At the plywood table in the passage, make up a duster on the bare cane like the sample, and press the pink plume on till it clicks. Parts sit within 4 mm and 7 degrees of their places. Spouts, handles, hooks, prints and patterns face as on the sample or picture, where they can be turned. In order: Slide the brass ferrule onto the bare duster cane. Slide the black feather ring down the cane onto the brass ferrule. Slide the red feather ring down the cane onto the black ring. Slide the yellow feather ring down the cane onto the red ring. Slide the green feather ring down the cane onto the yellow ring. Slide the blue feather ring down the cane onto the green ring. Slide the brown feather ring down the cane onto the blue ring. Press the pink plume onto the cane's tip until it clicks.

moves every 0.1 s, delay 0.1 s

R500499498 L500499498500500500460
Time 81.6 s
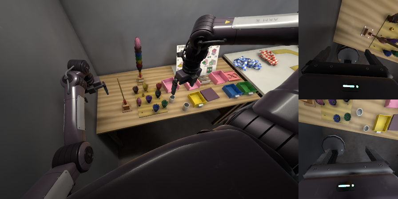C555 R542616345500600500589500546110e600524304 L422637348500600500589500546110e438603261 E472555

L501495499502501501460
L502489501505502502460
L505481503508503503460
L507474505511505504460
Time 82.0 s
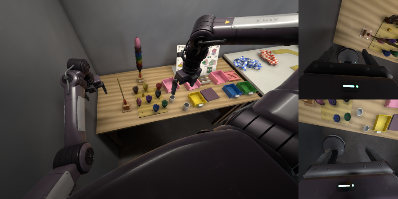C555 R542616345500600500589500546110e600524304 L423634349498600505590500544084e438604260 E472555

L509468507513506506462
L509466508515506506500
L509467508515506505500
L508469507513506505500
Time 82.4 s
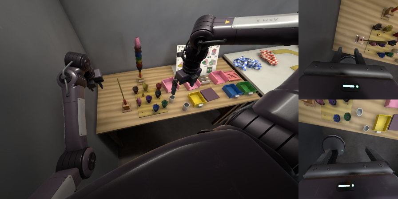C555 R542616345500600500589500546110e600524304 L427620353491596526593499536039e440606258 E472555

L507475506510504505500
L505482503507503503500
L502490501504502501500
hold
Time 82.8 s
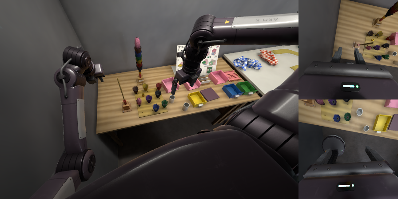C555 R542616345500600500589500546110e600524304 L430610355487591540595500530039e439607257 E472555

hold
hold
L500499498
hold
L499498497
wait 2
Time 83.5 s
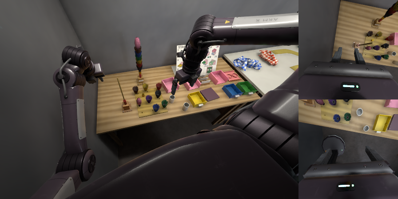C555 R542616345500600500589500546110e600524304 L430610355488591540595500530039e439607257 E472555

L500499498
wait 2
B501496499
B502489498
B503481496
B504473494
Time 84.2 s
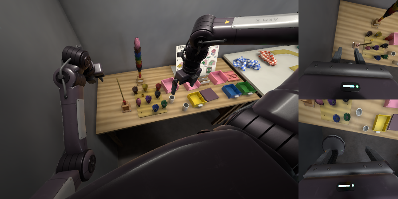C555 R542616346500600500589500546110e601524305 L430610356488591540595500530039e441607258 E472555

B505466493
B506460492
B507456490
B507452489
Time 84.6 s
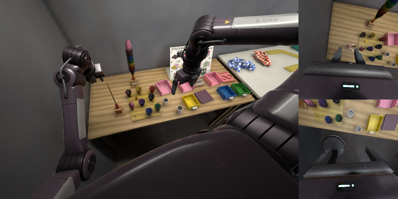C555 R542616345500600500589500546110e600524305 L430610356488591540595500530039e440607257 E472555

B508449489
B508448489
B508447489
B508447489
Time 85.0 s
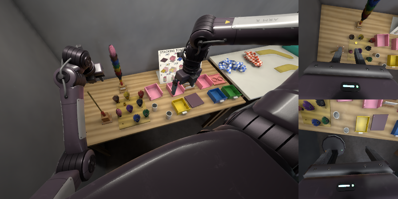C555 R542616345500600500589500546110e600525304 L430610355488591540595500530039e440607257 E472555

B507449489
B507452489
B507456490
L498499497501500500500 B506461492
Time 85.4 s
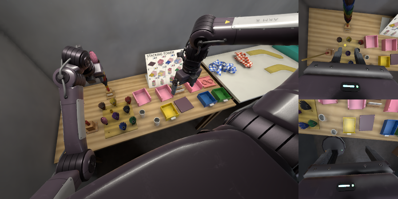C555 R542616345500600500589500546110e599524304 L430610355487591540595500530039e439607256 E472555

B505468493
B504474495
B503481496
B502488498
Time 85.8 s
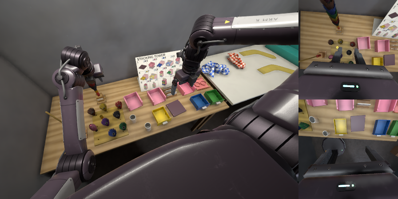C555 R541616345500600500589500546110e598524304 L429610355487591541595500530039e438608256 E472555

hold
hold
B500500500
R500501498 L500501498
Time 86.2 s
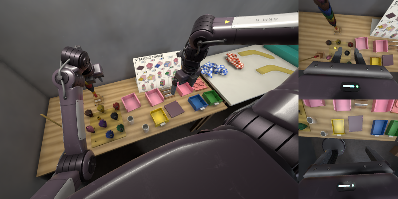C555 R541616345500600500589500546110e599524304 L429610355487591541595500530039e439608256 E472555

R502507500e499506501 L502505500e499504502
R502513500e498513501 L502512500e499512503
R501517499e498518501 L500518499e499518502
R499521498e497519502 L499522498e499520500
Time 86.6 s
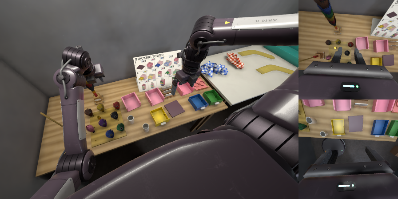C555 R542617345500600500589500546110e600525304 L430610355487591541595500530039e439608257 E472555

R498524497e497519503 L498525498e498521499
R499523497e497520503 L499524498e498520500
R500520498e498520502 L500520498e499519501
R501519499e498519501 L500519498e500518502
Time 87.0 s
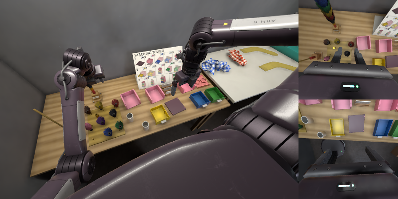C555 R542618345500600500589500546110e599525305 L430612355487591541595500530039e439608256 E472555

R501518499e498518501 L500517498e500518503
R500519498e498519502 L500519499e499519502
R499519498e498519502 L499520499e499519502
R499518498e498519502 L499519498e499519502
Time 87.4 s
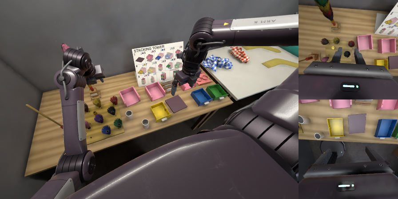C555 R542618345500600500589500546110e599525305 L430611355487590541595500530039e439608256 E472555

R500518498e498519501 L500518498e499519502
R500520498e498519501 L500519498e499519502
R500520498e498519502 L499520498e499519502
R500518499e498518502 L499519499e499518502
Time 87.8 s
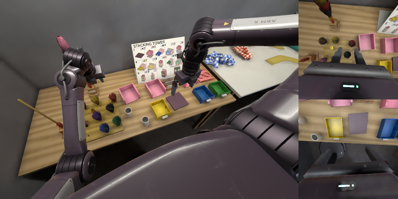C555 R542618345500600500589500546110e599525305 L430611355487591541595500530039e439608256 E472555

R500514499e498517500 L500515499e500517503
R500508498e499512500 L500508498e500512504
hold
hold
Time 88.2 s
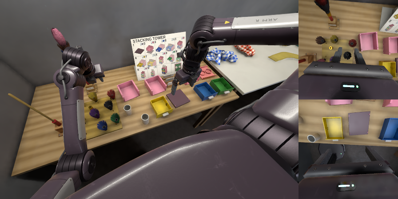C555 R542616345500600500589500546110e600524304 L430610355487591541595500530039e439608256 E472555

hold
hold
hold
E504499
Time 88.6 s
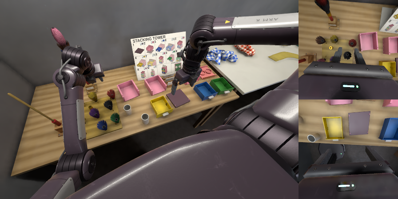C555 R542616345500600500589500546110e600524304 L430610355487590541595500530039e439607257 E472555

E523494
E554485
E586476
E606470
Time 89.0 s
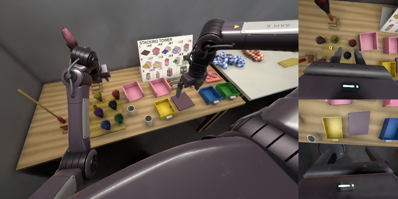C553 R552617340500600500593500538110e606525295 L441610360491591542598500521039e442608261 E477553

E608470
E591475
E558484
hold
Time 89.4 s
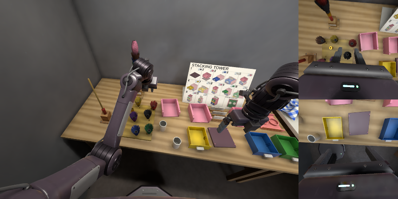C546 R594619304500600500600500494110e623527239 L503613370510591541597500476039e461611281 E503546

hold
hold
hold
hold
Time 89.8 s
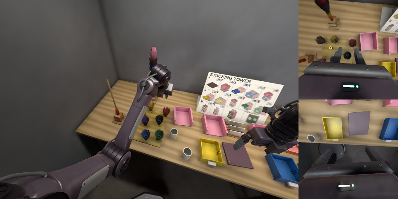C545 R601620294500600500599500484110e623528227 L518613369514591540594500467039e466611284 E509545

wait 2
L500497501501500500500
L503492505505500500500
L507484509509501499500
L511476513513502499500
R499499499 L516470516517503499500
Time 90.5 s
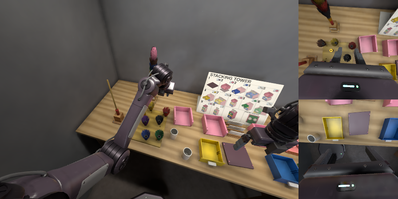C545 R601620294500600500599500484110e623528227 L520610371515587546594502466039e465610286 E509545

L520465516521505498500
L525463514522507497500e479483524
L528465509522509497500e477478526
L530472504520512497500e473476526
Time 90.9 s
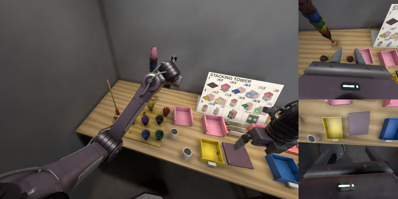C545 R602620294500600500599500484110e623528227 L529595378521569569592511462039e457605295 E509545

L529482499517515497500e470474524
L523494495513517499500e468470523
L515508492508517501500e466467520
L503522492503516502500e465465516
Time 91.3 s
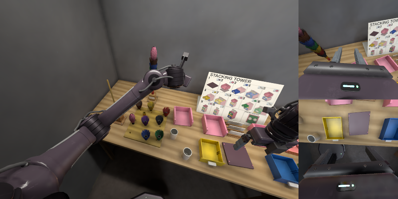C545 R602620294500600500599500484110e623528227 L542587379539549578582520447039e444593306 E509545

L490534493497514504500e464464513
L475542495491511506500e466464509
L462545496487507507500e467464505
L451546496485503507500e468469500
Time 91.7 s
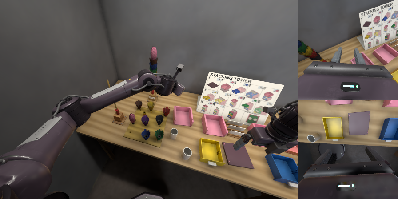C545 R602620294500600500599500484110e623528226 L539601376551554568569522431039e428577312 E509545

L444543495483500506500e471472497
L442538494483497506500e476473496
L444531494484495505500e478478494
L450525493485494504500e482484494
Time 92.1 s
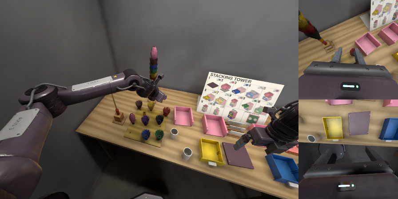C545 R602620294500600500599500484110e624528226 L516621375545573552567512426039e414564310 E509545

L458519492487494503500e487487495
L469513493491495502500e491490496
Re499499503 L481507496495497502500e496494499
L491503498497498501500e501498501
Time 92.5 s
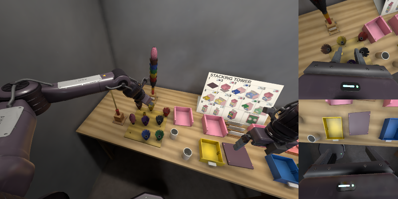C545 R602621294500600500599500484110e624528227 L497631372537584541573501431039e407559307 E509545

hold
hold
hold
L499500499
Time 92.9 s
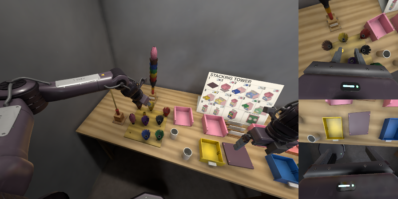C545 R602620294500600500599500484110e624528226 L495631372536585539574500433039e407557307 E509545

L497506501501502500500
L495513504501504500500
L493522507500505500500
L492529509500507500500
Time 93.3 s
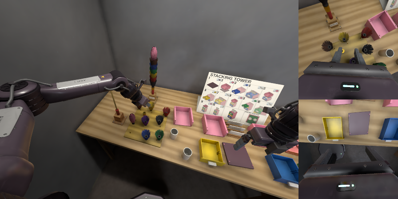C545 R602620294500600500599500484110e624528226 L494635373537585538571500430039e406559307 E509545

L491530509500507500500
L491527508501507500500
L493520506501505500500
L495513503500503500500
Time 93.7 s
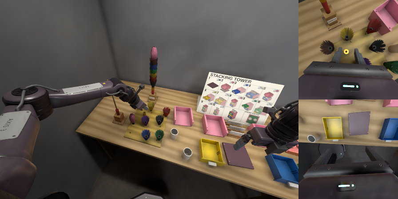C545 R602620294500600500599500484110e624528226 L491648378541585534563501423039e408564307 E509545

L498505501
hold
hold
hold
L499510499e505502502
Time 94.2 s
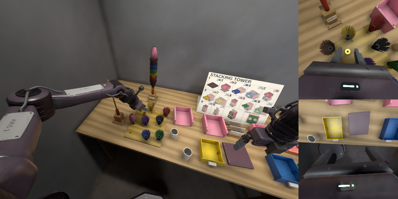C545 R602620294500600500599500484110e624528226 L490650378541585533562501422039e409566307 E509545

L500521499
L500527499
L499528500
L499522499
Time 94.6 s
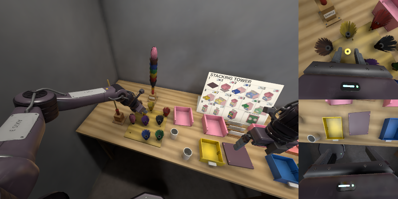C545 R602620294500600500599500484110e624528226 L490658378541585533562500422039e411569308 E509545

L499513499
L499506499
hold
hold
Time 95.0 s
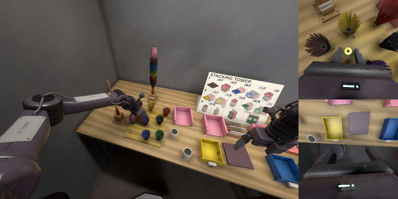C545 R602620294500600500599500484110e624528226 L490665379541585533562501422039e413572308 E509545

L499499499500500500477
hold
hold
hold
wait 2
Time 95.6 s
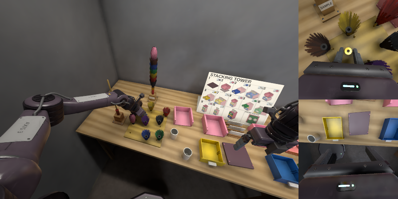C545 R602620294500600500599500484110e624528226 L490665379541585533562501422024e413572308 E509545

hold
hold
L499499499500500499494
hold
hold
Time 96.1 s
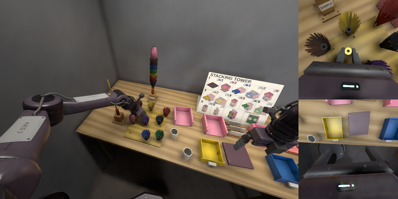C545 R602620294500600500599500484110e624528226 L490665379542585533562500422021e413572308 E509545

hold
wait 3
L500499499
hold
hold
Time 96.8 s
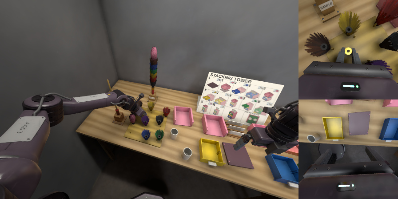C545 R602620294500600500599500484110e624528226 L490665379542585533562500422021e413573308 E509545

hold
L499491499
L499482499
L499473499e496485502
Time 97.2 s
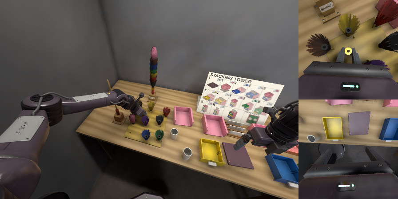C545 R602620294500600500599500484110e624528226 L490663378542585533562500422021e412572308 E509545

L499466499
L499457499
L498450499
L494446498500499500500
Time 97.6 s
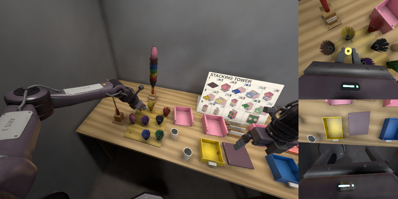C545 R602620294500600500599500484110e624528226 L490646378542585533562500422021e408564307 E509545

Re499498504 L490446497e489476495
L485448496500498500500e487476493
L480450495500498500500e487479491
L477450495500497500500
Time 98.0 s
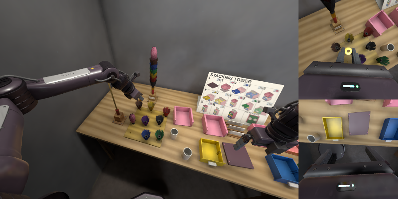C545 R602620294500600500599500484110e624528226 L485623377541584535564500423021e402554305 E509545

L477450495500497500500
L477452495500497500500
L477451495499497500500
L477450494499497500500
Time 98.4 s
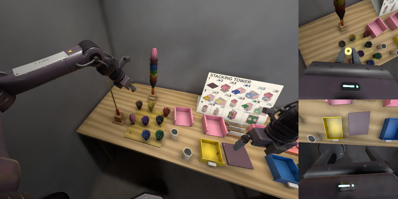C545 R602621294500600500599500484110e624529227 L475602376539584537568501426021e395548299 E509545

L476451495500497500500e494482490
L473454494500497500500e493481488
L468458493500497500500e492481486
L463472491500498500500e487488482
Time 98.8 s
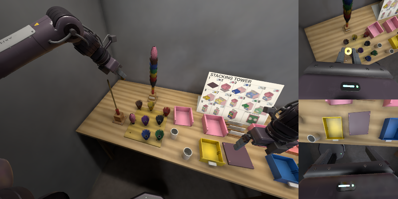C545 R602620294500600500599500484110e624528226 L463580373538584538571500430021e390539293 E509545

L459488491e484497480
L466498493e487501484
L478501495e493499490
L490501497e497500496
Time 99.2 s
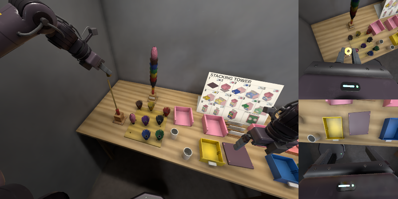C545 R602620294500600500599500484110e624528227 L448575371537584539572500431021e384537285 E509545

hold
hold
hold
hold
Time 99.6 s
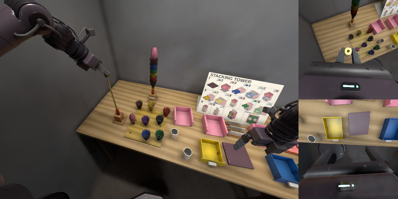C545 R602620294500600500599500484110e624528227 L447576370537585539572500431021e383537283 E509545

hold
L498506499
L498512498
L498512498
L499509498
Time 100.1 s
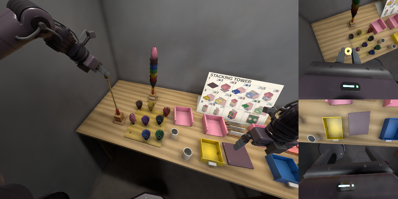C545 R602620294500600500599500484110e624528227 L446578370537585539572500431021e382538283 E509545

L500509499
L500512499
L500522499
L500531499
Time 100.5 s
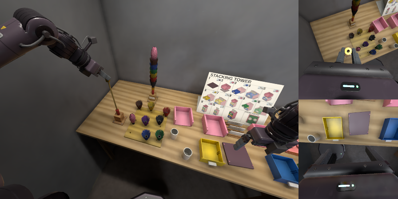C545 R602620294500600500599500484110e624528227 L446583370537585538572500431021e381540282 E509545

L499538499
L499541499
L499542498
L499541498e499509500
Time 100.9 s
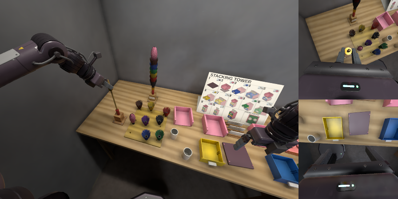C545 R602620294500600500599500484110e624528227 L446600370537585538572500431021e380545281 E509545

L500541499e501505502
L500541499e503508505
L500541499
L500542499
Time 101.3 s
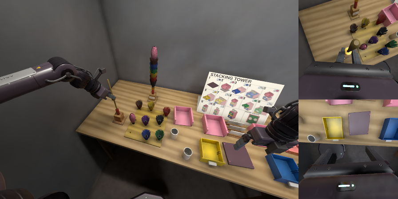C545 R602619294500600500599500484110e624528227 L446618370537585538572500431021e379549282 E509545

L499539499
L499533498
L499523499
L500514499
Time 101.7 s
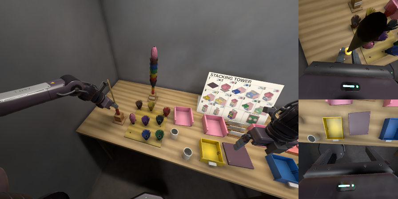C545 R602620294500600500599500484110e624528226 L446636370537585538572500431021e380554283 E509545

hold
L500501499
hold
hold
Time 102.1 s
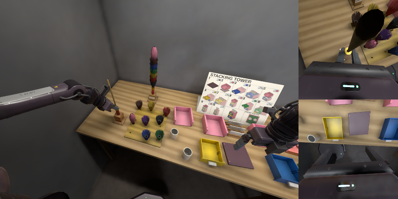C545 R602620294500600500599500484110e624528227 L446640370537584539572500431021e381555284 E509545

L500500499500500500518
hold
hold
hold
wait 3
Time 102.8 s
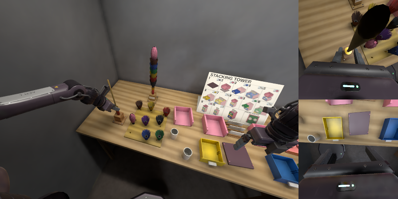C545 R602620294500600500599500484110e624528227 L446640370537585539572500431039e381555284 E509545

hold
hold
hold
L500498499
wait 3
L494498493
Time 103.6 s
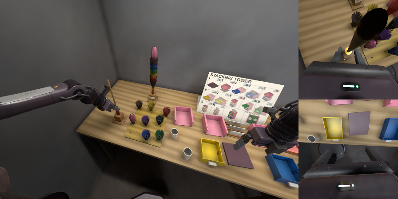C545 R602620294500600500599500484110e624528227 L446640370537584539572500431039e381555284 E509545

L487497484
L485496474500499500500
L490495468501498500500
L513494475501498500500
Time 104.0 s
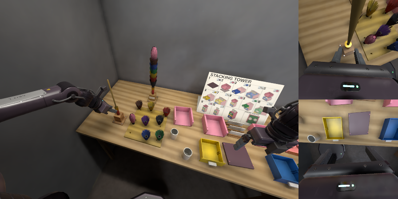C545 R602620294500600500599500484110e624528226 L442639364537585539572500431039e377555277 E509545

L537495485501497499500e505497512
L550496492501497499500e512496525
L551497493501497499500e516497529
L550498494501496499500e520501531
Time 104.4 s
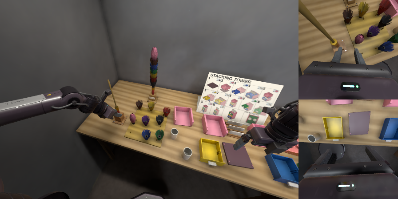C545 R602620294500600500599500484110e624528227 L454637356536583542575501434039e377555279 E509545

L549498495502496499532e525501533
L549502497502497498500
L549505500502497498500
L549507503501496499500
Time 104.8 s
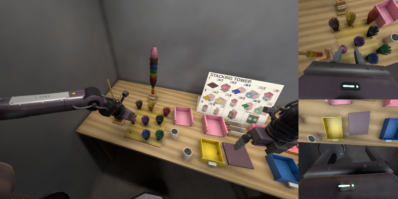C545 R602620294500600500599500484110e624528227 L477637354535582546579501439039e387555293 E509545

L548509506501496499500
L547511508502497499500e544509529
L545511508502497499500e544509525
L542511507502497499500e543511520
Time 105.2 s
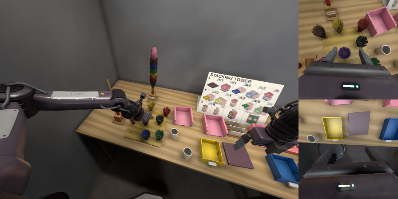C545 R602620294500600500599500484110e624528226 L498642357533580549582501443071e405559306 E509545

L537510507502497499500e538511515
L528507505501498499500
L517504503500499499500
L506501501
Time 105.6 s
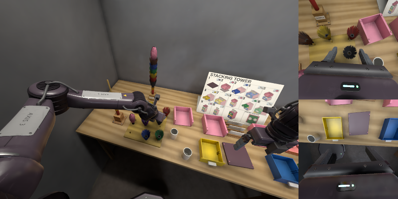C545 R602620294500600500599500484110e623528226 L515646360532579552585501447071e421563313 E509545

hold
L499499499
hold
hold
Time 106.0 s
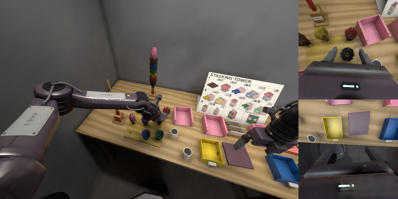C545 R602620294500600500599500484110e624528226 L517647361532579552585500447071e424564313 E509545

hold
L498500499
hold
hold
hold
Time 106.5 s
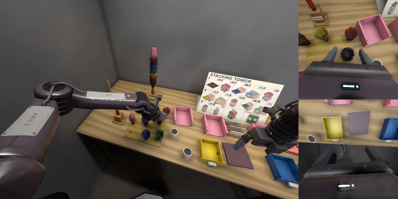C545 R602620294500600500599500484110e624528226 L517647361532579552585500447071e423564313 E509545

L498506499
L498512499
L498514499
L499513499
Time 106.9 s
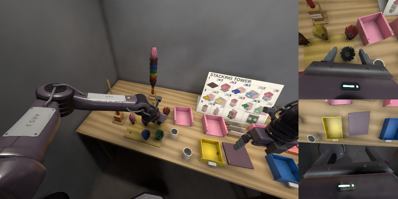C545 R602620294500600500599500484110e624528226 L517650361532579552585500447071e423566313 E509545

L499511499
L499508499501499500500e505502501
L499504499
hold
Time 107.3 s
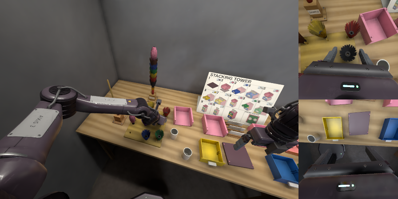C545 R602620294500600500599500484110e624528226 L517655360532579553585501448071e425568313 E509545

hold
L499499499500500500480
hold
hold
hold
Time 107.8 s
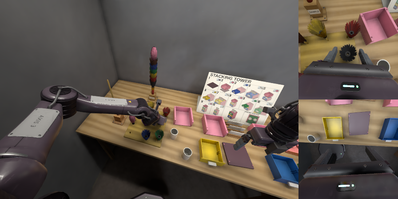C545 R602620294500600500599500484110e624528226 L517655360532579553585501448062e425568313 E509545

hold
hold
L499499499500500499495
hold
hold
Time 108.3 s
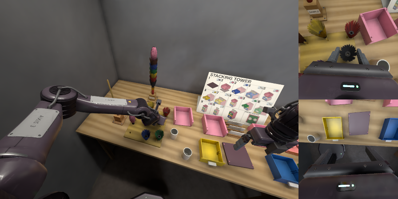C545 R602620294500600500599500484110e624528226 L517655360532578553585500448055e425568313 E509545

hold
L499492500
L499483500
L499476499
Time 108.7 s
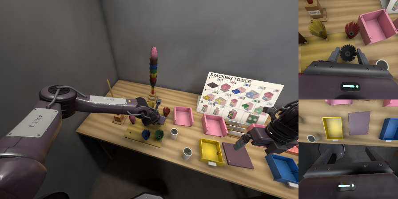C545 R602620294500600500599500484110e624528226 L517653361532578553585500448055e424567313 E509545

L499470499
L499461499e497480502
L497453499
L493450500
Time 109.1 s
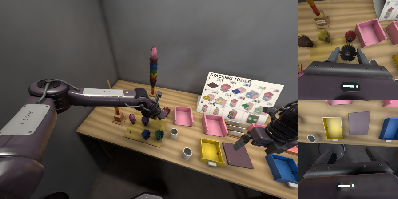C545 R602620294500600500599500484110e624528226 L517638360532578553585500448055e422562313 E509545

L487451501
L479454502e483476494
L472457503
L468460504
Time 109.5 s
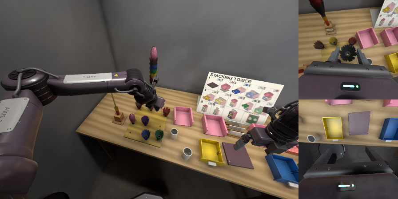C545 R602620294500600500599500484110e624528226 L510617361532578553585500448055e415551312 E509545

L466461505
L466462505
L466462505
L466462505e479487483
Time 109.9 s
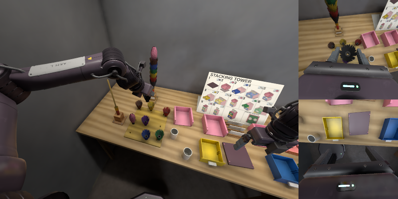C545 R602620294500600500599500484110e624528226 L495600364532578553585500448055e403545305 E509545

L466462504e481487483
L465462504e483491484
L465462504e486491485
L466462505
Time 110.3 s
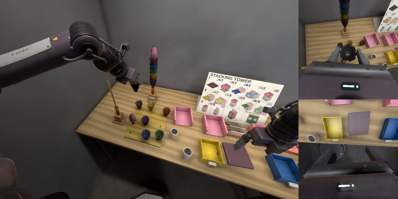C545 R602620294500600500599500484110e624528227 L480583366532578553585500448055e394540297 E509545

L465463505
L462467505e489489484
L459473505e488487481
L457483505e488492481
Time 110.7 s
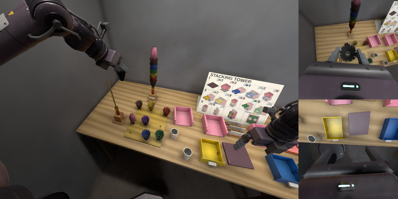C545 R602620294500600500599500484110e624528227 L464568369532578553585500448055e388536289 E509545

L459494506e489501485
L469500505
L480502503
L490502500500500501500
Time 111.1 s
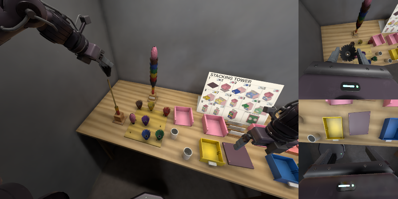C545 R602620294500600500599500484110e624528227 L449565372533578553585500448055e382535282 E509545

hold
hold
hold
hold
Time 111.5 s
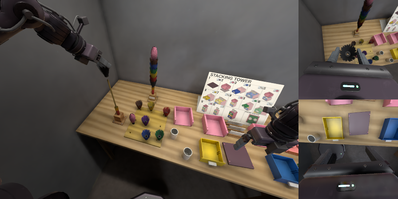C545 R602620294500600500599500484110e624528227 L447565372532579553585501448055e381536281 E509545

hold
L500505499
L500511499
L499512499
L499510498
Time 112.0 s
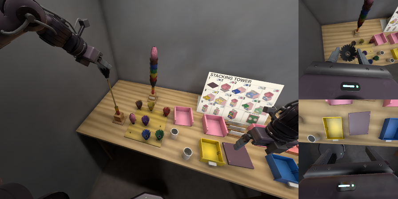C545 R602620294500600500599500484110e624528227 L447568372532579553585501448055e381537281 E509545

L500511498
L500515499
L500525499
L500535499
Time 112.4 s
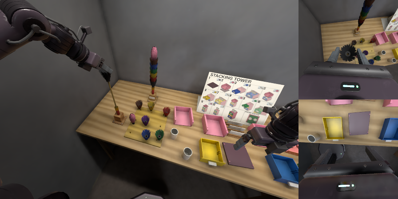C545 R602620294500600500599500484110e624528227 L447574372532579553585501448055e380539280 E509545

L499541499
L499543498e496510496
L499543498e497509497
L500542498e498510499
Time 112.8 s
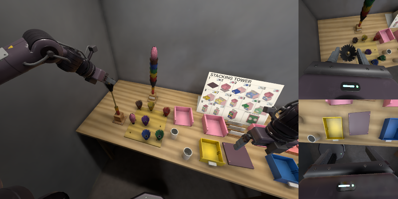C545 R602620294500600500599500484110e624528227 L447592372532579553585501448055e378545278 E509545

L500543499e498510499
L500543499e500510502
L499540499e501509503
L499535499e501507503
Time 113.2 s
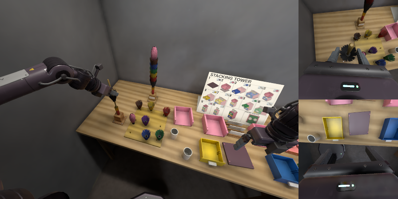C545 R602620294500600500599500484110e624528227 L447611372532579553585501448055e377549278 E509545

L500525498e502505504
L500515498
L500507499
hold
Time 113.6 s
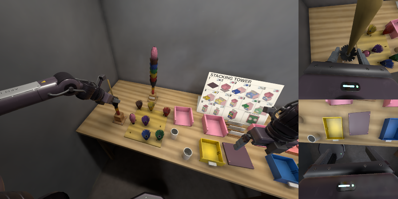C545 R602620294500600500599500484110e624528227 L447623372532579553585501448055e377552279 E509545

hold
hold
L499500499500500500516
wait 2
L500500499
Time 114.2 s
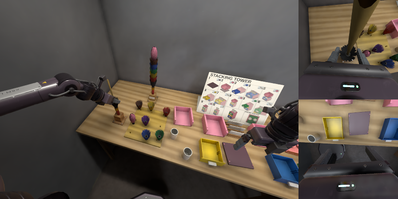C545 R602620294500600500599500484110e624528227 L447624372532579553585501448055e377552279 E509545

hold
hold
hold
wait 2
L495498491
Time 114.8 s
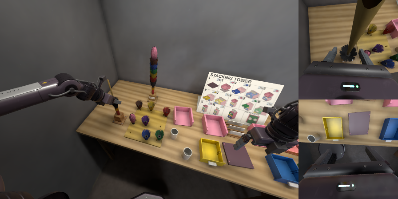C545 R602620294500600500599500484110e624528227 L447624372532579553585501448071e377552279 E509545

L490496480
L491492470
L498489465
L519486474
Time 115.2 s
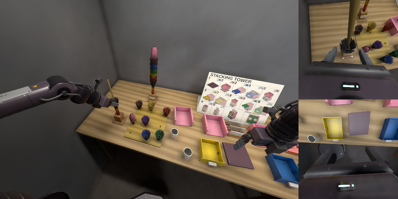C545 R602620294500600500599500484110e624528226 L444622364532579553585501448071e374553271 E509545

L540485488500501500500
L552490499500503500500
L554496504500504500500e524490544
L552505506499506500500e528492544
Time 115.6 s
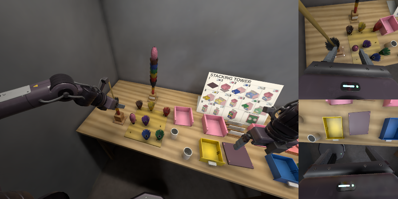C545 R602620294500600500599500484110e624528227 L459617358533578553584501446071e376552277 E509545

L549513509500508500500e530495540
L547519511500510500500
L545520513500510500500
L546522514500510499500
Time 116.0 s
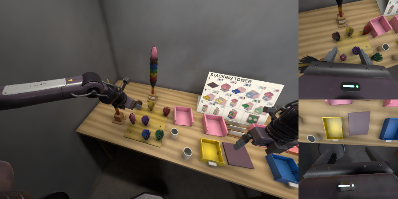C545 R602619294500600500599500484110e624528227 L481622362538579548577501437071e389549294 E509545

L546522514501511499500
L545522514501511500500e540510527
L545521514500510500500e543510524
L545521514500510500500e546513521
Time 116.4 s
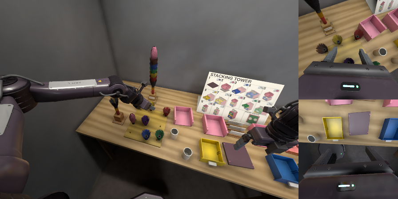C545 R602620294500600500599500484110e624528226 L502632368546579541566501425071e406554307 E509545

L544522513501511499500e546514517
L542521513501510499500
L537518512500509500500
L527513508500506500500
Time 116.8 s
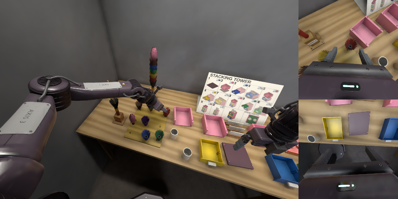C545 R602621294500600500599500484110e624528226 L522643374552579533554500416071e426560314 E509545

L516507505501504500500
L506503502
hold
hold
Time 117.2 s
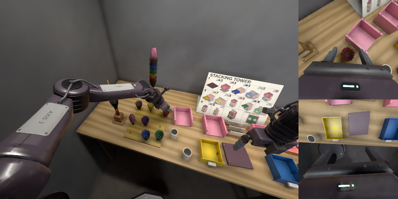C545 R601621294500600500599500484110e623528226 L531647377554579530547501412071e436563315 E509545

hold
L499506500
L499512500
L499515499
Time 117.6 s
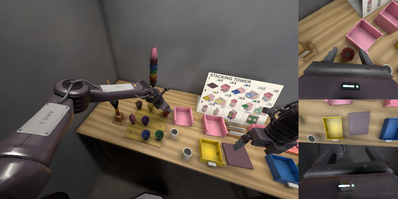C545 R602621294500600500599500484110e624528226 L531649377554579530547501412071e436564316 E509545

L498514499
L499511498
L499507499
L499503499
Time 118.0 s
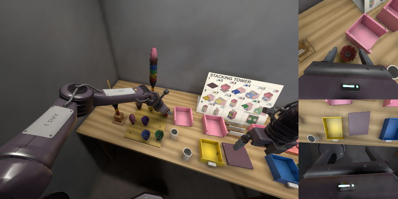C545 R602621294500600500599500484110e624528226 L531655377554579530547501412071e438568315 E509545

hold
hold
L499499499500500500480
hold
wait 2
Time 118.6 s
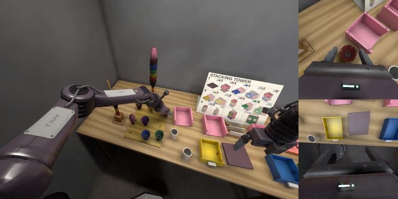C545 R602621294500600500599500484110e624528226 L531656377554579530547501412071e438569315 E509545

hold
hold
hold
hold
L498491499
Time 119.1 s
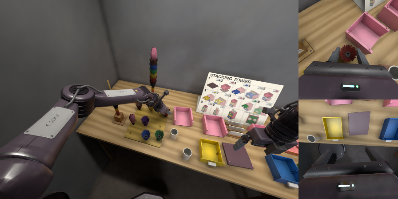C545 R602621294500600500599500484110e624528226 L531656377554579530547501412053e438569315 E509545

L498481499e497489502
L499473499e496484502
L499467498e497482503
L498457499e493479501
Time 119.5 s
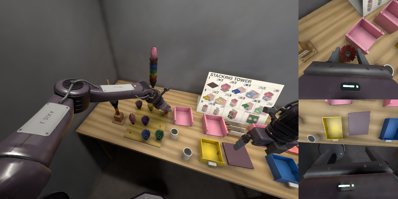C545 R602620294500600500599500484110e624528226 L531647377554579530547501412053e436564315 E509545

L496450499e491476500
L489448498500499500500e486473498
L481450497500497500500e481473496
L471455497499496500500
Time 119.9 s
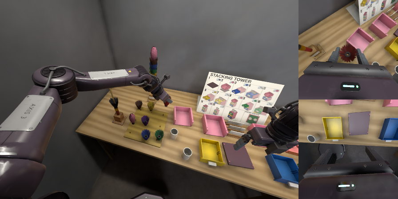C545 R602620294500600500599500484110e623528226 L527625377553579531549501413053e430552315 E509545

L464458497500496499500
L460463497500495500500
L459463497500495500500
L460463496500495500500e471484484
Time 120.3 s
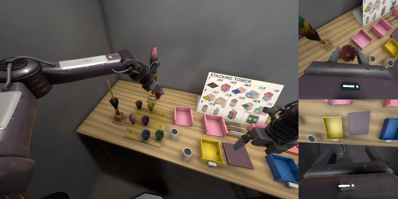C545 R602620294500600500599500484110e624528226 L512607376551579535555501417053e416544311 E509545

L460464496499495500500e474484483
L459464496499495500500e475487482
L459464497500495500500
L459463497500494500500
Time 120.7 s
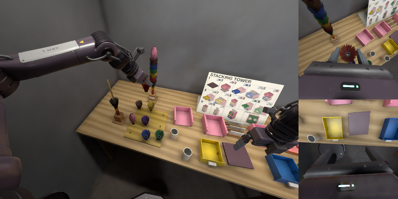C545 R602620294500600500599500484110e624528226 L494591375549579538562500421053e403537303 E509545

L459463496500494500500
L459463496500495500500
L459464496500495500500
L457467497500495500500e486492482
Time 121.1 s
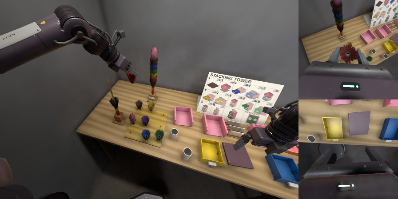C545 R602620294500600500599500484110e624528226 L476575373545578543568500427053e393534294 E509545

L454473496500496500500
L453483496500497500500
L455493496
L465500497
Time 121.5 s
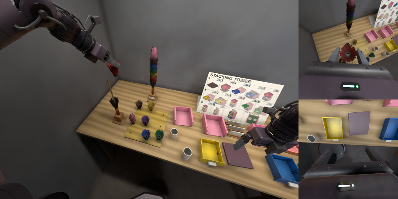C545 R602620294500600500599500484110e624528227 L456565372543578545572500431053e385533285 E509545

L478502498
L490501498
hold
hold
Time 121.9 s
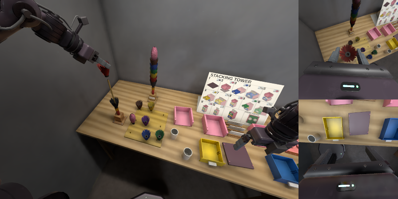C545 R602620294500600500599500484110e624528227 L448566372543578545572500431053e381536281 E509545

hold
hold
hold
L499506499
L499511499
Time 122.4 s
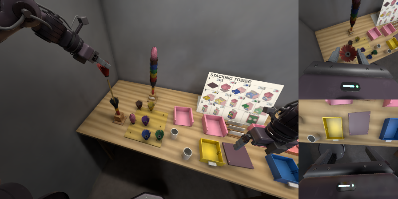C545 R602620294500600500599500484110e624528227 L448566372543578545572500431053e381536281 E509545

L499511499
L499509499
L499509498
L500510498
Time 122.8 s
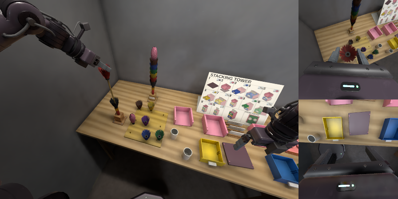C545 R602620294500600500599500484110e624528227 L447570372543578545572500431053e380538280 E509545

L500517499
L500526499
L500534499e497507497
L499538499
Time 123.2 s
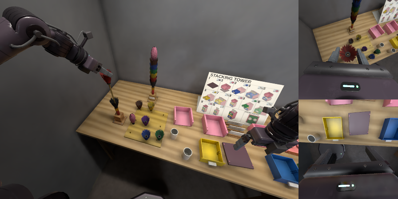C545 R602620294500600500599500484110e624528227 L447579372543578545572500431053e379541279 E509545

L499539499
L499540498
L500539498
L500539498
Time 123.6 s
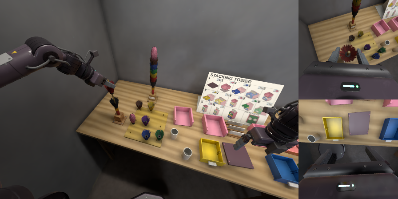C545 R602620294500600500599500484110e624528227 L447596372543578545572500431053e377546277 E509545

L500536499
L500530499
L500521499
L500513498
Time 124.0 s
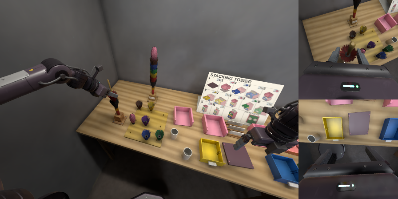C545 R602620294500600500599500484110e624528227 L448613372543578545572500431053e377550278 E509545

L500505498
hold
hold
hold
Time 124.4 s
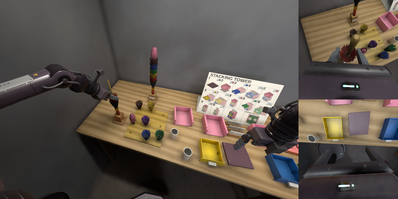C545 R602620294500600500599500484110e624528227 L447616372543578545572500431053e377551278 E509545

L500500499500500500518
hold
hold
hold
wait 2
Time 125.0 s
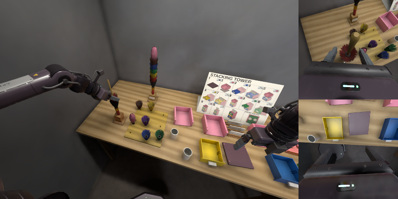C545 R602620294500600500599500484110e624528227 L447616371543578545572500431071e377551278 E509545

hold
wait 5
L494498492
L487496483
L483490473500499500500
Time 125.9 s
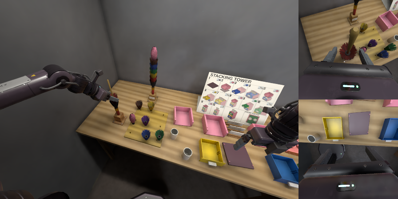C545 R602620294500600500599500484110e624528226 L446616369543578545572500431071e376551276 E509545

L487484468
L507476474500498500500
L530470484500497500500
L544473493499497501500e510485525
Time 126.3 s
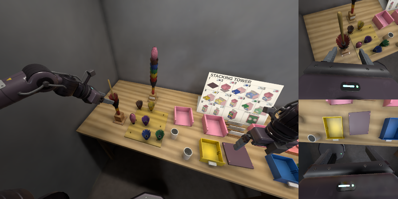C545 R602620294500600500599500484110e625528227 L446607359542578547574501433071e372552266 E509545

L548482500499496501500e516482535
L545499509500496500500e520486538
L541516516500497499500e525490540
L534528522500497499500
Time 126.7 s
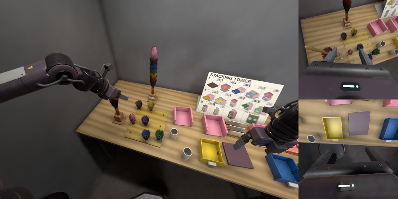C545 R602620294500600500599500484110e624528227 L465603360539579548578501437071e378546279 E509545

L530533524500497500500
L529535525500497500500
L529535525501497500500
L529535525501497500500
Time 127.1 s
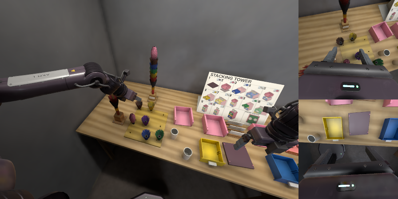C545 R602620294500600500599500484110e624528226 L480618371536579549580500441071e391546295 E509545

L529535525501497500500
L528535525501497499500e539514526
L528535525500497499500e541517523
L527533524500497500500e540521519
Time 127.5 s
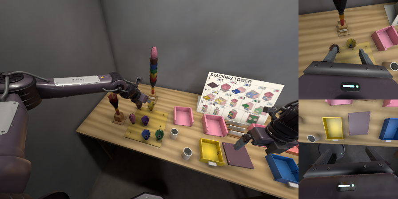C545 R602620294500600500599500484110e624528226 L493633382534579552583500444071e407552307 E509545

L524531521e538521514
L517522515501498500500e530515509
L509514509
L503506505
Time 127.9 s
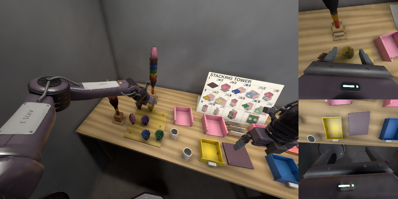C545 R602620294500600500599500484110e624528226 L503645390532579553585500447071e422560313 E509545

hold
hold
hold
hold
hold
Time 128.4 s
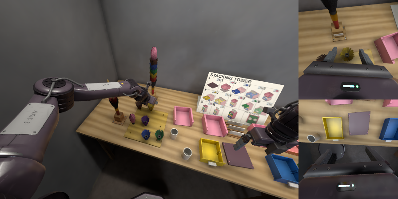C545 R602620294500600500599500484110e624528226 L504647391532579553585501447071e425561314 E509545

L498500499
L497500499
hold
hold
hold
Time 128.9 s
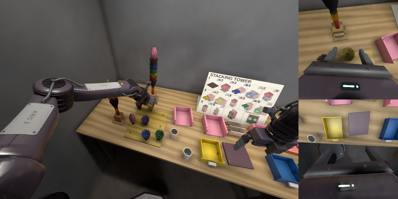C545 R602620294500600500599500484110e624528226 L503647391532579553585501447071e424561314 E509545

L499506499
L499512499
L499515499
L499514499
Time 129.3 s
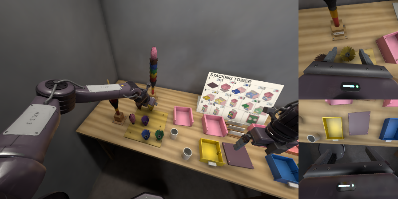C545 R602620294500600500599500484110e624528226 L503650391532579553585501447071e425563314 E509545

L499511499
L500508498
L499503499
hold
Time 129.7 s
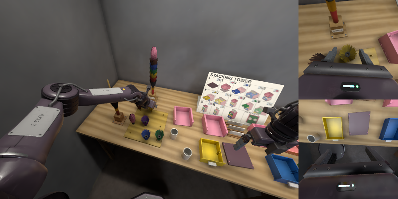C545 R602620294500600500599500484110e624528226 L503655391532579553585501447071e426566314 E509545

hold
L499499499500500500480
hold
hold
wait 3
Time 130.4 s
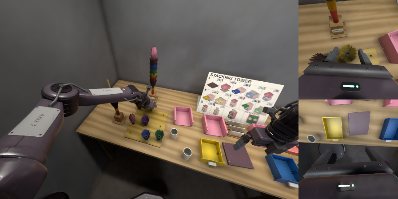C545 R602620294500600500599500484110e624528226 L503655391532579553585501447058e426566314 E509545

hold
hold
L499491499500500500495
L499482499e499490501
L499475499e497485501
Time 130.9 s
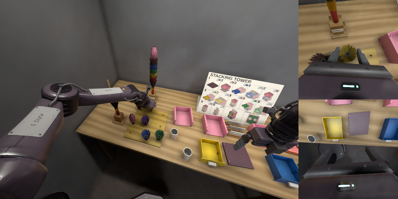C545 R602620294500600500599500484110e624528226 L503654391532579553585501447055e426565314 E509545

L499469498e497485501
L498459499e494480500
L497451499e493477499
L493449497e489476496
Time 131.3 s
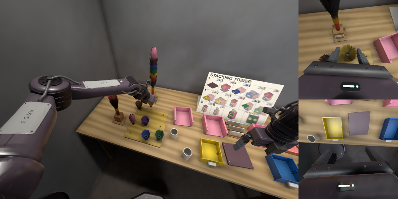C545 R602620294500600500599500484110e624528226 L503640391532579553585501447055e423558314 E509545

L488449495e485478494
L481451492e480479491
L475454491e477478488
L472455490
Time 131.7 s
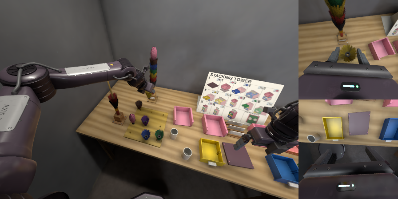C545 R602620294500600500599500484110e624528226 L498618389532579553585501447055e415547311 E509545

L471457489
L470458489
L470457489
L470457489e482484483
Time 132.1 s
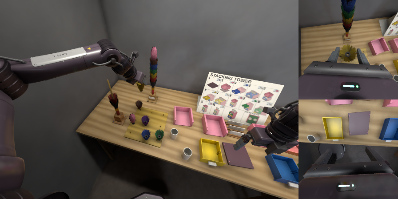C545 R602620294500600500599500484110e624528226 L486598385532579553585501447055e403539304 E509545

L470457489
L471457489
L470458489
L467461488
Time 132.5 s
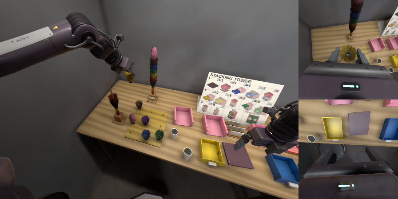C545 R602620294500600500599500484110e624528226 L473579381532579553585501447055e395534296 E509545

L463467487
L460480486
L460491486
L468499489e485505482
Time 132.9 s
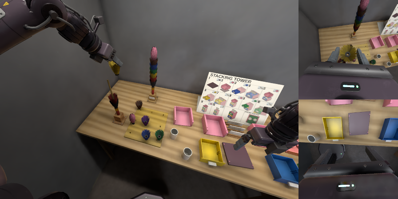C545 R602620294500600500599500484110e624528227 L457565375532579553585501447055e387533287 E509545

L480501493
L491501496
hold
hold
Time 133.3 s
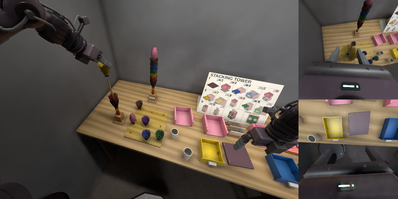C545 R602620294500600500599500484110e624528227 L447565372532579553585501447055e382535281 E509545

hold
hold
hold
L500500498
hold
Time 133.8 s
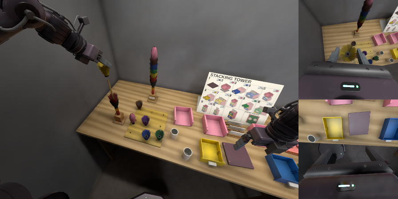C545 R602620294500600500599500484110e624528227 L447566372532579553585501447055e382535281 E509545

L500499498
hold
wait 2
L499506499
L499511499
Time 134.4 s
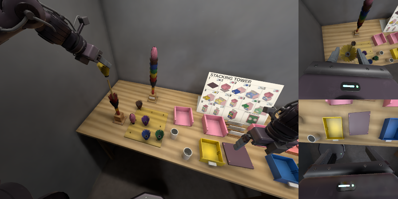C545 R602620294500600500599500484110e624528227 L447566372532579553585501447055e382535281 E509545

L499511499
L499509498
L500509498
L500511499
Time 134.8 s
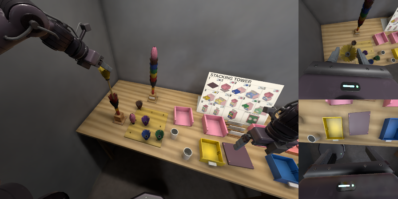C545 R602620294500600500599500484110e624528227 L447571372532579553585501447055e381537280 E509545

L500518499
L500527499
L500534499
L499539499
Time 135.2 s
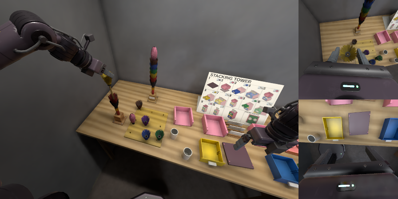C545 R602620294500600500599500484110e624528227 L447581372532579553585501447055e379540280 E509545

L499541498
L499539498
L500536498e499508500
L500532499e500505501
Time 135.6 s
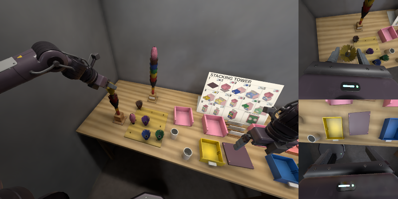C545 R602620294500600500599500484110e624528227 L447599372532579553585501447055e378546278 E509545

L500522499e500504501
L500513498e501502502
L500505498
hold
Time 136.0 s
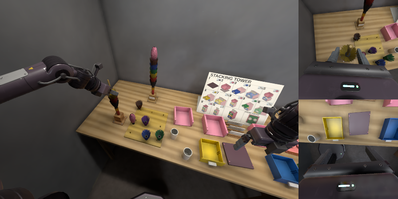C545 R602620294500600500599500484110e624528227 L447608372532579553585501447055e377548278 E509545

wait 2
L499500499500500500516
hold
L500500499
hold
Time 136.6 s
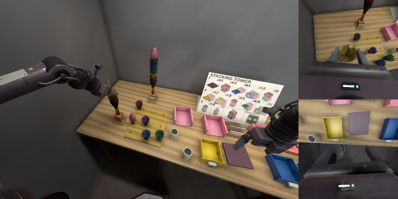C545 R602620294500600500599500484110e624528227 L447608372532579553585501447055e377548277 E509545

hold
hold
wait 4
L500499500
hold
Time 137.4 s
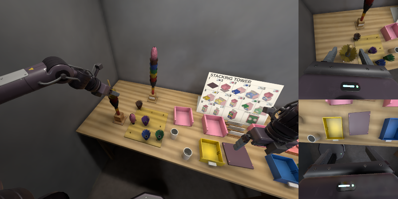C545 R602620294500600500599500484110e624528227 L447608372532579553585501447071e377548278 E509545

hold
hold
L495498490
L489498479
L488499467
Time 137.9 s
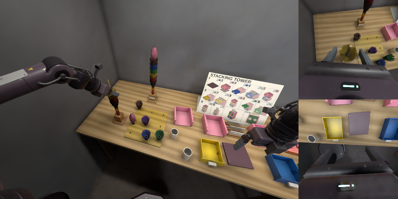C545 R602620294500600500599500484110e624528226 L446608370532579553585501447071e376549276 E509545

L492502458500501499500
L510511459500503500500
L529519465500504500500
L540523472500505500500
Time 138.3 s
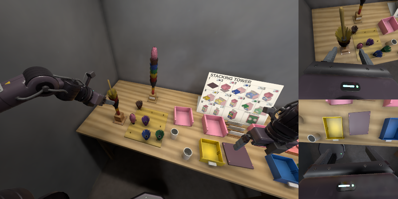C545 R602620294500600500599500484110e625528227 L445610355533578552584501446071e371553264 E509545

L543524477499505500500
L545524482500505500500e513496532
L547524485500504500500e519495540
L547522488500504500500e524497543
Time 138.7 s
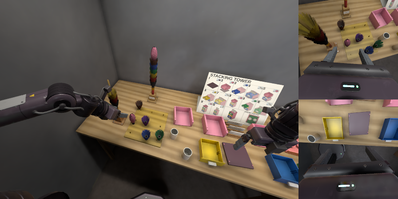C545 R602620294500600500599500484110e624528227 L464621344537579550580501440071e374552272 E509545

L547523489500505500500e528502542
L547523490500505499500e531505541
L547524489500505499500e535507540
L547523489500504500500
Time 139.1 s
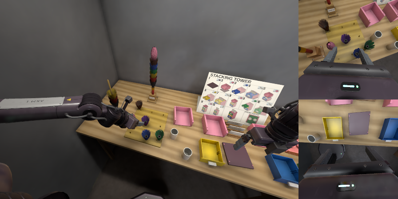C545 R602620294500600500599500484110e624528227 L485632339540579547575500434071e386553291 E509545

L546522489500504500500
L544521490500505500500
L539520490500504500500e537513523
L529514493501503499500e530509514
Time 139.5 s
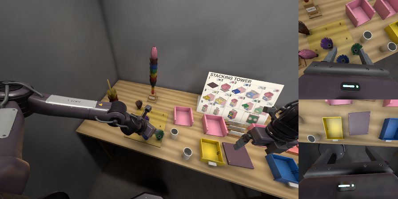C545 R602620294500600500599500484110e624528227 L506642335543579544571501429071e404558306 E509545

L519509495
L508504497500501500500
L501500499
hold
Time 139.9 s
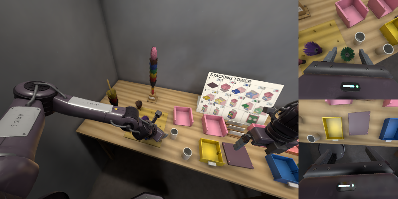C545 R602620294500600500599500484110e624528227 L515647333544579543569501427071e413561310 E509545

hold
hold
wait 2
L498499500
hold
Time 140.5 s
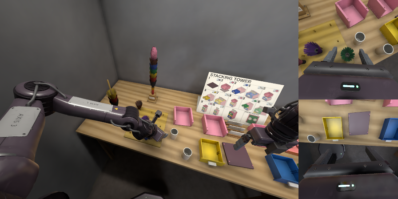C545 R602620294500600500599500484110e624528227 L515647333545579543569501427071e413561310 E509545

hold
hold
L499506498
L499512498
L499515498
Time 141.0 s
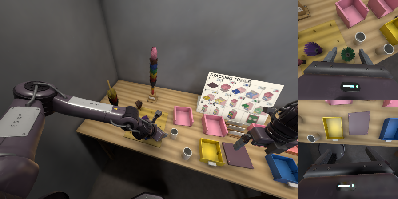C545 R602620294500600500599500484110e624528227 L515648333545579543569501427071e413562310 E509545

L499513499
L499511499
L499508500
L499504500
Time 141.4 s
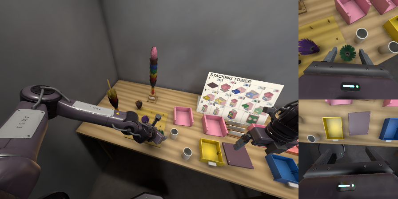C545 R602620294500600500599500484110e624528227 L515654332545579543569501427071e414565310 E509545

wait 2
L499499499500500500480
hold
L499499499
hold
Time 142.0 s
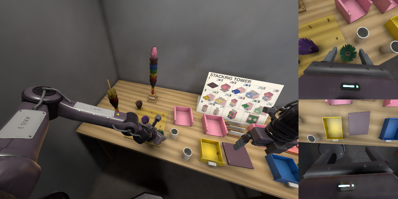C545 R602620294500600500599500484110e624528227 L515655333544579543569501427071e414566310 E509545

hold
hold
hold
hold
L499491499500500500496e500495501
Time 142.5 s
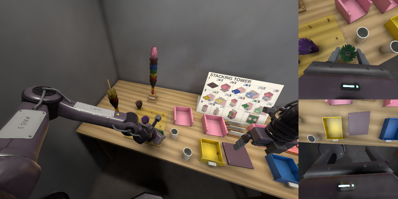C545 R602620294500600500599500484110e624528227 L515655333544579543569501427054e414566310 E509545

L499482499e499490501
L499475499e497487501
L499469499e496484501
L499459500e496480500
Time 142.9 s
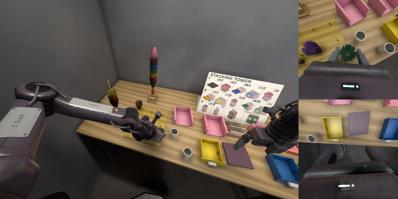C545 R602620294500600500599500484110e624528227 L515647332545579543569501427053e413562310 E509545

L497451500e494476499
L492449503e490475495
L486451507e485473491
L478455512500499500500
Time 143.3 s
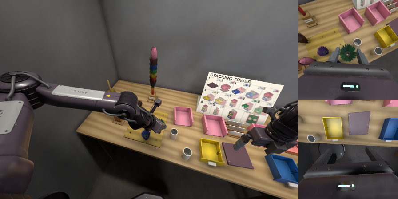C545 R602620294500600500599500484110e624528227 L513626334545579543568501427053e409552309 E509545

L472458515
L468460517
L466462518500499500500
L466463518
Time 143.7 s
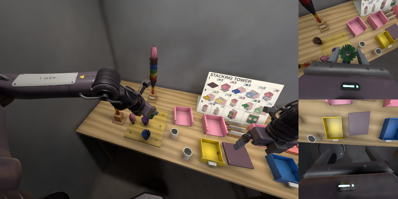C545 R602620294500600500599500484110e624528227 L500607341544579543569501428053e398544301 E509545

L467463518500499500500e479491479
L467463518e484491481
L466463518500499500500e486493482
L466463518500498500500e489494485
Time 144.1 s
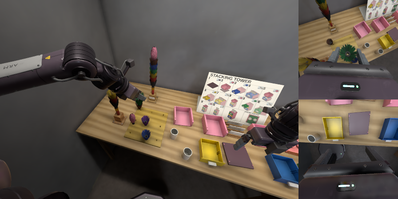C545 R602620294500600500599500484110e624528227 L486591349544579544570500429053e388540291 E509545

L467463518e492494488
L467463518
L467464518500499500500
L464467519
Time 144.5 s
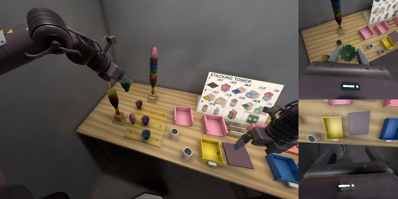C545 R602620294500600500599500484110e624528227 L471575358543579544571500430053e384538285 E509545

L462472521501499500500
L461483522
L462494521
L471501516
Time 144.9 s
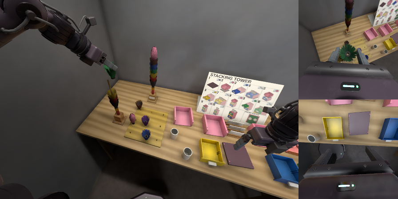C545 R602620294500600500599500484110e624528227 L455565368543578545572500430053e382537282 E509545

L481502509e500498499
L491501503
hold
hold
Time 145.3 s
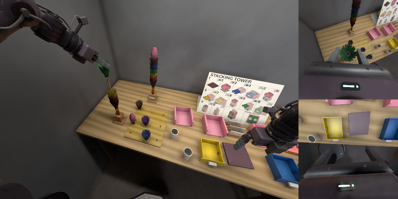C545 R602620294500600500599500484110e624528226 L447566372543578545572500431053e381537281 E509545

hold
hold
hold
L501499499
hold
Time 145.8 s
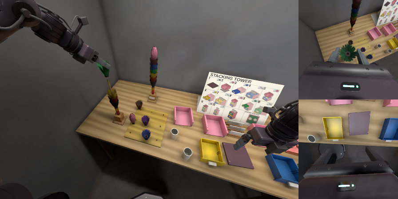C545 R602620294500600500599500484110e624528227 L448566372543578545572501431053e381537281 E509545

hold
hold
L499505498
L499511497
L499512497
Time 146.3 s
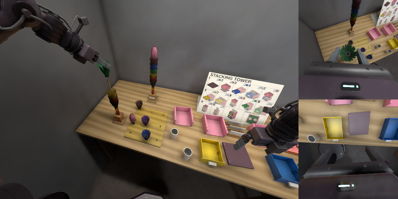C545 R602620294500600500599500484110e624528227 L448567372543578545572501431053e381537281 E509545

L499510498
L499509499
L500511499
L500520499
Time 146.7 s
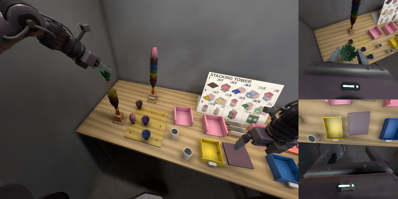C545 R602620294500600500599500484110e624528227 L448572371543578545572501431053e380539280 E509545

L499529499
L499536498
L500539498
L500537499
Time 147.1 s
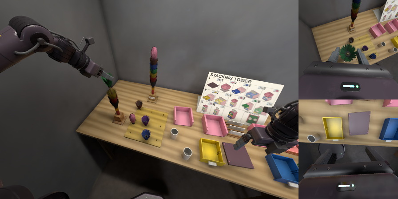C545 R602620294500600500599500484110e624528227 L447584371543579545572501431053e378544279 E509545

L500532499
L500523498
L500513498e501500501
L499505499
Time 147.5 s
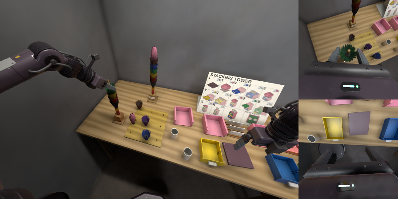C545 R602620294500600500599500484110e624528227 L448598371543578545572501431053e377548277 E509545

hold
hold
L500500499
L500500499500500500518
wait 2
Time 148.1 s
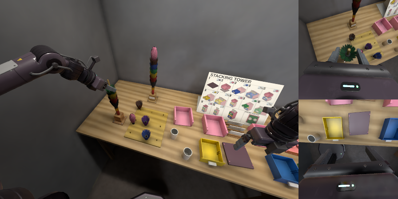C545 R602620294500600500599500484110e624528227 L447600371543578545572501431053e377548277 E509545

hold
hold
hold
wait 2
L494498492
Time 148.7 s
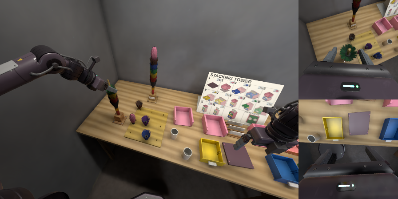C545 R602620294500600500599500484110e624528227 L447600371543578545572501431071e377548277 E509545

L487498484
L482499474500499500500
L482503466
L499513466500498500500
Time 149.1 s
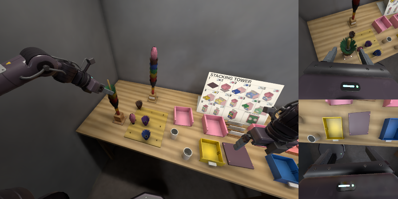C545 R602620294500600500599500484110e624528226 L442600365542579545573501431071e373550270 E509545

L519523470500497500500
L530528474500497500500
L532529476499497500500
L533529477499496500500
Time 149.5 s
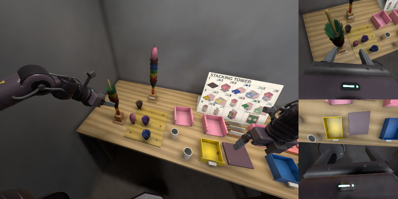C545 R602620294500600500599500484110e624528227 L448609352540578547575501434071e371553263 E509545

L533529478500496500500
L534529480501497500500
L535528483501497500500e513499532
L537529486500496500500e520499540
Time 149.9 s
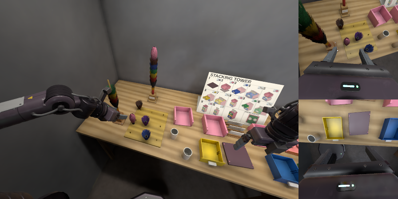C545 R602620294500600500599500484110e624528227 L463622343537579549579501439071e373554270 E509545

L537528488500496500500e524504543
L538529489500497499500e528507543
L537528491500497499500
L535525492500497500500
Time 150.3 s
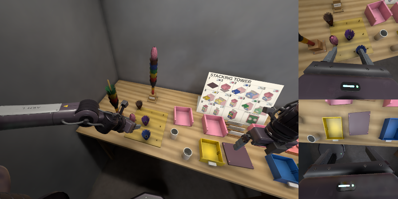C545 R602620294500600500599500484110e624528227 L479635337535579551582501443071e384555288 E509545

L532523493500497500500
L523517494500498500500
L514510496500499500500
L506504498
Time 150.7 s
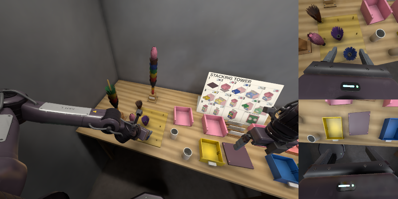C545 R602620294500600500599500484110e624528227 L493646334532579552585501447071e398561301 E509545

hold
hold
hold
hold
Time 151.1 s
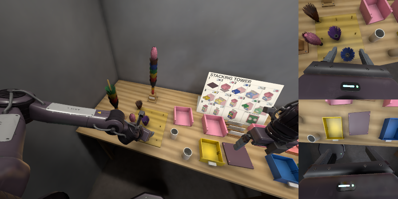C545 R602620294500600500599500484110e624528227 L495647334532579553585501447071e400563303 E509545

hold
hold
L498499499
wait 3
L499506499
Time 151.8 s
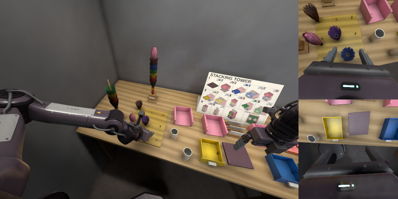C545 R602620294500600500599500484110e624528227 L495647334532579553585501447071e400562303 E509545

L499513499
L499515498e504505502
L499514499e506504502
L500511500e504504502
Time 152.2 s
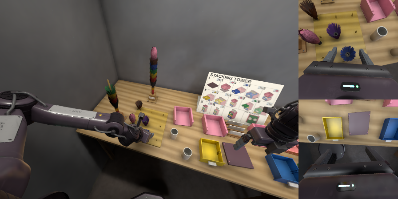C545 R602620294500600500599500484110e624528227 L495651334532579552585500447071e400564303 E509545

L499508499e502503501
L498504499
L499501499
hold
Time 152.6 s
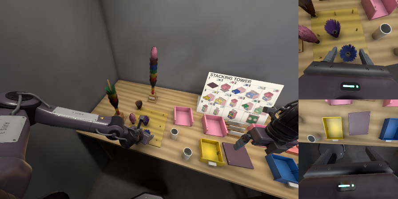C545 R602620294500600500599500484110e624528227 L495655334532579553585501447071e401565303 E509545

L499499499500500500479
hold
hold
hold
hold
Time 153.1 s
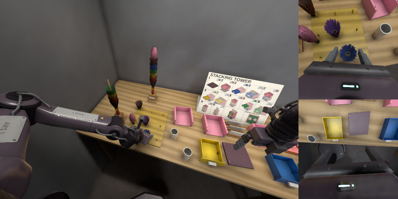C545 R602620294500600500599500484110e624528227 L495655334532579552585501447057e401565303 E509545

hold
hold
L499500499500500500496
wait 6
L499492499
L499483499
L499475500
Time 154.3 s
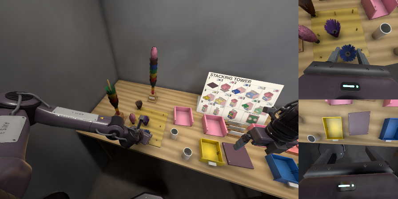C545 R602620294500600500599500484110e624528227 L495654333532579552585501447054e401565303 E509545

L500469499
L500459499e499482501
L498451500e499476501
L494448504e496474497
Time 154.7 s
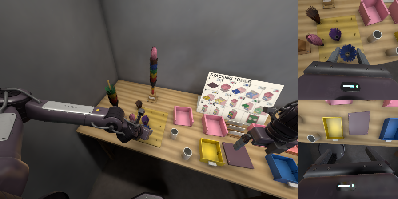C545 R602620294500600500599500484110e624528227 L495640333532579552585500447054e399560302 E509545

L489449507500499500500e491476494
L483451512e485478486
L478454516e481482482
L476456518e481484480
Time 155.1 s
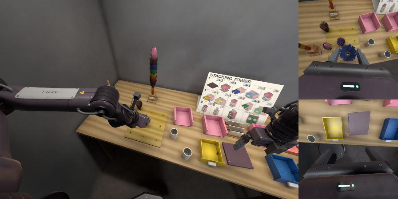C545 R602620294500600500599500484110e624528227 L490618337532579553585500448054e394549299 E509545

L475457519
L475457519
L475457519
L475457519
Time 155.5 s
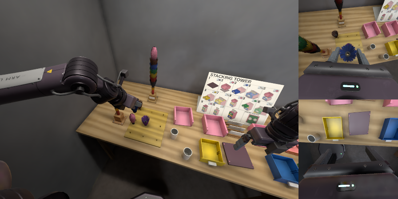C545 R602620294500600500599500484110e624528227 L480599346532579553585500448054e386543290 E509545

L474457519
L474458519
L474459519e498489494
L472461521
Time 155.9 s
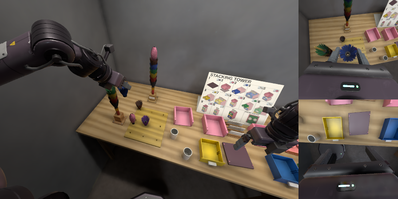C545 R602620294500600500599500484110e624528227 L469580355532579552585500448054e383540285 E509545

L469467523e500490496
L467480525e499493495
L466491526e499497497
L473498520
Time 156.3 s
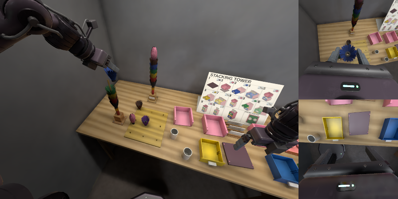C545 R602620294500600500599500484110e624528227 L455566365532579552585500447054e382536282 E509545

L483501512501500500500
L492501505
hold
hold
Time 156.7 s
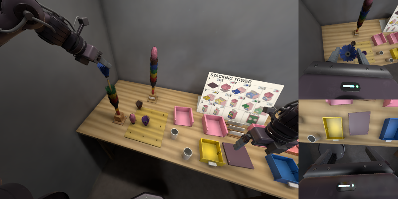C545 R602620294500600500599500484110e624528226 L447566372532579553585500447054e382537281 E509545

hold
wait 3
L500499499
hold
hold
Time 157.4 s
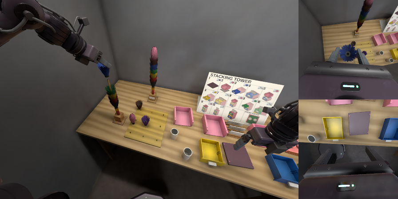C545 R602620294500600500599500484110e624528227 L447566372532579553585500447054e381537281 E509545

L500505499
L499511498
L499512498
L499510499
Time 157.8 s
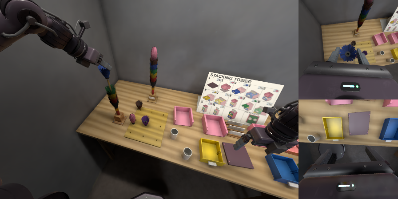C545 R602620294500600500599500484110e624528227 L447569372532579553585501448054e381538281 E509545

L500509499
L500512498
L500522499
L500531499
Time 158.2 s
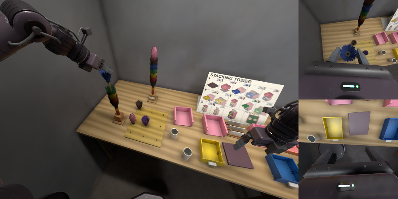C545 R602620294500600500599500484110e624528227 L447575372532578553585501447054e380540280 E509545

L499534499
L499532498
L499524498
L500514498
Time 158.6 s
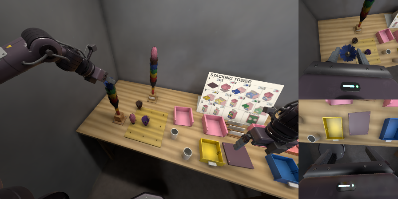C545 R602620294500600500599500484110e624528227 L447590372532579553585500447054e378545278 E509545

L500506499
L500501499
hold
hold
L500500499500500500517
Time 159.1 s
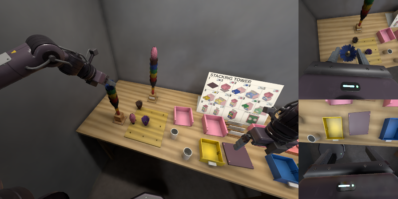C545 R602620294500600500599500484110e624528227 L447592372532578553585501447054e378546278 E509545

hold
hold
hold
hold
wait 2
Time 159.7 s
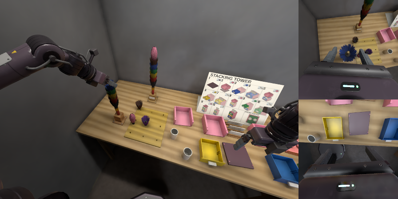C545 R602620294500600500599500484110e624528227 L447592372532579553585501447071e378546278 E509545

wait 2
L494498490
L489497480
L489498468500499500500
L495502460500497500500
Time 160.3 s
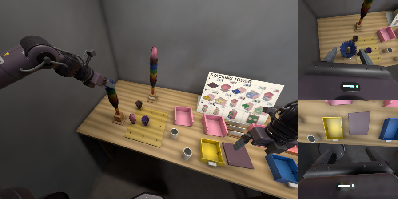C545 R602620294500600500599500484110e624528226 L445592368532579553585501448071e375547274 E509545

L513509463500495500500
L533515472500493500500e505495510
L543520478499491500500e511490526
L545522482500491500500e519487537
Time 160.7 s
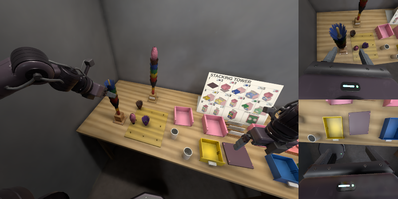C545 R602620294500600500599500484110e625528228 L451596353528578555589501454071e374549270 E509545

L542526491500490500500
L537530502500489500500
L528534516500489500500
L519534529500490499500
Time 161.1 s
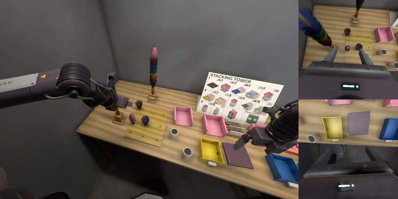C545 R602620294500600500599500484110e624528227 L469607349519579559595501469071e385544288 E509545

L511533537500490499500e531508530
L506532540500491500500e529508524
L504531541500492500500
L504530542500492499500
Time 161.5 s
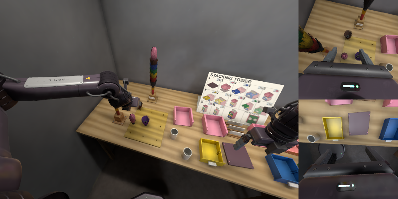C545 R602620294500600500599500484110e624528226 L475623364510579561599501484071e399547302 E509545

L504530542501491499500
L503531542501491500500e535516517
L503529540500492500500e536516515
L503525536500493500500e535517512
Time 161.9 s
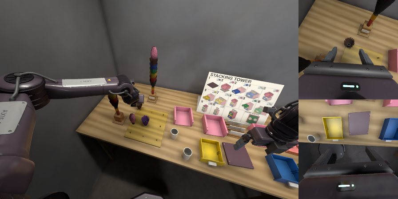C545 R602620294500600500599500484110e624528226 L478637383501578562600500497071e413554310 E509545

L502519527500495499500e527514508
L500512517501497499500
L497504508501498500500
hold
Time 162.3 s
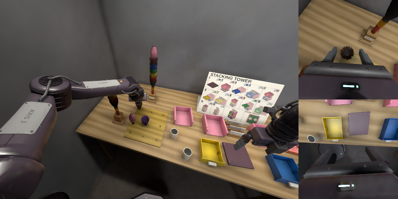C545 R602620294500600500599500484110e624528226 L480646395497578562600500505071e424560314 E509545

hold
hold
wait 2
L498499500
hold
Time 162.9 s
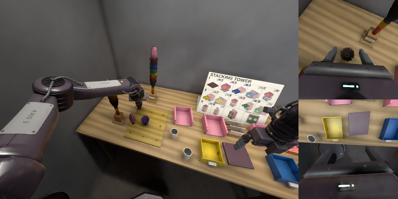C545 R602620294500600500599500484110e624528226 L480646396496578562600500506071e425560314 E509545

hold
hold
L498506498
L498512498
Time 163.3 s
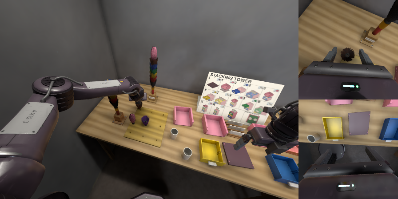C545 R602620294500600500599500484110e624528226 L479647396496578562600500506071e425560314 E509545

L498515498
L499514499
L499512499
L499507499
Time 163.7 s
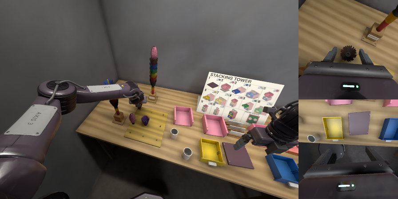C545 R602620294500600500599500484110e624528226 L479654396496578562600501506071e426563314 E509545

L499504498
hold
hold
L499498500500500500479
hold
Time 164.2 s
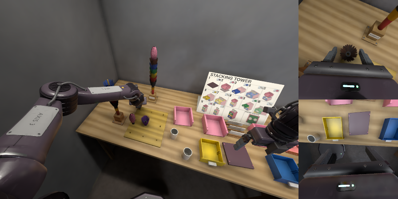C545 R602620294500600500599500484110e624528226 L479655396496578562600500506071e426565314 E509545

L500499499
hold
hold
hold
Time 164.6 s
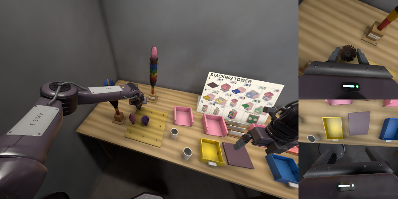C545 R602620294500600500599500484110e624528226 L479655396496578562600501506054e426565314 E509545

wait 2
L499491499
L499482499500501499500e497491500
L499473499500503499500e493484500
L499467499500507500500e488481499
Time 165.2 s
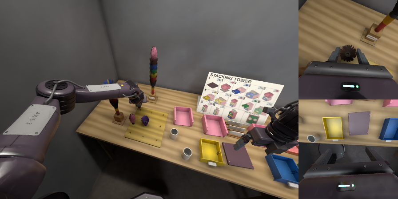C545 R602620294500600500599500484110e624529226 L479651396497578562600500505054e425563314 E509545

L500458498500510500500e483479497
L500449498500512500500e481476494
L497446497500512500500e481474493
L494447495500510500500e482474491
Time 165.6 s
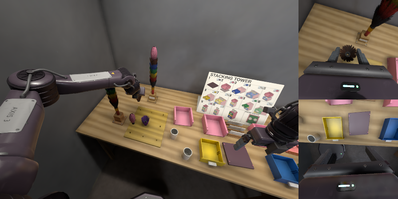C545 R602620294500600500599500484110e624528226 L480630395507578562599500489054e417553312 E509545

L491447493500508500500
L489448491500506500500
L487449490499504500500
L485449489499503500500e487480488
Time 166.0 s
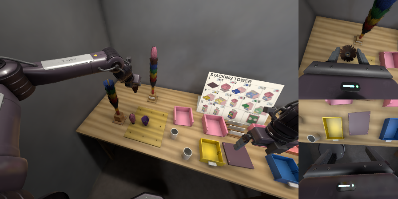C545 R602620294500600500599500484110e624528226 L476607392514578561597500477054e407542307 E509545

L484449489500503500500e487481487
L483449488500504500500e487483486
L482451486500504500500e487485485
L480452485500503500500e487487485
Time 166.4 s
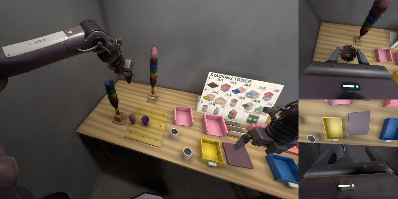C545 R602620294500600500599500484110e624528226 L469584387517578559596500472054e400534300 E509545

L476456483500503500500e486490484
L471461480500503500500e483493481
L466475477500502500500
L464489476500502500500e477505476
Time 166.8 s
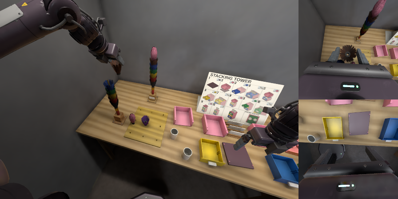C545 R602620294500600500599500484110e624528226 L458566379520578559594500467054e392530291 E509545

L471498481e482503479
L481501487e490502487
L492502493
hold
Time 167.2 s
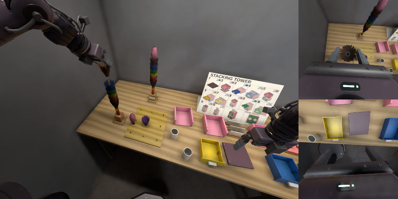C545 R602620294500600500599500484110e624528227 L447565373521578559594500466054e384532282 E509545

hold
hold
hold
hold
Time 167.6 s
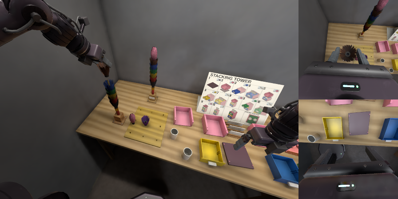C545 R602620294500600500599500484110e624528227 L447566372521578558594500466054e383532281 E509545

hold
L500499498
hold
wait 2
L499505499
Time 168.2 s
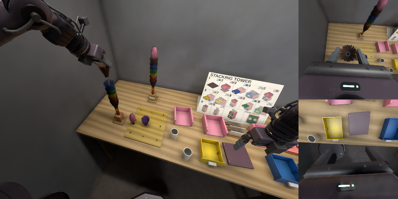C545 R602620294500600500599500484110e624528227 L447566372521578558594500466054e383532281 E509545

L499512498
L499513498
L500510498
L500510499
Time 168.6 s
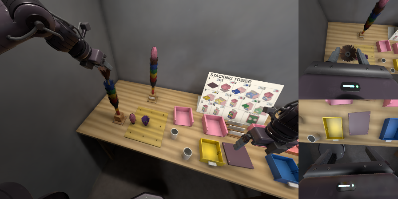C545 R602620294500600500599500484110e624528227 L447570372521578559594500466054e382534281 E509545

L500513499
L500521499
L499527499
L499523498
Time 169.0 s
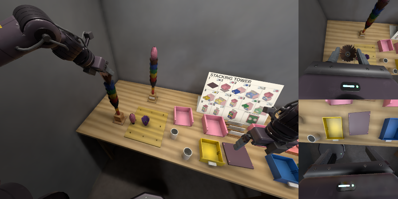C545 R602620294500600500599500484110e624528227 L447578372521578558594500466054e381537281 E509545

L499514498
L500506498
hold
hold
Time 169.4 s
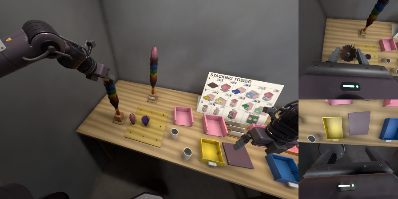C545 R602620294500600500599500484110e624528227 L447584372521578559594500466054e380540280 E509545

hold
hold
hold
L500500499500500500517
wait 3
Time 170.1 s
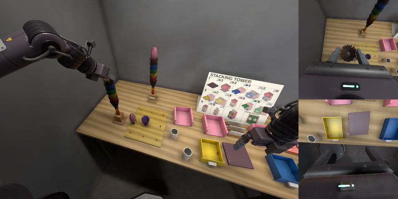C545 R602620294500600500599500484110e624528227 L447584372521578559594500466054e380540280 E509545

hold
hold
hold
hold
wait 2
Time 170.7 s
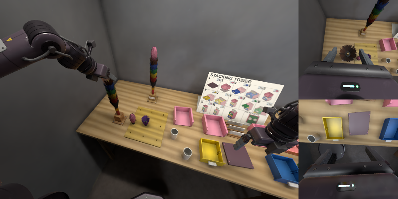C545 R602620294500600500599500484110e624528227 L447584372521578558594500466071e380540280 E509545

hold
L496498489
L493498478
L492503466
L496512461499501501500
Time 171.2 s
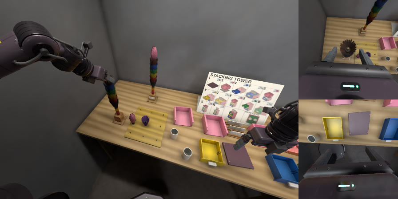C545 R602620294500600500599500484110e624528226 L445584366521578559594500466071e377541276 E509545

L508528470497503501500
L520542484497505501500e503500505
L526548493497505501500e507498514
L526547495497505502482
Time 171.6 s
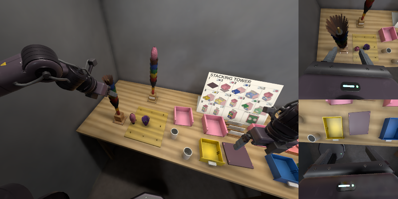C545 R602620294500600500599500484110e624528227 L450598355522580555592501461071e375545273 E509545

L525548497497505502500
L524547501497505501500
L523547506497505501500
L522546511498505501500e523505532
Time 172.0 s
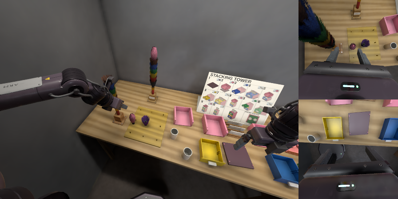C545 R602620294500600500599500484110e624528227 L461620355524584549589501455053e380546282 E509545

L521544512498505501500e524506530
L519539512498504501500e524508527
L514529509498503500500
L508518506499502500500
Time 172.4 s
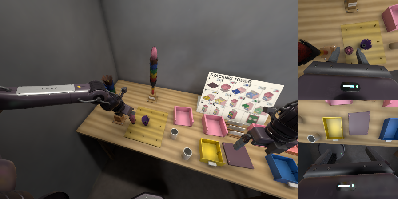C545 R602620294500600500599500484110e624528226 L470639360525586544586501449053e390549295 E509545

L503508502
hold
hold
L499499500
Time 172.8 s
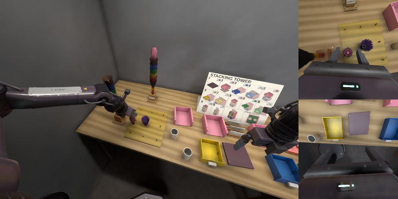C545 R602620294500600500599500484110e624528227 L472643361526586543585500448053e393551298 E509545

L499501500
L499509500
L499519500
L499526499
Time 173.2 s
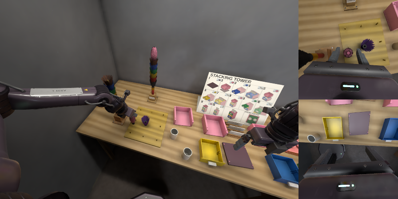C545 R602620294500600500599500484110e624528227 L472645362526586543585500448053e394552299 E509545

L499528499
L500521499e507508506
L500513499e505504505
L499506499e504501503
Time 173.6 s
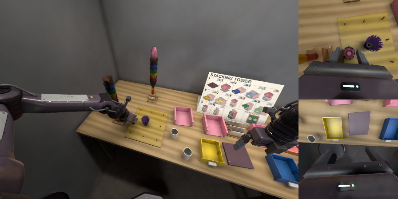C545 R602620294500600500599500484110e624528226 L472656362526586543585500448053e396556300 E509545

Le502502501
hold
L499500499500500500460
L500498500500500500460
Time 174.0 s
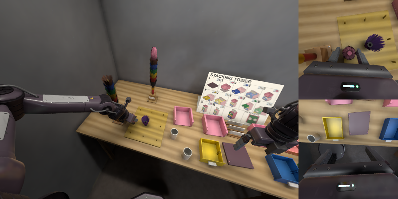C545 R602620294500600500599500484110e624528227 L472657362526586543585500448053e397557301 E509545

L500499499500500500460
L500499499
hold
L499499499500500500460
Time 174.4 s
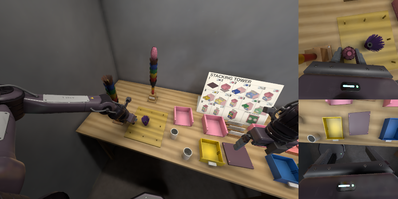C545 R602620294500600500599500484110e624528227 L472657362526586543585501448036e397557301 E509545

hold
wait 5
L500499500
hold
hold
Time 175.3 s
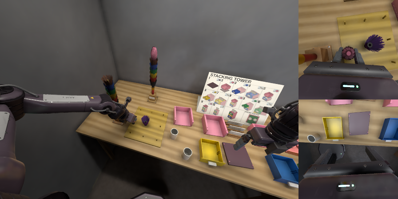C545 R602620294500600500599500484110e624528227 L472657362526586543585501448035e397557301 E509545

hold
L499491499
L499482499
L499473499
L500466499e496486497
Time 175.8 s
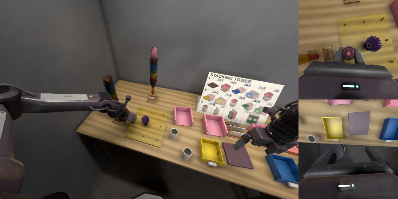C545 R602620294500600500599500484110e624528226 L472653362526586543585501448035e396555300 E509545

L500457499e496481496
L499449498e493479492
L496446496e492480490
L494446493e492482489
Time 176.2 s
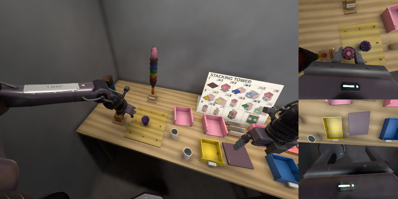C545 R602620294500600500599500484110e624528226 L472635362526586543585500448035e392548297 E509545

L492446491e492483488
L490446490e491484486
L489446492e492486487
L490446496e496484490
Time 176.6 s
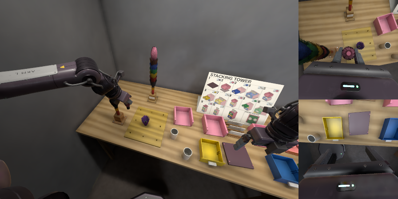C545 R602620294500600500599500484110e624528227 L469611358526586543585501448035e387540290 E509545

L492447502
L493447508
L493446511
L493447511e511475500
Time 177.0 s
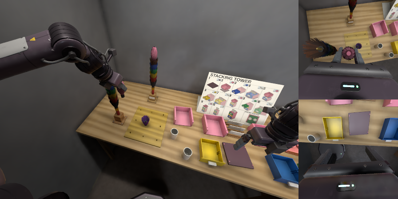C545 R602620294500600500599500484110e624528227 L465587359526586543585500448035e387533287 E509545

L491448512e512467495
L486451514e512466491
L474466516e506477490
L464483517e500493493
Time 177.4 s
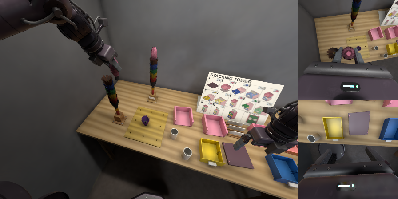C545 R602620294500600500599500484110e624528227 L460564365526587543585500448035e391521284 E509545

L467496514e497502497
L477502509e497503499
L489501503
L498500499
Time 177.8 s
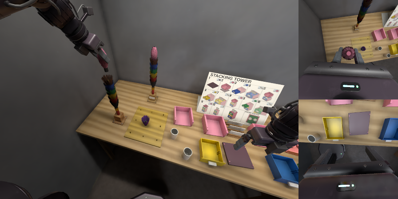C545 R602620294500600500599500484110e624528226 L448560372526586543585500447035e390519282 E509545

hold
hold
hold
hold
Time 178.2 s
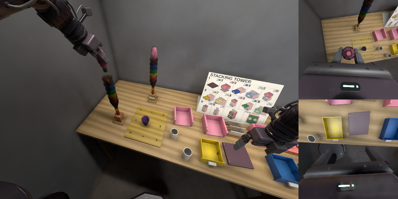C545 R602620294500600500599500484110e624528227 L447560372526586543585501448035e389519282 E509545

L498508499
L498517499
L498521499
L498520499
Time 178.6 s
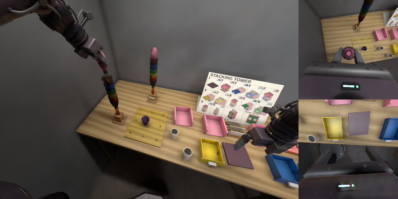C545 R602620294500600500599500484110e624528227 L447565372526587543585501448035e388521282 E509545

L499516498
L500510498
L500508498
L499508499
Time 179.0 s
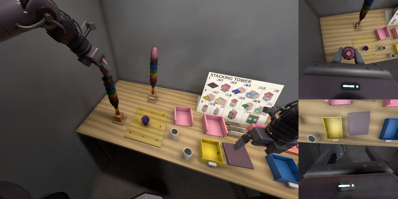C545 R602620294500600500599500484110e624528227 L447572372526586543585500448035e387525282 E509545

L499509499
L500510499
L500510499
L499510499
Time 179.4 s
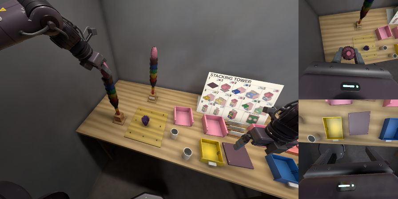C545 R602620294500600500599500484110e624528227 L447576372526586543585500448035e386527282 E509545

L498510498
L496514498
L495518500
L496520501e500502501
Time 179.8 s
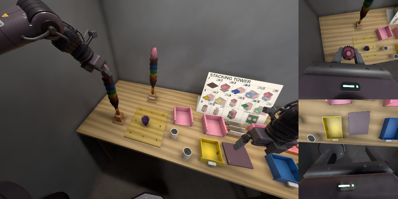C544 R602620294500600500599500484110e624528228 L446578373527585545585501448035e384528283 E509545

L496521500
hold
hold
L496516499
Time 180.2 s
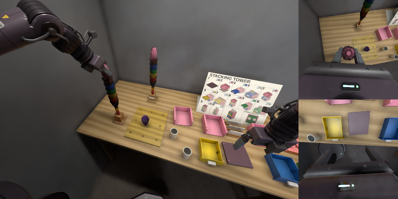C544 R602620295500600500599500484110e623528229 L446578374527585545585501447035e384528283 E509545

L497511499
L499505499
L500500498
L500497497
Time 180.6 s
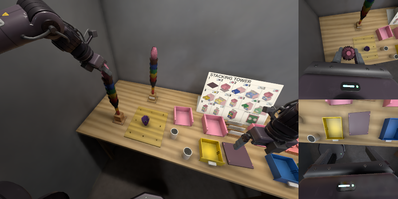C545 R602620294500600500599500484110e624528228 L446577373526586544585501448035e385527282 E509545

L500495496
L500495497
hold
hold
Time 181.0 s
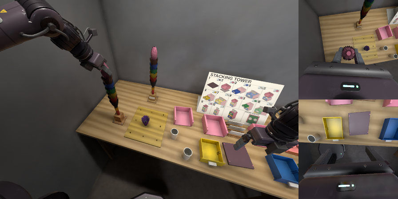C545 R602620294500600500599500484110e624528226 L447576372526586544585501448035e386527282 E509545

hold
L499502498
L499504498499500500525
hold
hold
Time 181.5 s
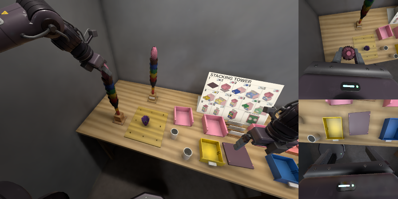C545 R602620294500600500599500484110e624528226 L447577372526586543585501448035e385527282 E509545

hold
L500500499
hold
hold
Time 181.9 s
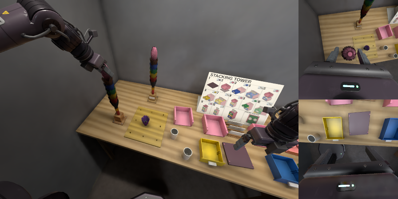C545 R602620294500600500599500484110e624528227 L447577372526587543585500448060e386527282 E509545

hold
L495499491501500500540
L490499481501500500540
L483499471500500499540
L478499464500500500540
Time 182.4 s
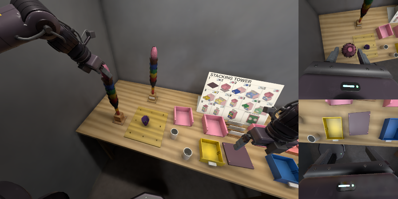C545 R602620294500600500599500484110e624528226 L444577368526586543585501448060e382529279 E509545

L476500462500500500540
L479500465500500500536
L485500473
L490500483
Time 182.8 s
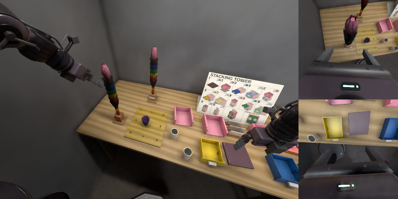C545 R602620294500600500599500484110e624528227 L435577353526586544585501448100e374540268 E509545

L495500492
L499500497
hold
hold
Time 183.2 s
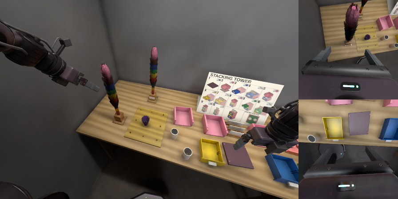C545 R602620294500600500599500484110e624528227 L432578349526586544585501448110e372543264 E509545

hold
hold
hold
hold
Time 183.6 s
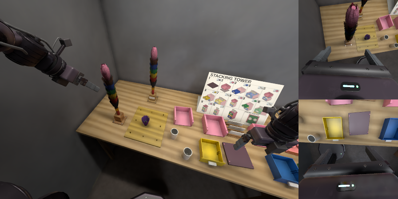C545 R602620294500600500599500484110e624528227 L432578349526586543585501448110e372543264 E509545

hold
hold
hold
hold
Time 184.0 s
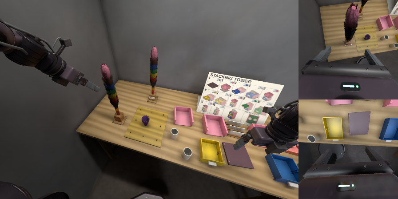C545 R602620294500600500599500484110e624528227 L432578349526586543585501448110e372543264 E509545

done
